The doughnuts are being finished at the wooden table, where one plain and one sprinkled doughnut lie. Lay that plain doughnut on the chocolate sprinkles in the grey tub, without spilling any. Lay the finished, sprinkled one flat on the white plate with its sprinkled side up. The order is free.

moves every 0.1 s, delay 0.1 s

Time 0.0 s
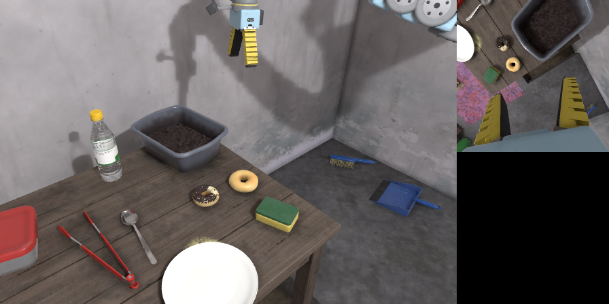C535 R507583474495599489465508593092e564525466

hold
B500496505
B500487517
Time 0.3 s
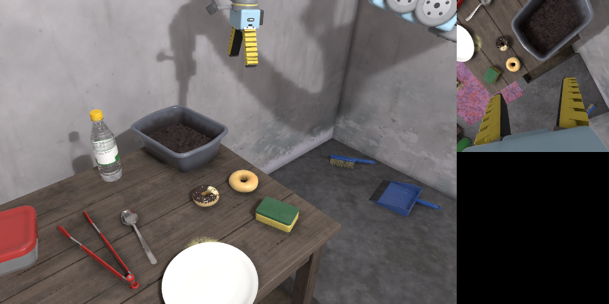C535 R507583474495599489465508593092e564525466

B500475534
B499464549
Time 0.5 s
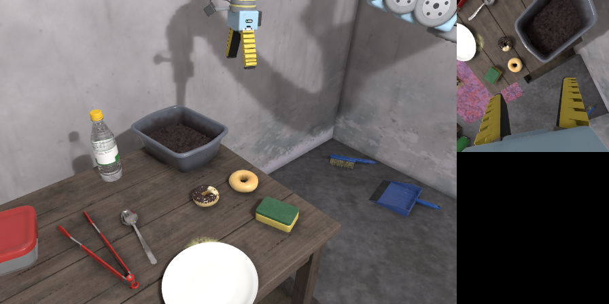C535 R505583470495599489462508592092e563525465

B498456559
B496453565
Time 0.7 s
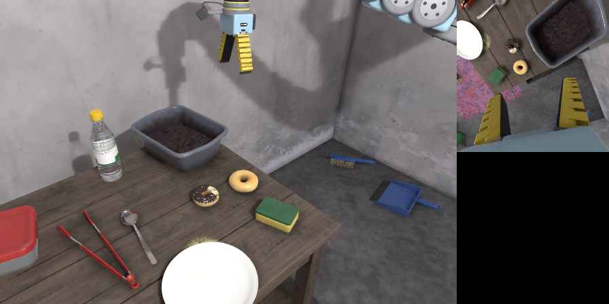C535 R500583460496599489454508589092e560525460

B493453566
B492456562
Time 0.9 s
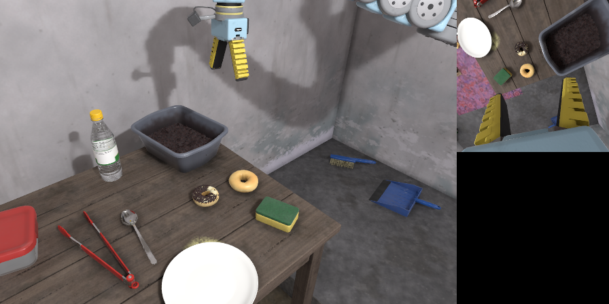C535 R497583448497599488446508583092e556525455

B491463553
B491473542
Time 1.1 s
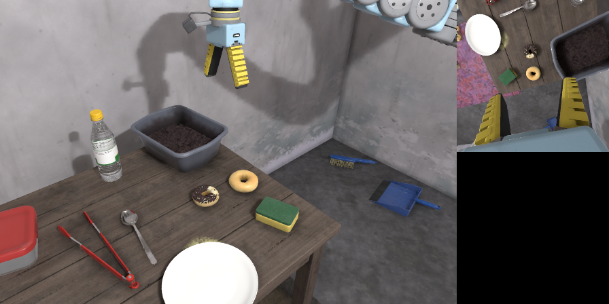C535 R495583438498599488438508578092e553525449

B495484526
hold
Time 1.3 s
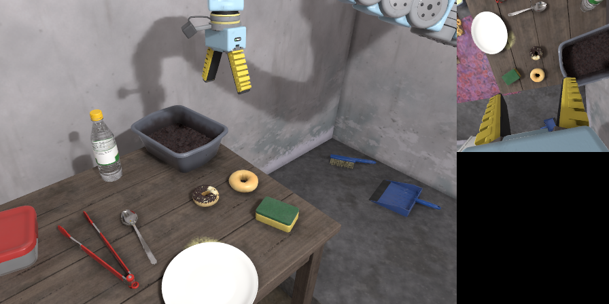C535 R496583432499599488434508574092e553525446

hold
hold
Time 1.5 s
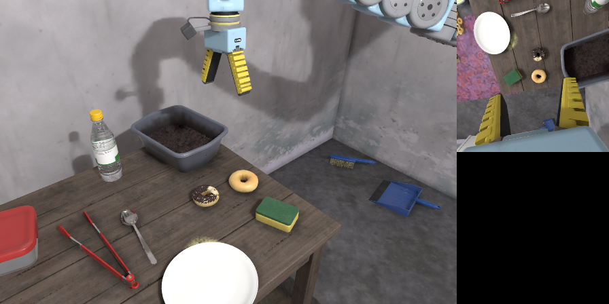C535 R496583431499599488433508574092e552525444

hold
hold
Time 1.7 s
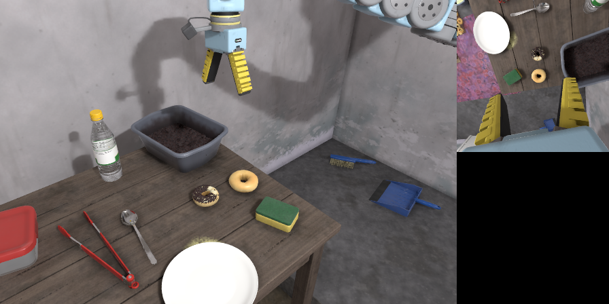C535 R496583431499599488433508574092e553525445

hold
R500502500
R500508500e500508500
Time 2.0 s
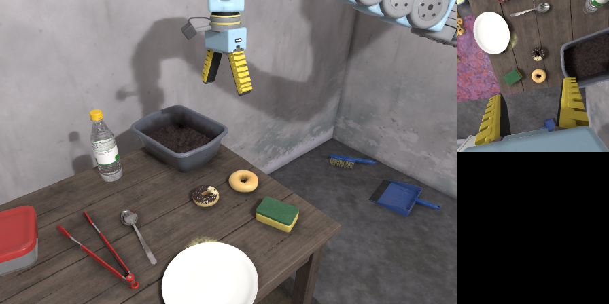C535 R496583431499599488433508574092e553525445

R500515500e500515500
R500521500e500521500
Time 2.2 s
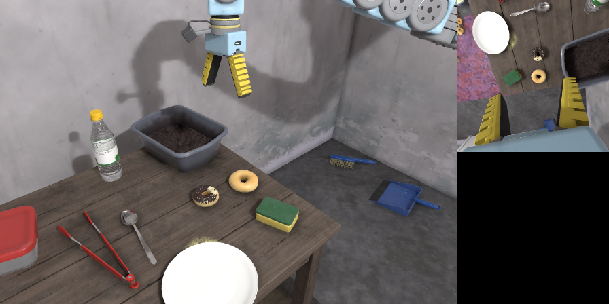C535 R496585431499599488433508574092e553526445

R500525500e500525499
R501522500e500522499
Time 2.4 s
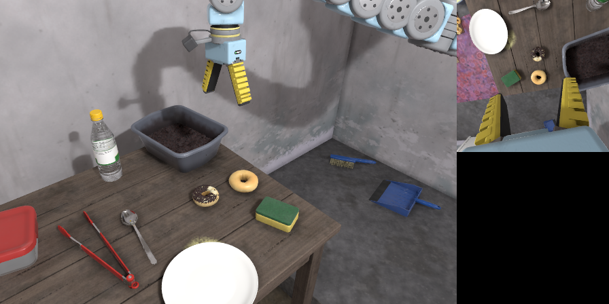C535 R496590431499599488433508574092e552531445

R500518500e500518500
R499517500e500517500
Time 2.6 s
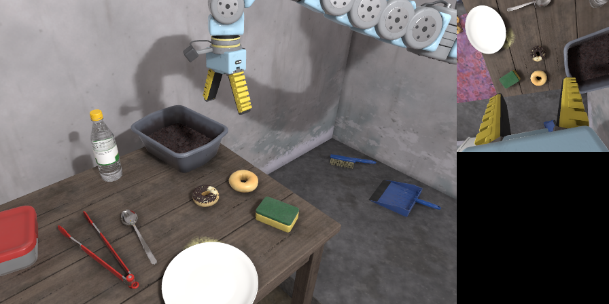C535 R496595431499599488433508574092e553536444

R500517501e501517500
R500517500e500517500
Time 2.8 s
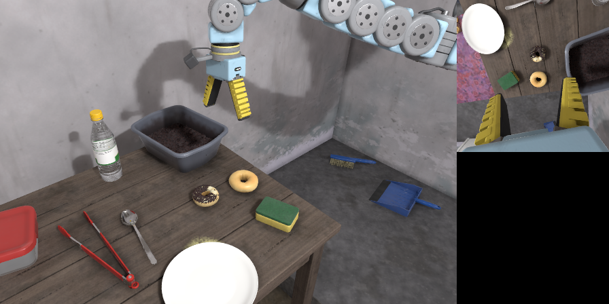C535 R496599431499599488433508574092e552540444

R500516500e500516500
R500515501e500515501
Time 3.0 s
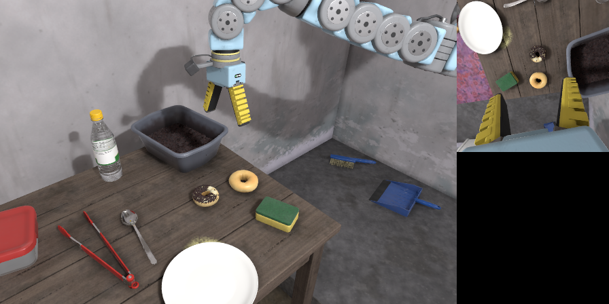C535 R496603431499599488433508574092e553544444

R500518500e500518500
R500518500e500518500
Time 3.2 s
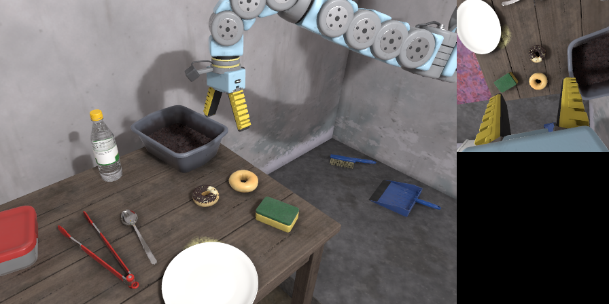C535 R496606431499599488433508574092e553547444

R500516500e501516500
R500512500e500513501
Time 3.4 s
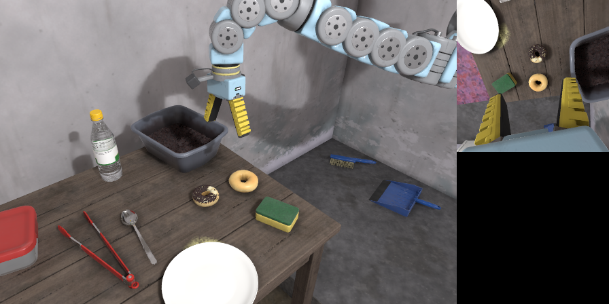C535 R496610431499599488433508574092e553551444

R500506500
hold
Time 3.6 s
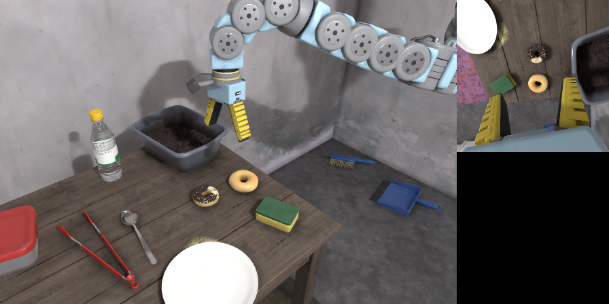C535 R496613431499599488433508574092e553555444

hold
hold
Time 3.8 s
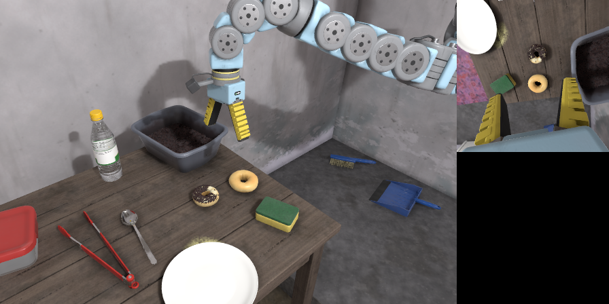C535 R496612431499599488433508574092e552554445

hold
R500502499502499503500
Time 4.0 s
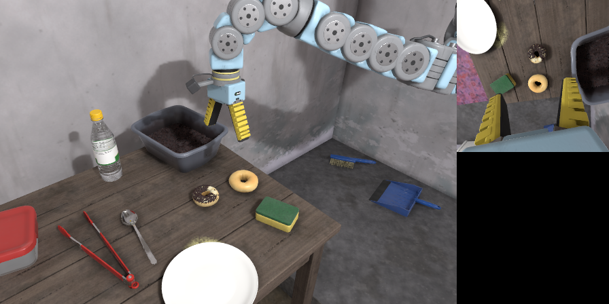C535 R496613431499599488433508574092e552555445

R501505500505498506500e511519482
R502509501508498508500
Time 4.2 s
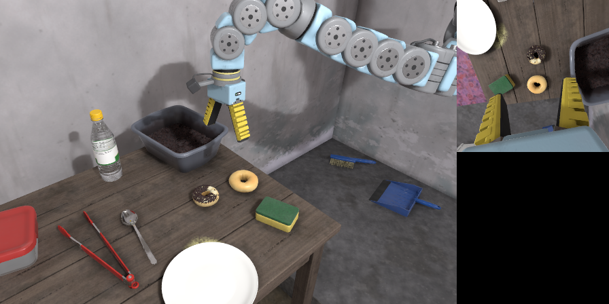C535 R496613431496599490432505573092e553556443

R501508502509498511500
R502511502510497513500
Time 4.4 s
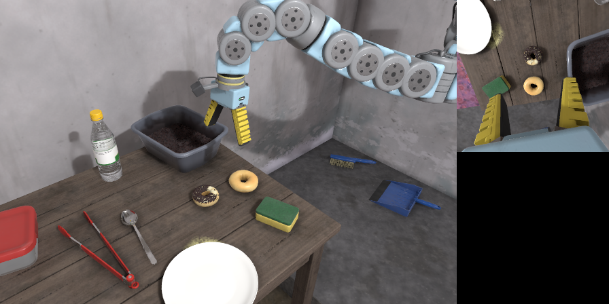C535 R496615431489599496431496572092e556562439

R503511501510496513500e525536482
R503511501509496513500
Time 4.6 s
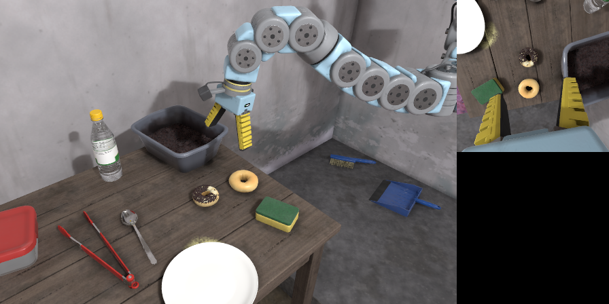C535 R497617432480598502430484570092e561571435

R503511501508496513500
R504511501506496512500
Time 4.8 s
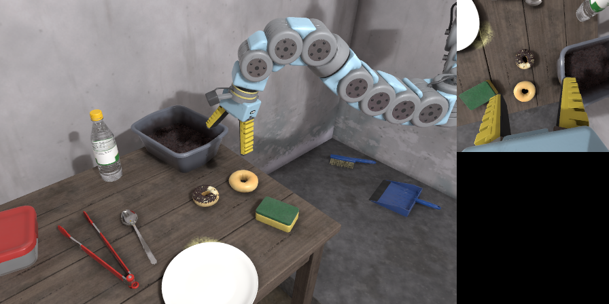C535 R497619432470595507430473566092e566579432

R504510499503496510500
R502504500501497509500e514522519
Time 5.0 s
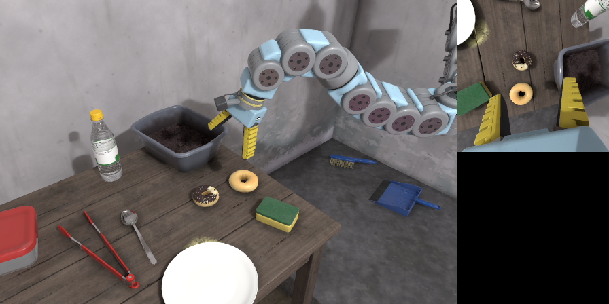C535 R498621432462592509431465563092e571586434

R501503501501497509500e505524528
R502506500500497509500
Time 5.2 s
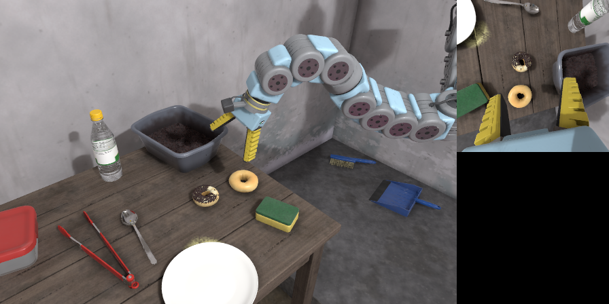C535 R498622432456589508432460562092e574591438

R506512499497497508500
R508513499495496508500
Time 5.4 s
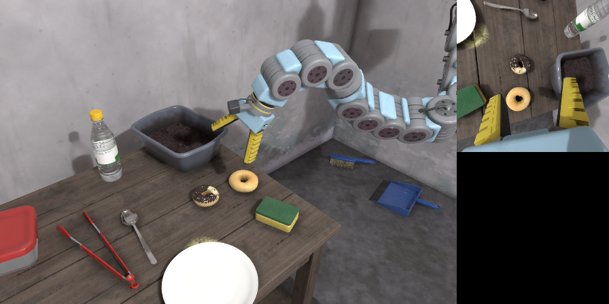C535 R499623431449586507434455560092e575597445

R508514501493496509500
R509515501490498508500
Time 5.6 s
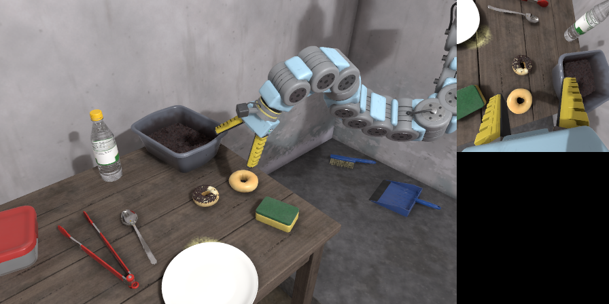C535 R501626431443582503435453559092e576602456

R510517502488500506500e502525544
R507515501490500504500
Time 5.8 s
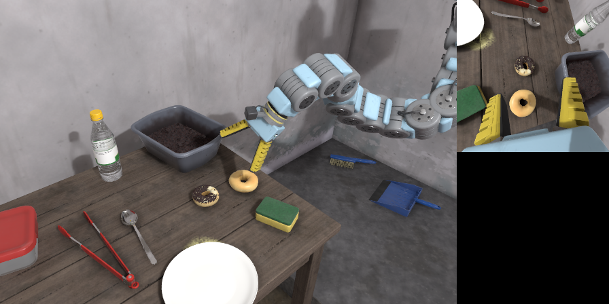C535 R504630431438578497438453562092e577606467

R503509500493500502500
R502502501493501501500
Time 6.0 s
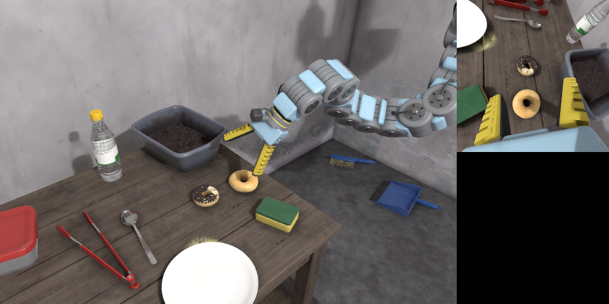C535 R505633431436576493439455565092e578612473

R503498503493502502500
R503499504493502502500e499529492
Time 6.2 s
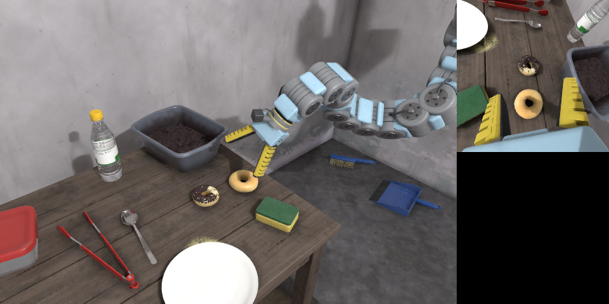C535 R506633432435575490441457568092e577615475

R503503503494502501500e503524493
R503505503491504501500e508524496
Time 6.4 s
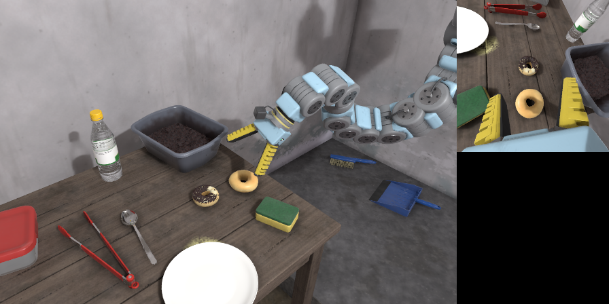C535 R507633432433574487442460571092e577622473

R505509506487507501500e513530492
R508510507486509501500e518532486
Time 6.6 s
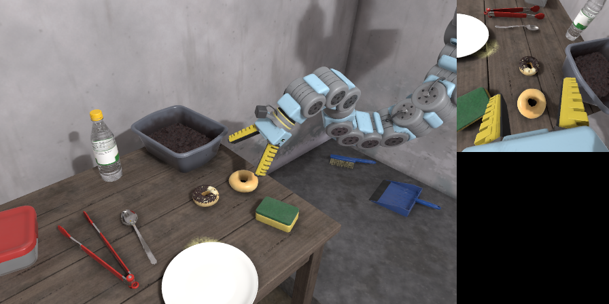C535 R507635433432572484445465576092e578627472

R508511507486511500500e519528482
R507510508487511499500e519523479
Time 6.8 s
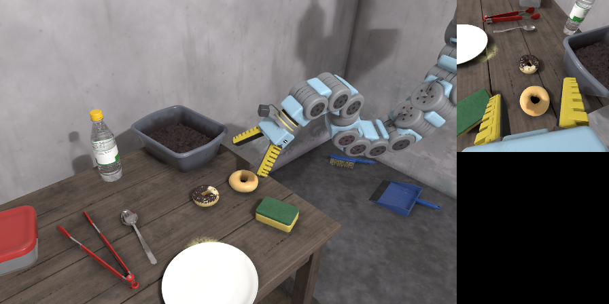C535 R510637435430569482451473583092e582634469

R507510508488511498500e519518477
R507510508488512498500e519514476
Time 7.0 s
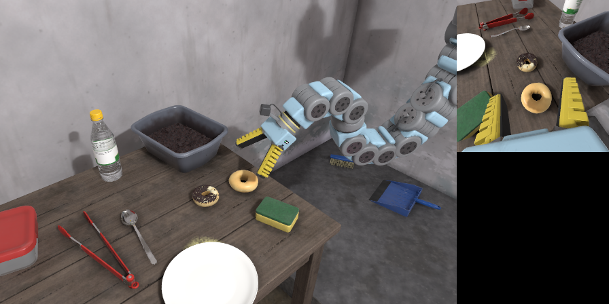C535 R511639437429568480458483589092e587639465

R506509507489512498500e517510477
R505508506492510498500e513506481
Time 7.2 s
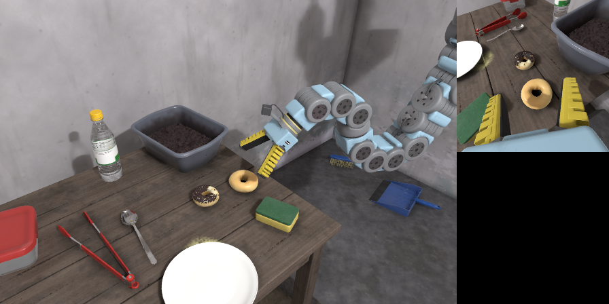C535 R513641438429567480467492594092e591642460

R503506505495507498500e509503486
R502503503497504499500e505501492
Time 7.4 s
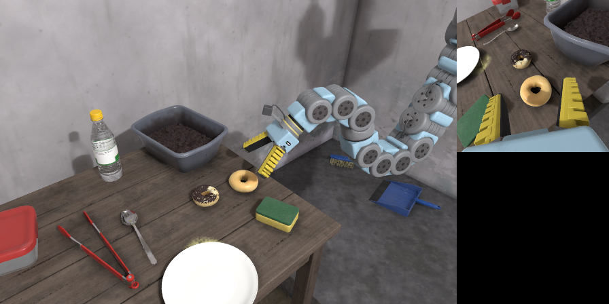C535 R514643440429567481473498596092e594644456

hold
hold
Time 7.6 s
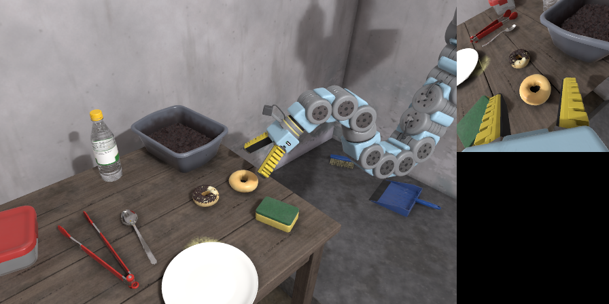C535 R514643440429567481475500597092e595644454

hold
R495506498e501502494
R490513496e502503488
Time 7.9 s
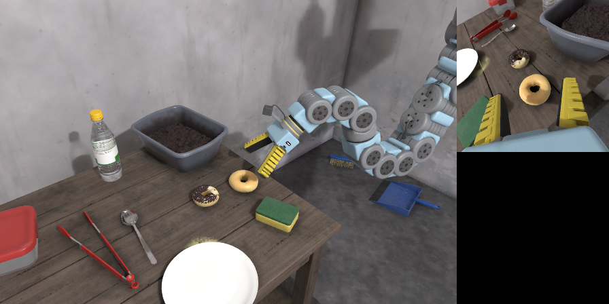C535 R514643440429567481475500597092e595644454

R487520495500499500500e504505484
R486524496e506505483
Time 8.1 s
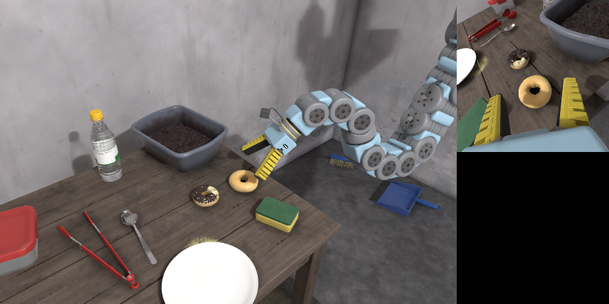C535 R512646439429568481475500597092e595645451

R488522496e506504484
R492519497e506504489
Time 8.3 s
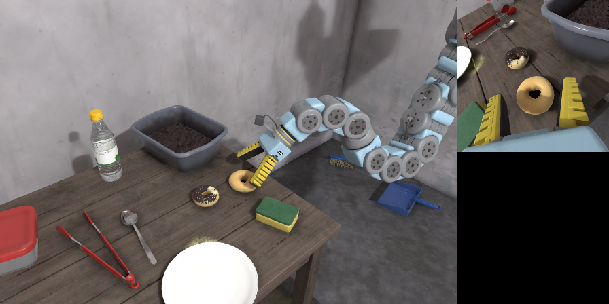C535 R508651438429568481474500597092e596646447

R496515499e506503492
R498510500e505501493
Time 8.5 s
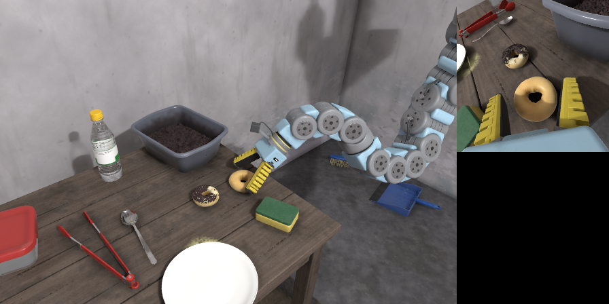C535 R506655437429568481474500597092e597646445

R499505499
hold
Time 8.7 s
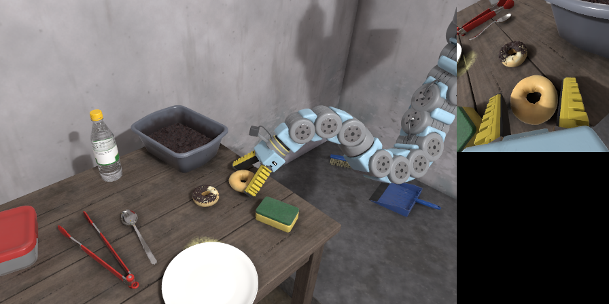C535 R506658437429568481474500597092e598646443

hold
R500500499500500500467
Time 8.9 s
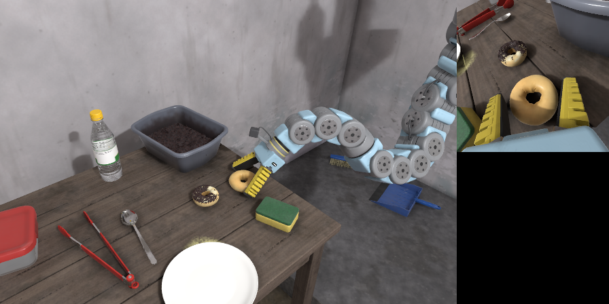C535 R506658438429567481474500597092e599647443

hold
hold
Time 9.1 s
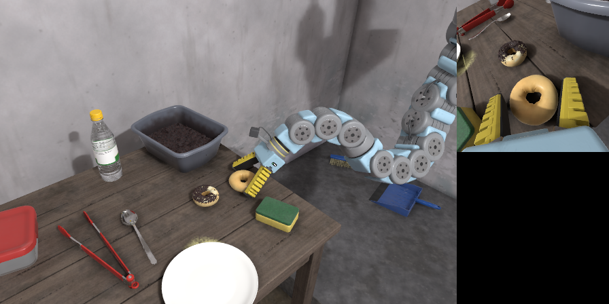C535 R506658437429567481474500597092e599647443

hold
hold
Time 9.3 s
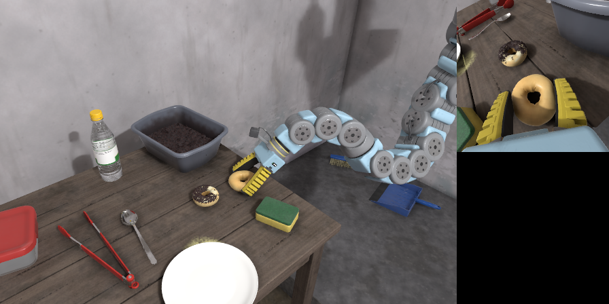C535 R506658437429567481474500597064e599647443

hold
hold
hold
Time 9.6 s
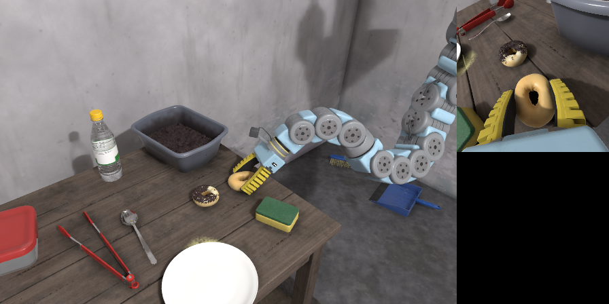C535 R506658437429567481474500597060e599647443

R500490500e498491494
R500478500e496480488
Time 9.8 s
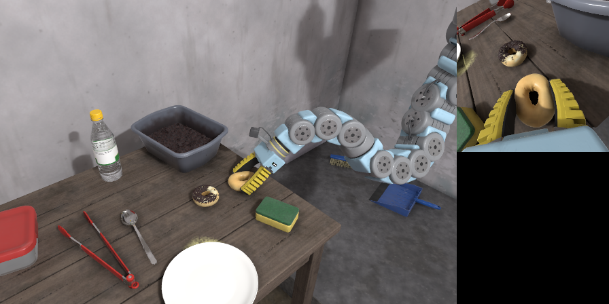C535 R506658437429568481474500597060e599647443

R498466500e494468483
R497458502e492458481
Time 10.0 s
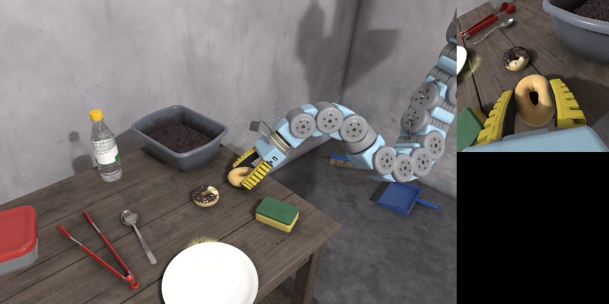C535 R506652437429567481474500597060e598642440

R492454506e487451485
R486455511501501499500
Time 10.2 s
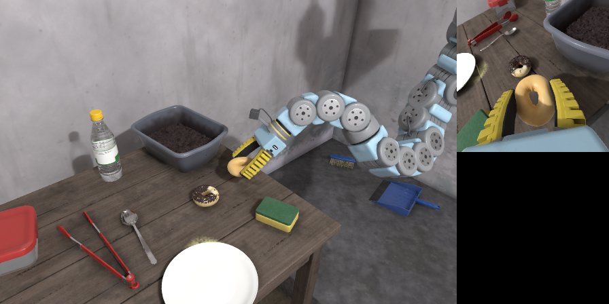C535 R505642438428567481474500597060e596634436

R478463519501502498500
R471472525
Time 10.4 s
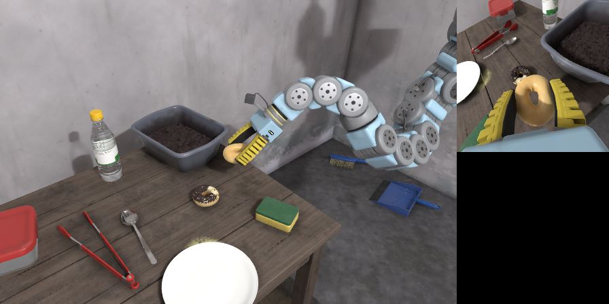C535 R501632441429568482475499597060e592624435

R466482530500502499500e471476532
R463491531500502498500
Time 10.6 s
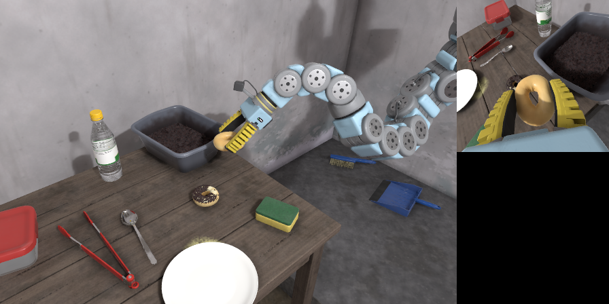C535 R494627447430569484477499597060e584618441

R463496532500502499500
R463499534500502499500
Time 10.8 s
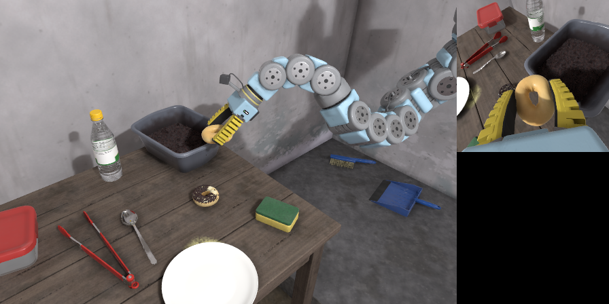C535 R485626453431571486479499598060e577614449

R463503534499502499500
R463503534
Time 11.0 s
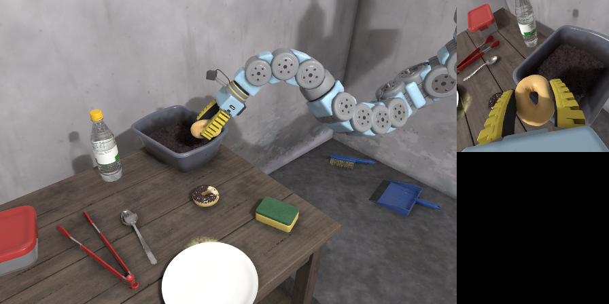C535 R477626461432572488481498598060e570612460

R466508531499501500500
R469511528499501500500
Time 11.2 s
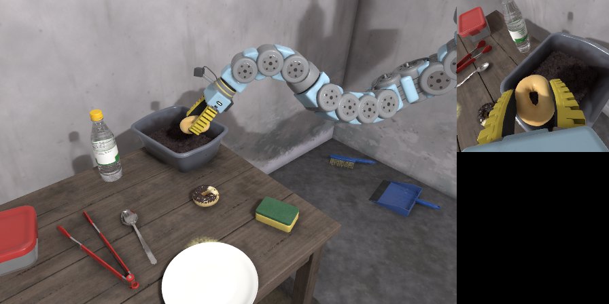C535 R469627468432573489482498598060e564609471

R477511521
R486510515498500501500
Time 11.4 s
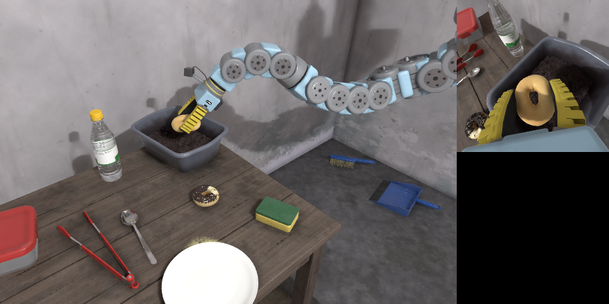C535 R462630474433573490483498598060e559607480

R494507506
hold
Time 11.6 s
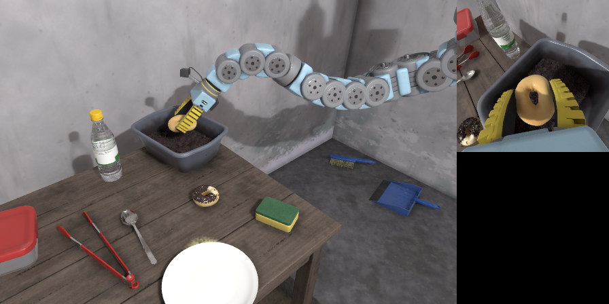C535 R460632476433573489483499598060e557606485

hold
hold
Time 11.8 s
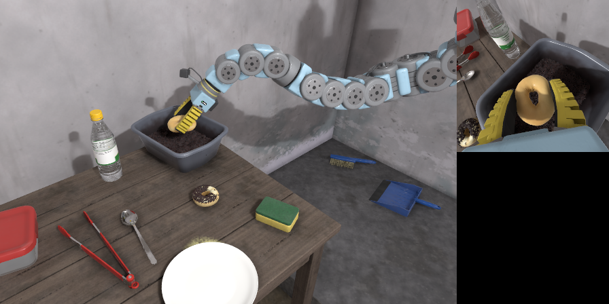C535 R460632476432573488482499598060e556606486

R496507500
R492515500
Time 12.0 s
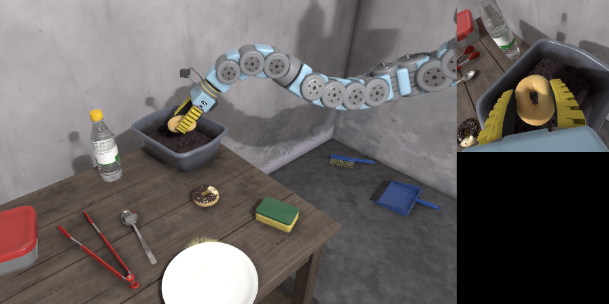C535 R459632476432573488482500598060e557606486

R490522501
R489526501e495513501
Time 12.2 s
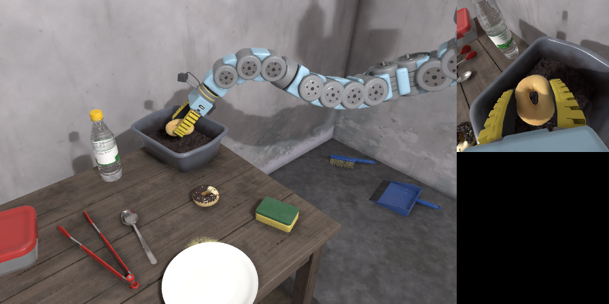C535 R457636476432573488482500598060e556607487

R490525501
R492519500
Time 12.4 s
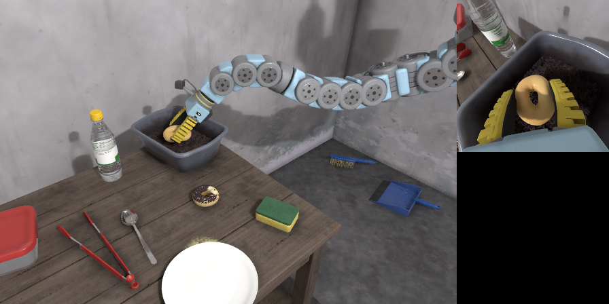C535 R455642477432573488482500598060e554609487

R496514500
R499512499499500501500
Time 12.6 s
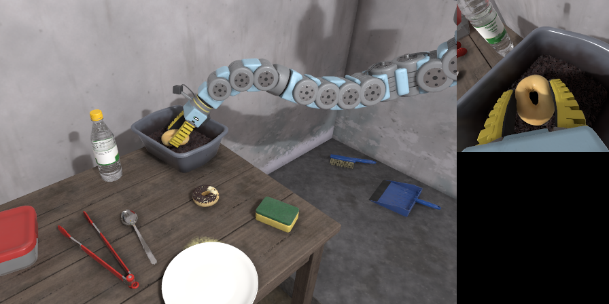C535 R453645477432573488482499598060e553610488

R500508499
hold
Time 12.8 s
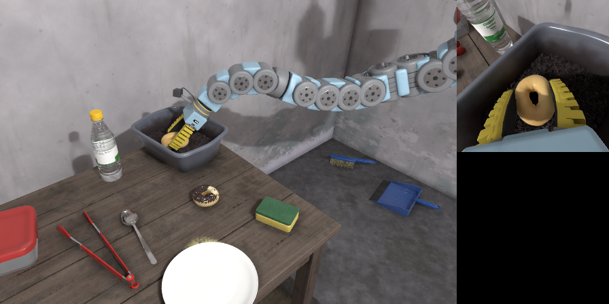C535 R453648477432572488482500598060e553612488

hold
hold
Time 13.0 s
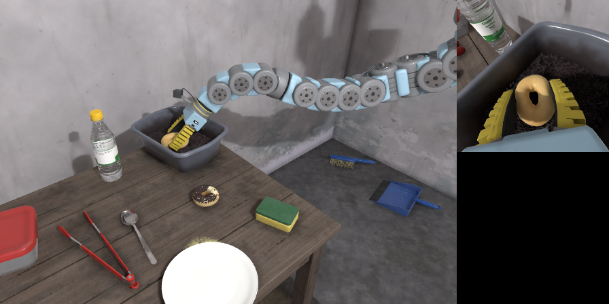C535 R453648477432572488482500598060e553612488

R501501500
hold
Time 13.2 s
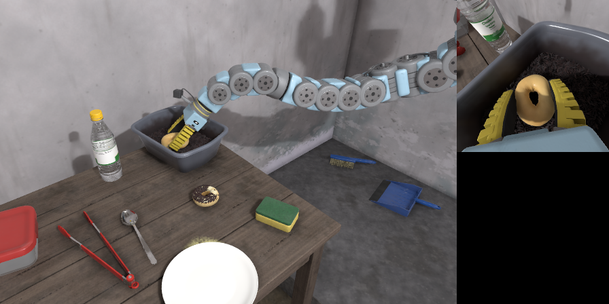C535 R453648477432572488482500598060e553612488

hold
hold
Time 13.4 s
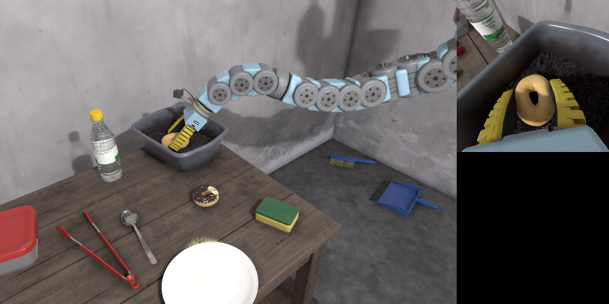C535 R453648477432572488482500598060e553613488

hold
R500500500500500500532
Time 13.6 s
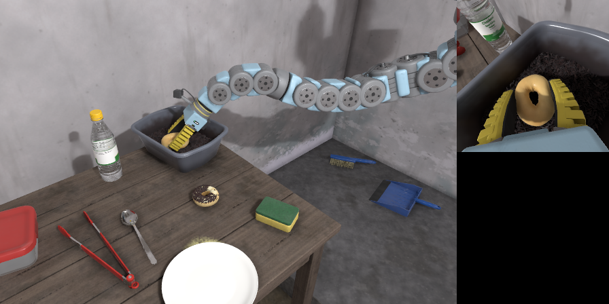C535 R453648477432572488482500598060e553613488

hold
hold
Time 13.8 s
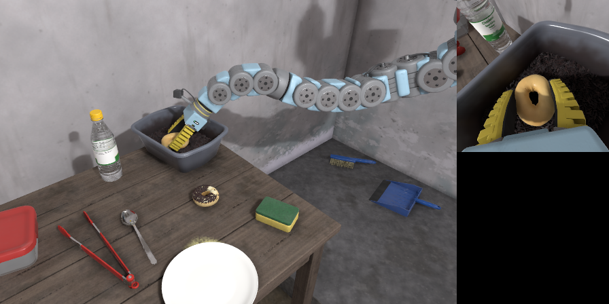C535 R453648477432572488482500598066e553613488

hold
hold
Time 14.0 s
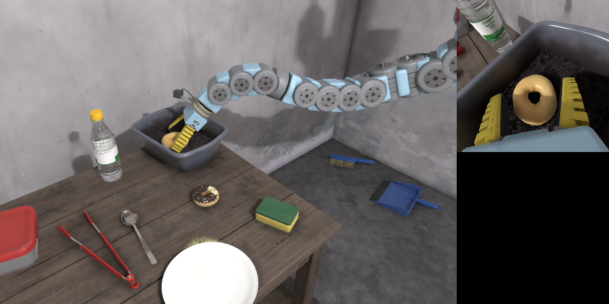C535 R453648477432572488482500598092e553613488

hold
hold
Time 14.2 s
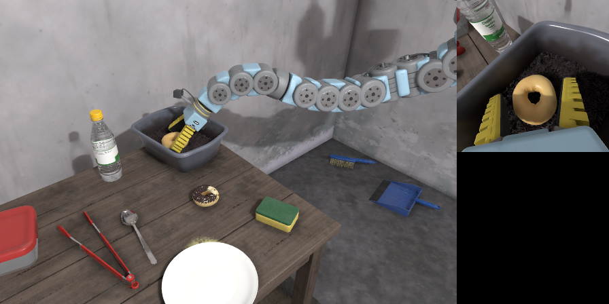C535 R453648477432572488482500598092e553613488

hold
hold
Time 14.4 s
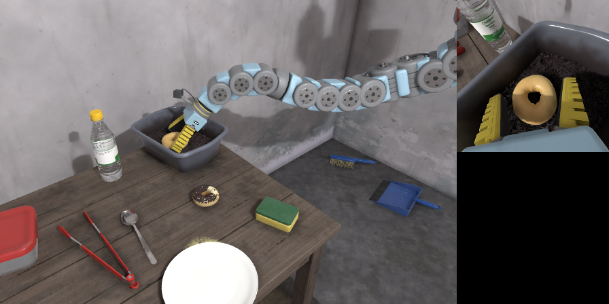C535 R453648477432572488482500598092e553613488

hold
hold
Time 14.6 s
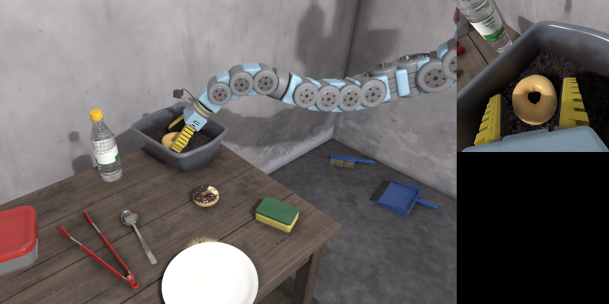C535 R453648477432572488482500598092e553613488

hold
hold
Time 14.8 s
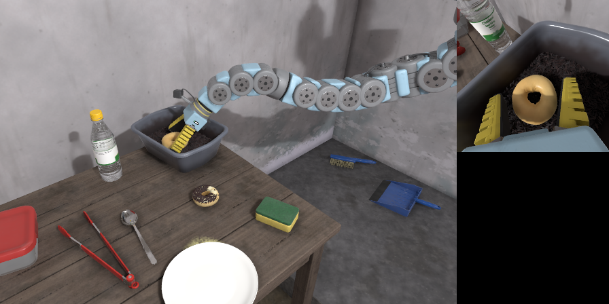C535 R453648477432572488482500598092e553613488

hold
R501490500
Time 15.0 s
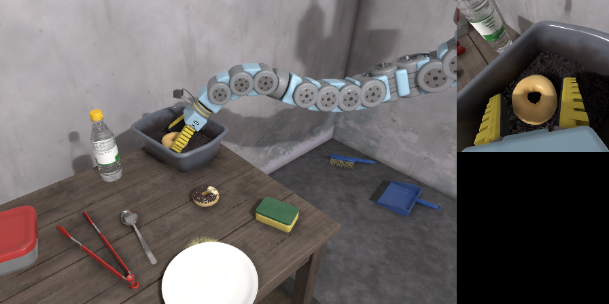C535 R453648477432572488482500598092e553613488

R503479500
R506468498
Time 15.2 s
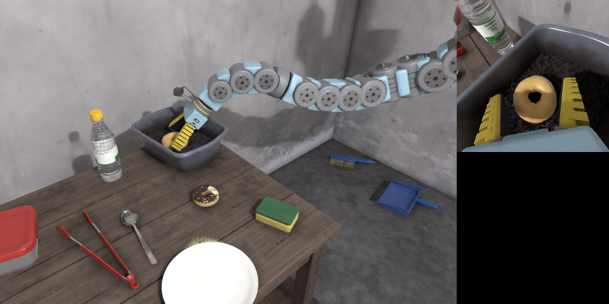C535 R453645477432572488482500598092e553612488

R509461494
R514463483500498501500
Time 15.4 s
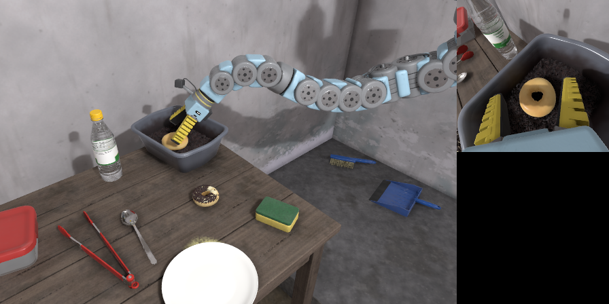C535 R455637476432572488482500598092e554610487

R519469473500496502500
R523482463500495502500
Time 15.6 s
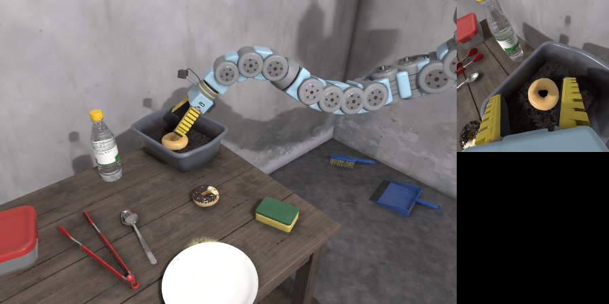C535 R459630472431571486480500598092e555608484

R524492459499495502500
R523498457499495503500e519511463
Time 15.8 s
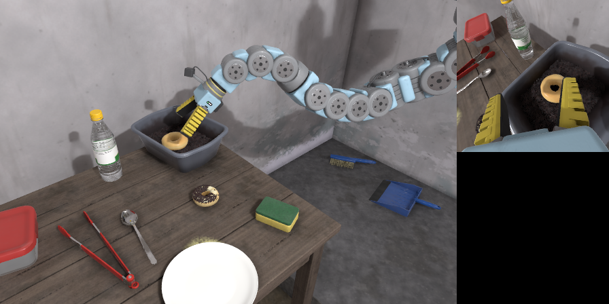C535 R464626463430569483477500597092e558610477

R523501457500494503500
R524504457500494503500
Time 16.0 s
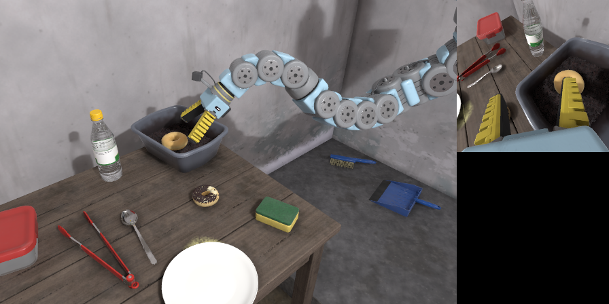C535 R470626454429567480473500596092e563613469

R524506457499495503500
R523513459499496502500
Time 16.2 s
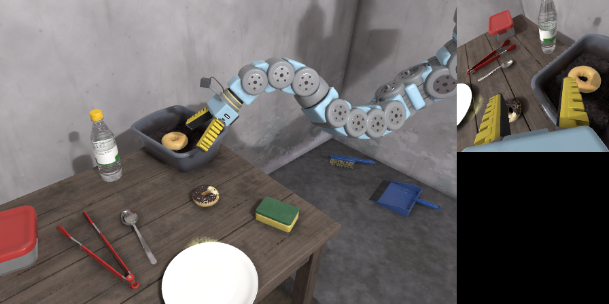C535 R475627445428565476468500595092e567616460

R522518461500496502500
R519525467500497502500
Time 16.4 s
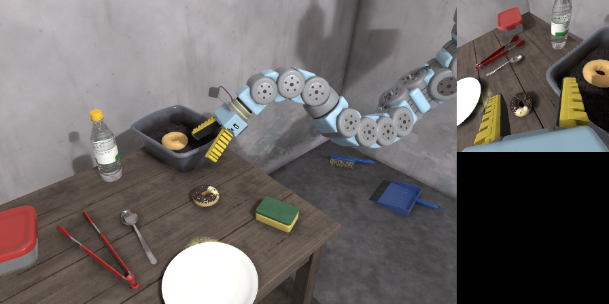C535 R480630436428564473465500594092e573619452

R516530473500498501500
R511526483
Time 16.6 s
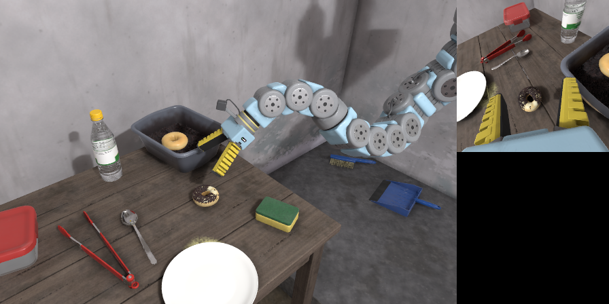C535 R484636429428563471463500593092e578624446

R506518490
R502508496
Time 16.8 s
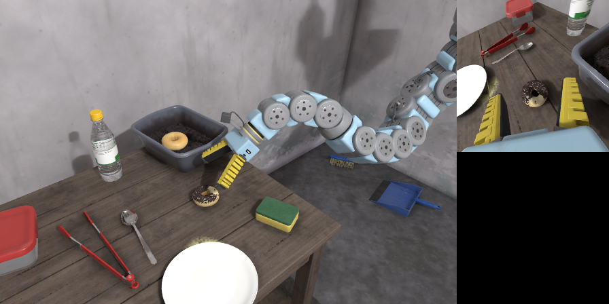C535 R486641426428563471463500593092e582628442

hold
hold
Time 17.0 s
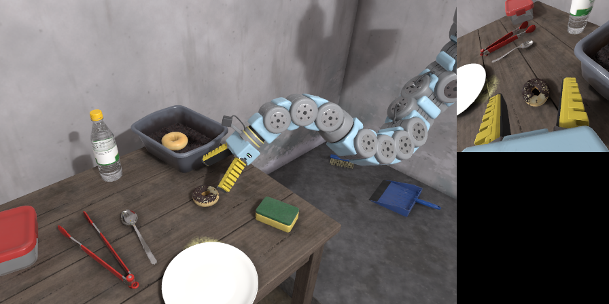C535 R487643425428563471463500593092e583630442

hold
hold
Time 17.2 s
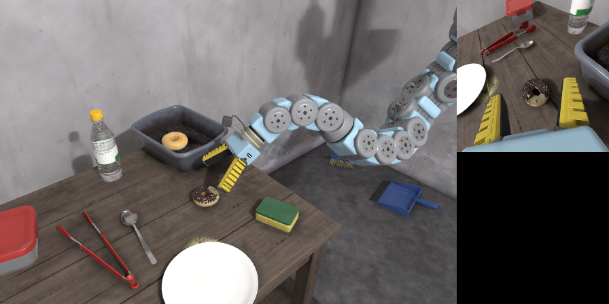C535 R487643425428563471463500593092e583630441

hold
hold
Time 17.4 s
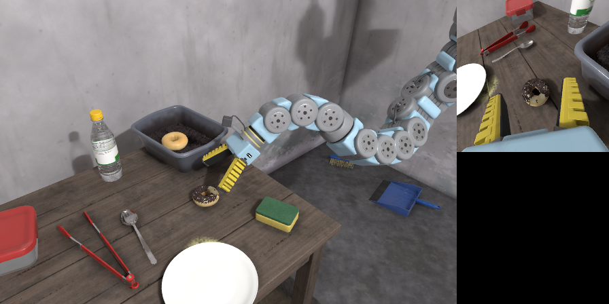C535 R487643425428563471463500593092e583630441

hold
hold
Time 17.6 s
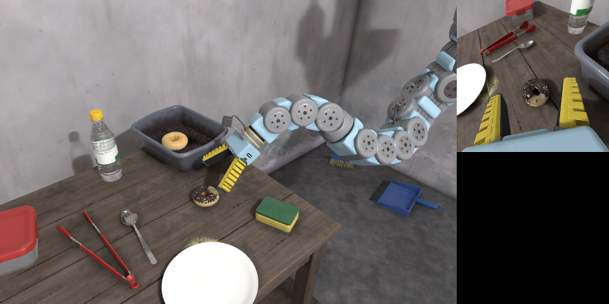C535 R487643425428563471463500593092e583630442

hold
hold
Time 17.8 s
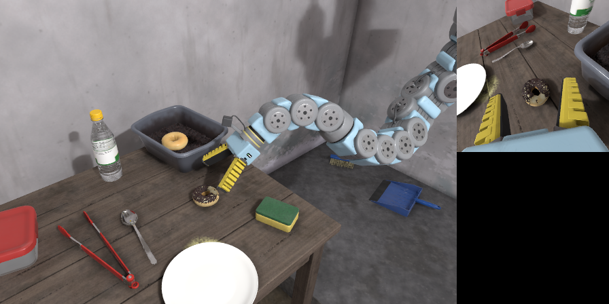C535 R487643425428563471463500593092e583630442

hold
hold
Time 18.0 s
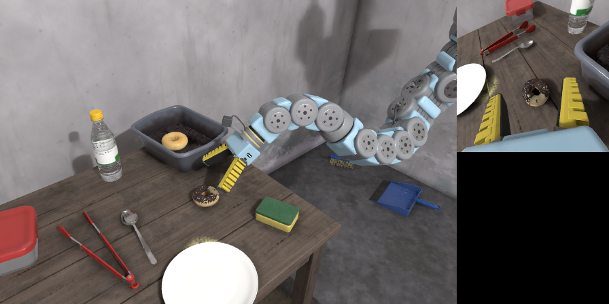C535 R487643425428563471463500593092e583630442

hold
hold
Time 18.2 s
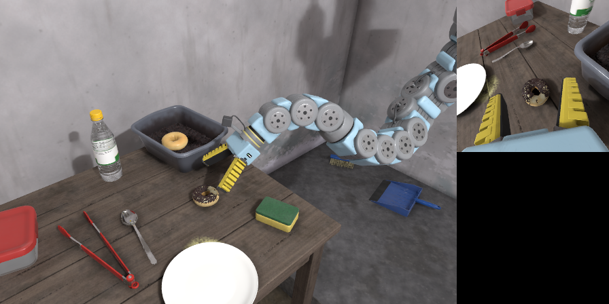C535 R487643425428563471463500593092e583630442

hold
hold
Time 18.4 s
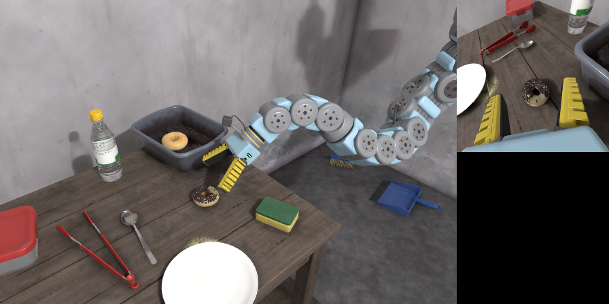C535 R487643425428563471463500593092e583630442

hold
hold
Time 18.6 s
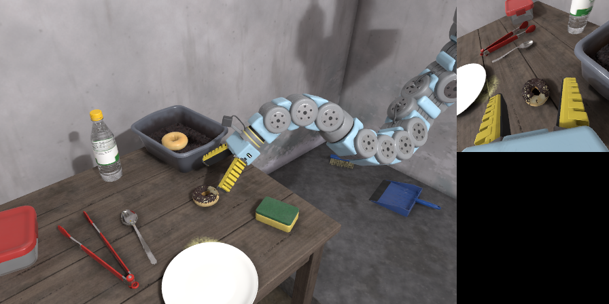C535 R487643425428563471463500593092e583630442

R495510498
R489521496499500501500
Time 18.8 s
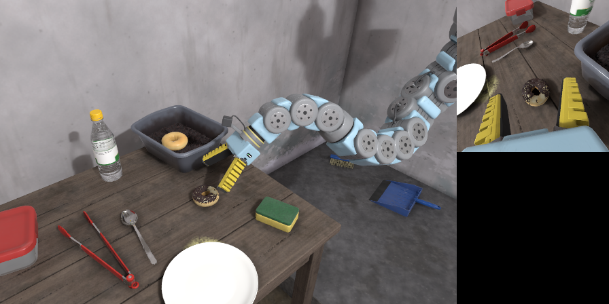C535 R486643425428563471463500593092e583630442

R487528494
R487530494
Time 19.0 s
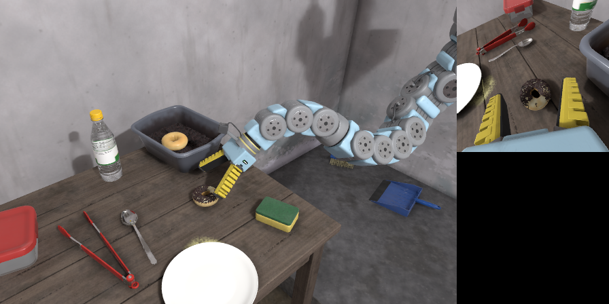C535 R483649424428563471463500593092e582632443

R491524496
R495516498
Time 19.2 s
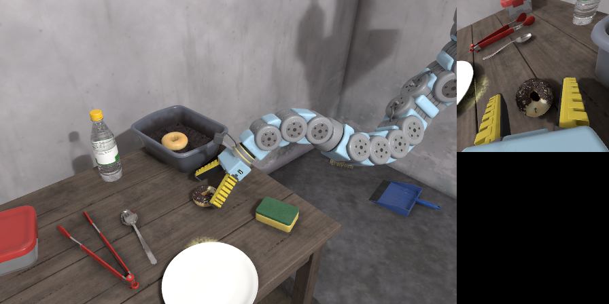C535 R480655423428563471463500593092e581635445

R499508499
hold
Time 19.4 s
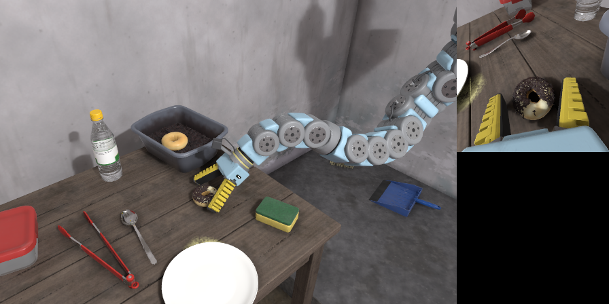C535 R480658422428563471463500593092e580637445

hold
R499500500500500500468
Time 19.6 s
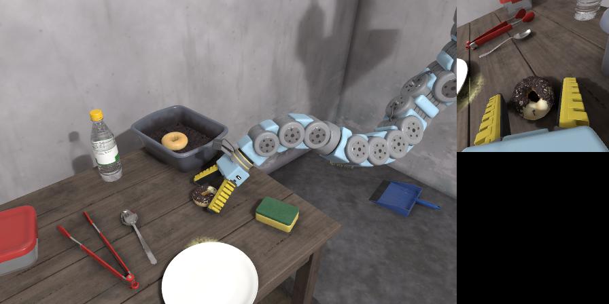C535 R480658422427562471463500593092e581637446

hold
R500500500
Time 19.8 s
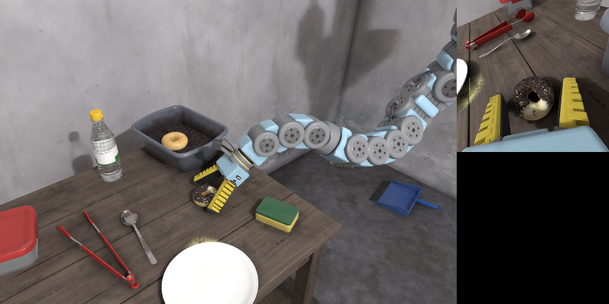C535 R480658422427562471463500593087e580637446

hold
hold
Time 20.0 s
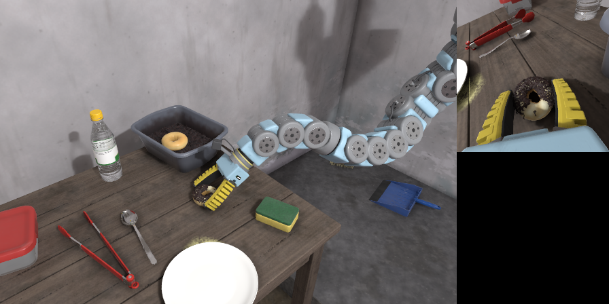C535 R480658422427562471463500593067e580637446

hold
hold
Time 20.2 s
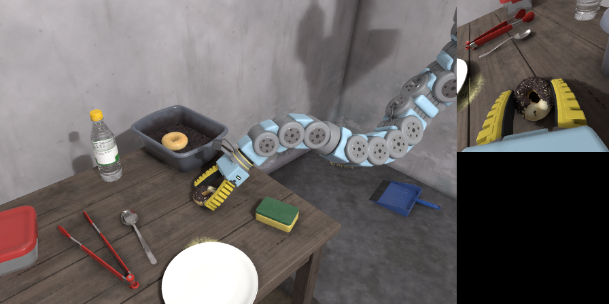C535 R480658422427562471463500593064e580637446

hold
hold
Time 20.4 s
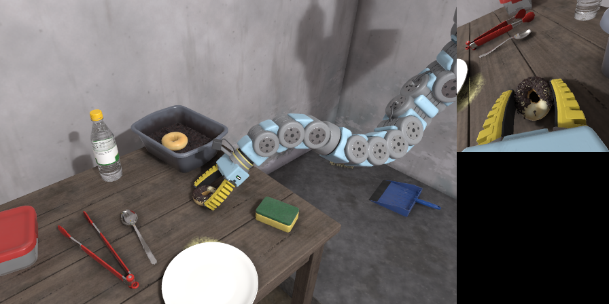C535 R480658422427562471463500593063e580637446

hold
hold
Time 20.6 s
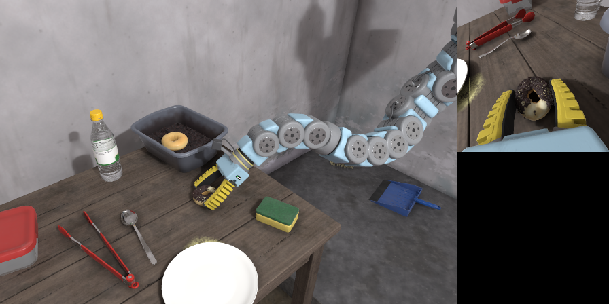C535 R480658422427562471463500593062e581637446

hold
hold
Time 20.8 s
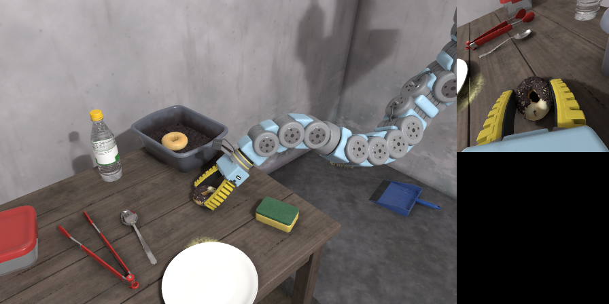C535 R480658422427562471463500593062e581637446

hold
hold
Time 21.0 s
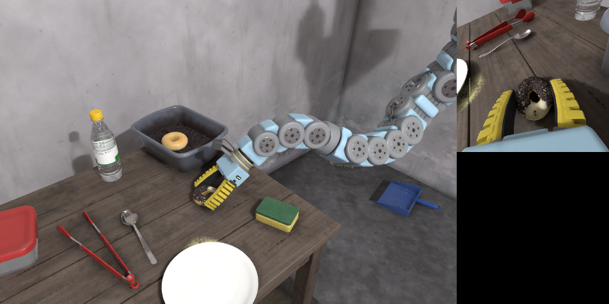C535 R480658422427562471463500593062e581637446

hold
hold
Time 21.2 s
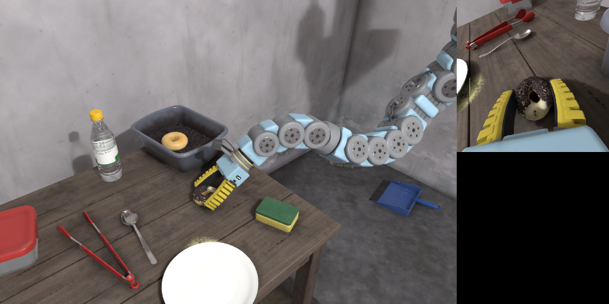C535 R480658422427562471463500593062e581637446

hold
R500499500
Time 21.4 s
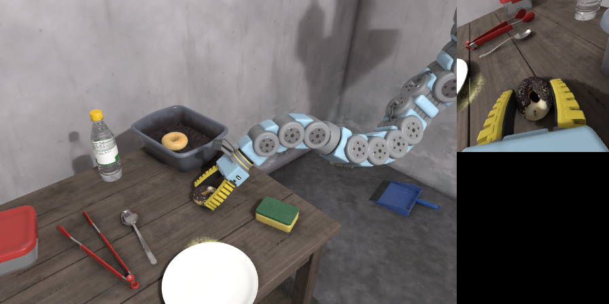C535 R480658422427562471463500593062e581637446

R500490499
R500481496500499500500
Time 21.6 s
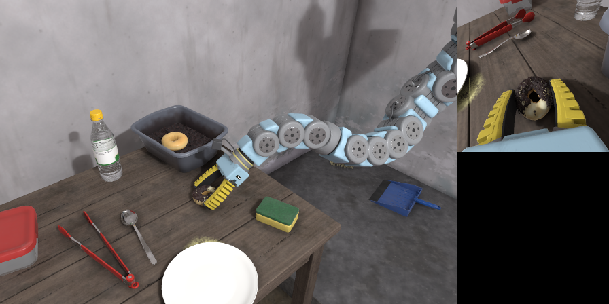C535 R480657422427562471463500593062e580637446

R501475485500497500500
R503474473500494500500
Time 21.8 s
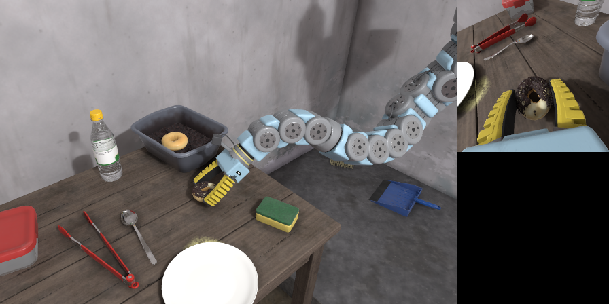C535 R480653421428562470462500592061e580635445

R505483460500492500500
R506495454500491499500
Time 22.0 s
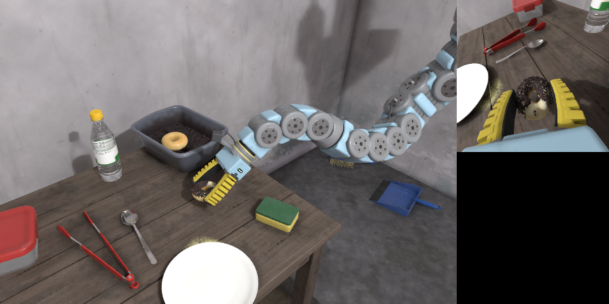C535 R481647414429562466457500590061e579631443

R507501452500490499500
R507499452500490500500e496487492
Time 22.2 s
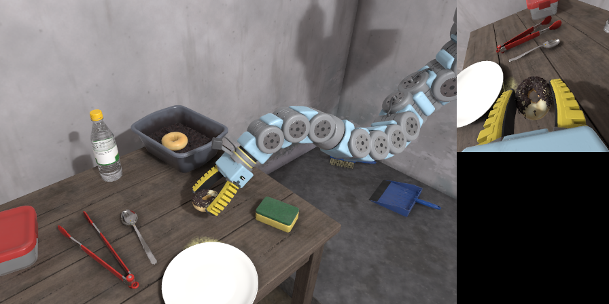C535 R482647403432563462451500587061e578628440

R507500452500490500500
R508500452499490500500
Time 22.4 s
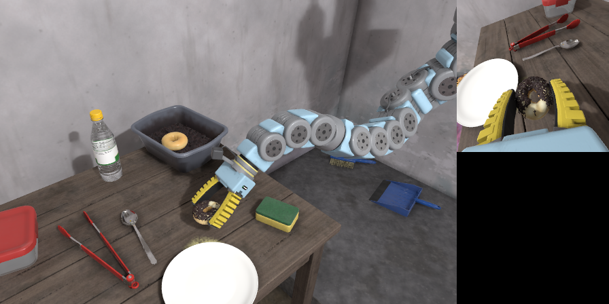C535 R483647392435563457445500583061e577625438

R507501452499491500500
R507501453499491500500
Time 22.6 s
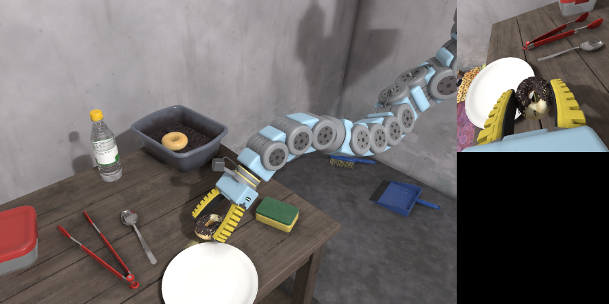C535 R485647381438563453439500579061e575623436

R507503455499492500500e488489489
R506505460500493500500e491494484
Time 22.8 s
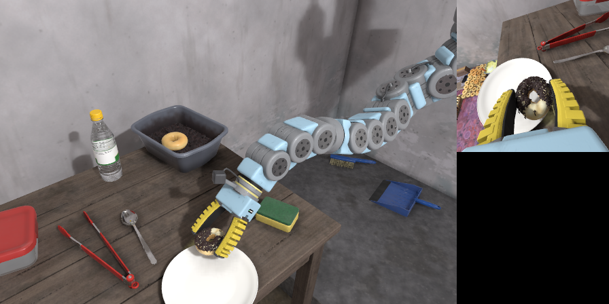C535 R486647371442563449434500575061e572619434

R505504468e495499482
R503503478499498500500e498499488
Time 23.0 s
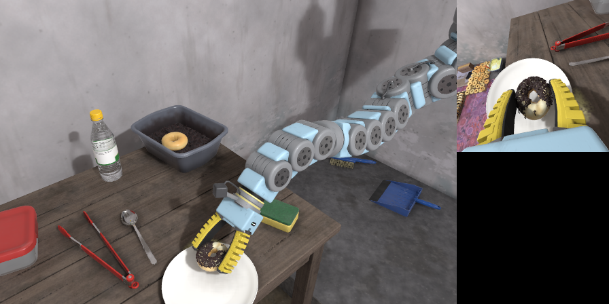C535 R487648362444563446431500572061e570618431

R502503489
hold
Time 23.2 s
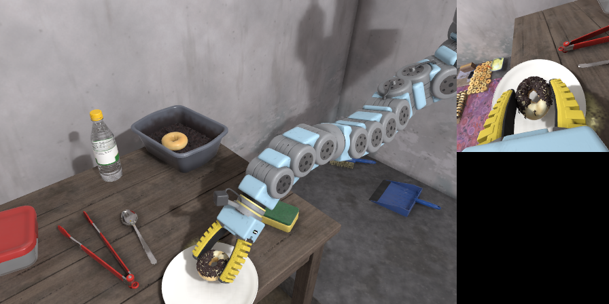C535 R488649358445563446430500571061e569617428

hold
R497504496e498501497
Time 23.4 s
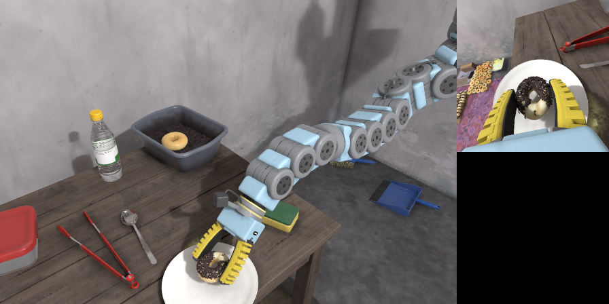C535 R488649358445563445430500571061e569617427

R493508492e494500494
R493511491500500501500
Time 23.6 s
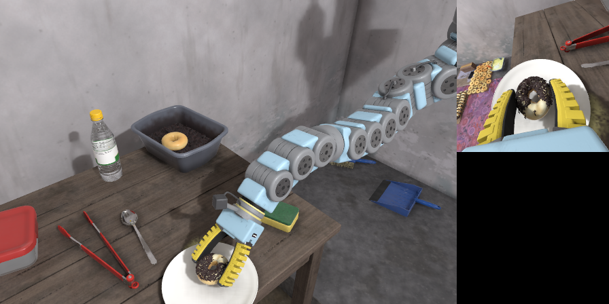C535 R487650357445563445430501571061e569617427

R495513495
R499513498
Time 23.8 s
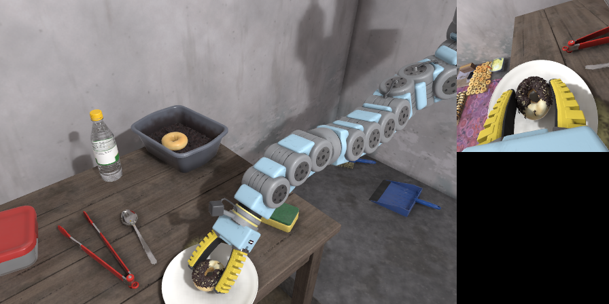C535 R485653355444563445430500571061e567617426

R499509499e501507498
R500506500e501507498
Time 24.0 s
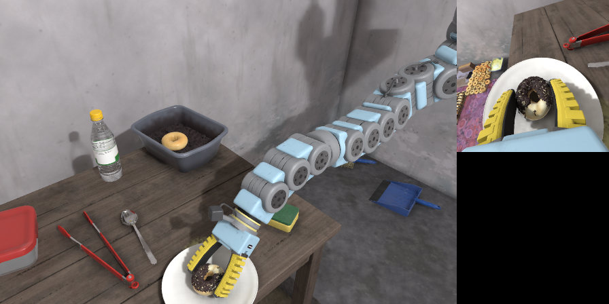C535 R485656355444562445430500571061e566617425

hold
hold
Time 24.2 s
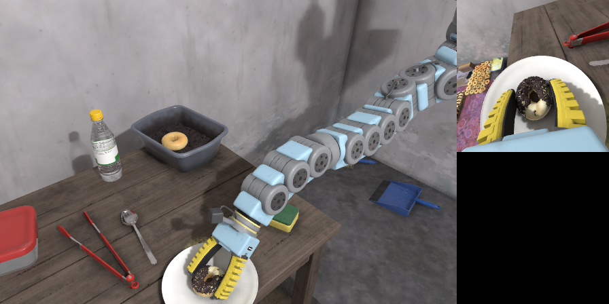C535 R485656355444562445430500571061e567619425

hold
R500500500500500500530
hold
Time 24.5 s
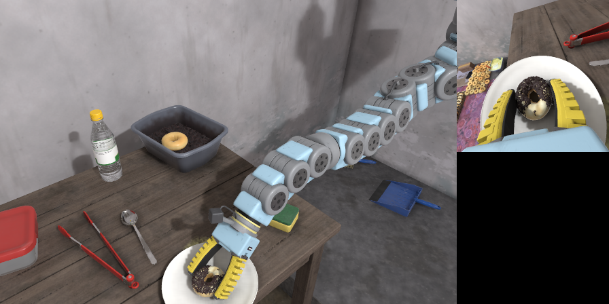C535 R485656355444562445430500571061e567619425

hold
R500500500
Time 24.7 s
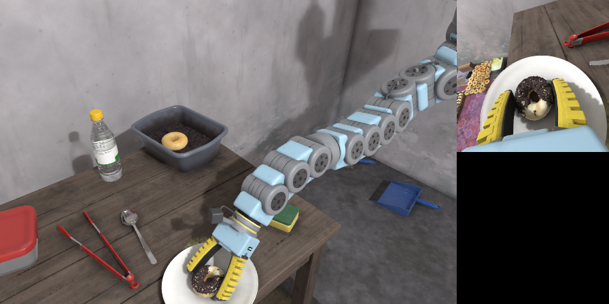C535 R485657355444563445430500571076e567619425

hold
hold
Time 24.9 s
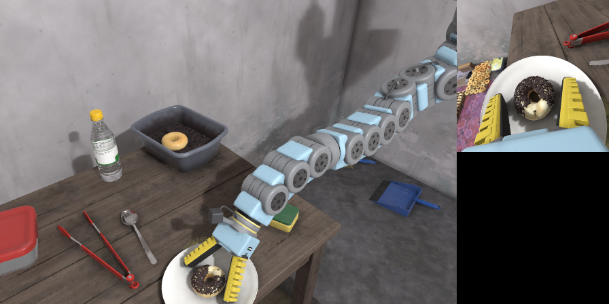C535 R485657355444562445430500571092e567619425

R501495501
R502485502
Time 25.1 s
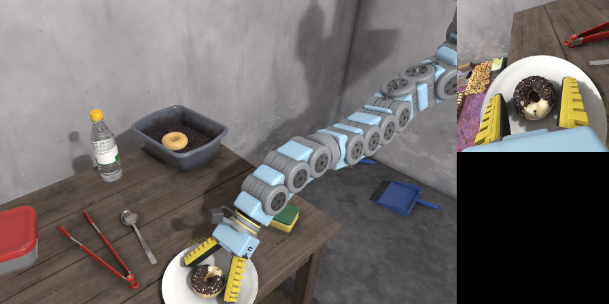C535 R485657355444562445430500571092e567619425

R506475505
R510467509
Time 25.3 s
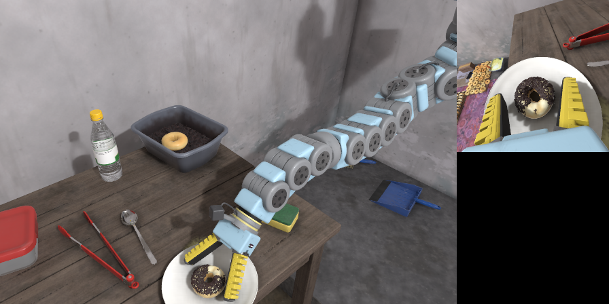C535 R486653355444562445430500572092e568619425

R514463513
R516464515
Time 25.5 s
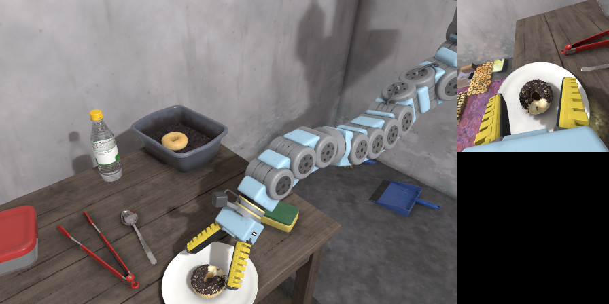C535 R488646357444562445430500571092e570619425

R515470514
R511480510
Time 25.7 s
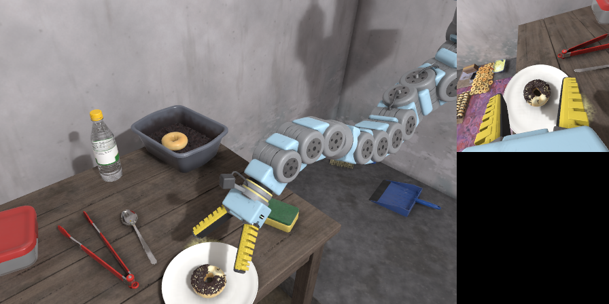C535 R492638361444562445430500571092e573619425

R506490506
R502496502
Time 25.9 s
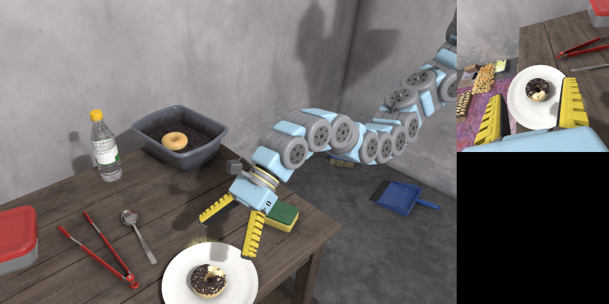C535 R494633364444562445430500571092e575619424

hold
hold
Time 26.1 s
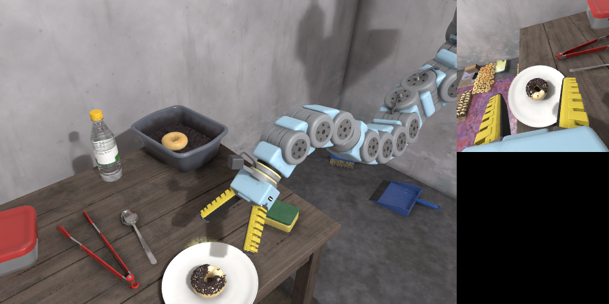C535 R495631364444562445430500572092e576618424

hold
hold
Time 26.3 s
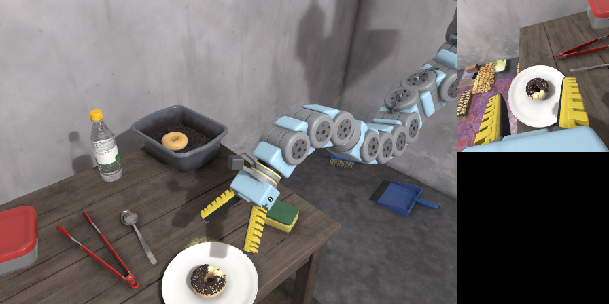C535 R495631364444562445430500571092e575618424

hold
hold
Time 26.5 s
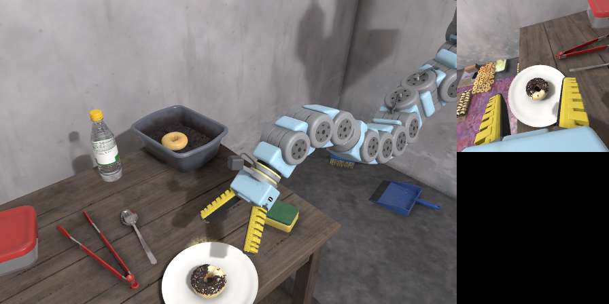C535 R495632364444562445430500571092e575618424

hold
hold
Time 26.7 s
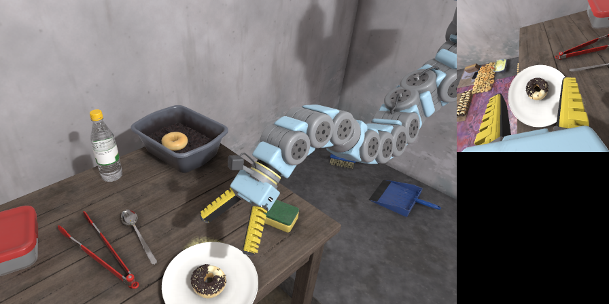C535 R495632364444562445430500571092e575618424

hold
hold
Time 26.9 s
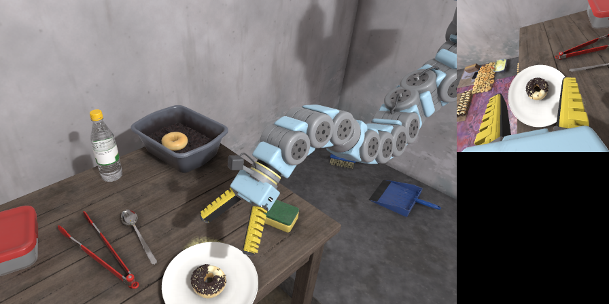C535 R495632364444562445430500571092e575618424

done
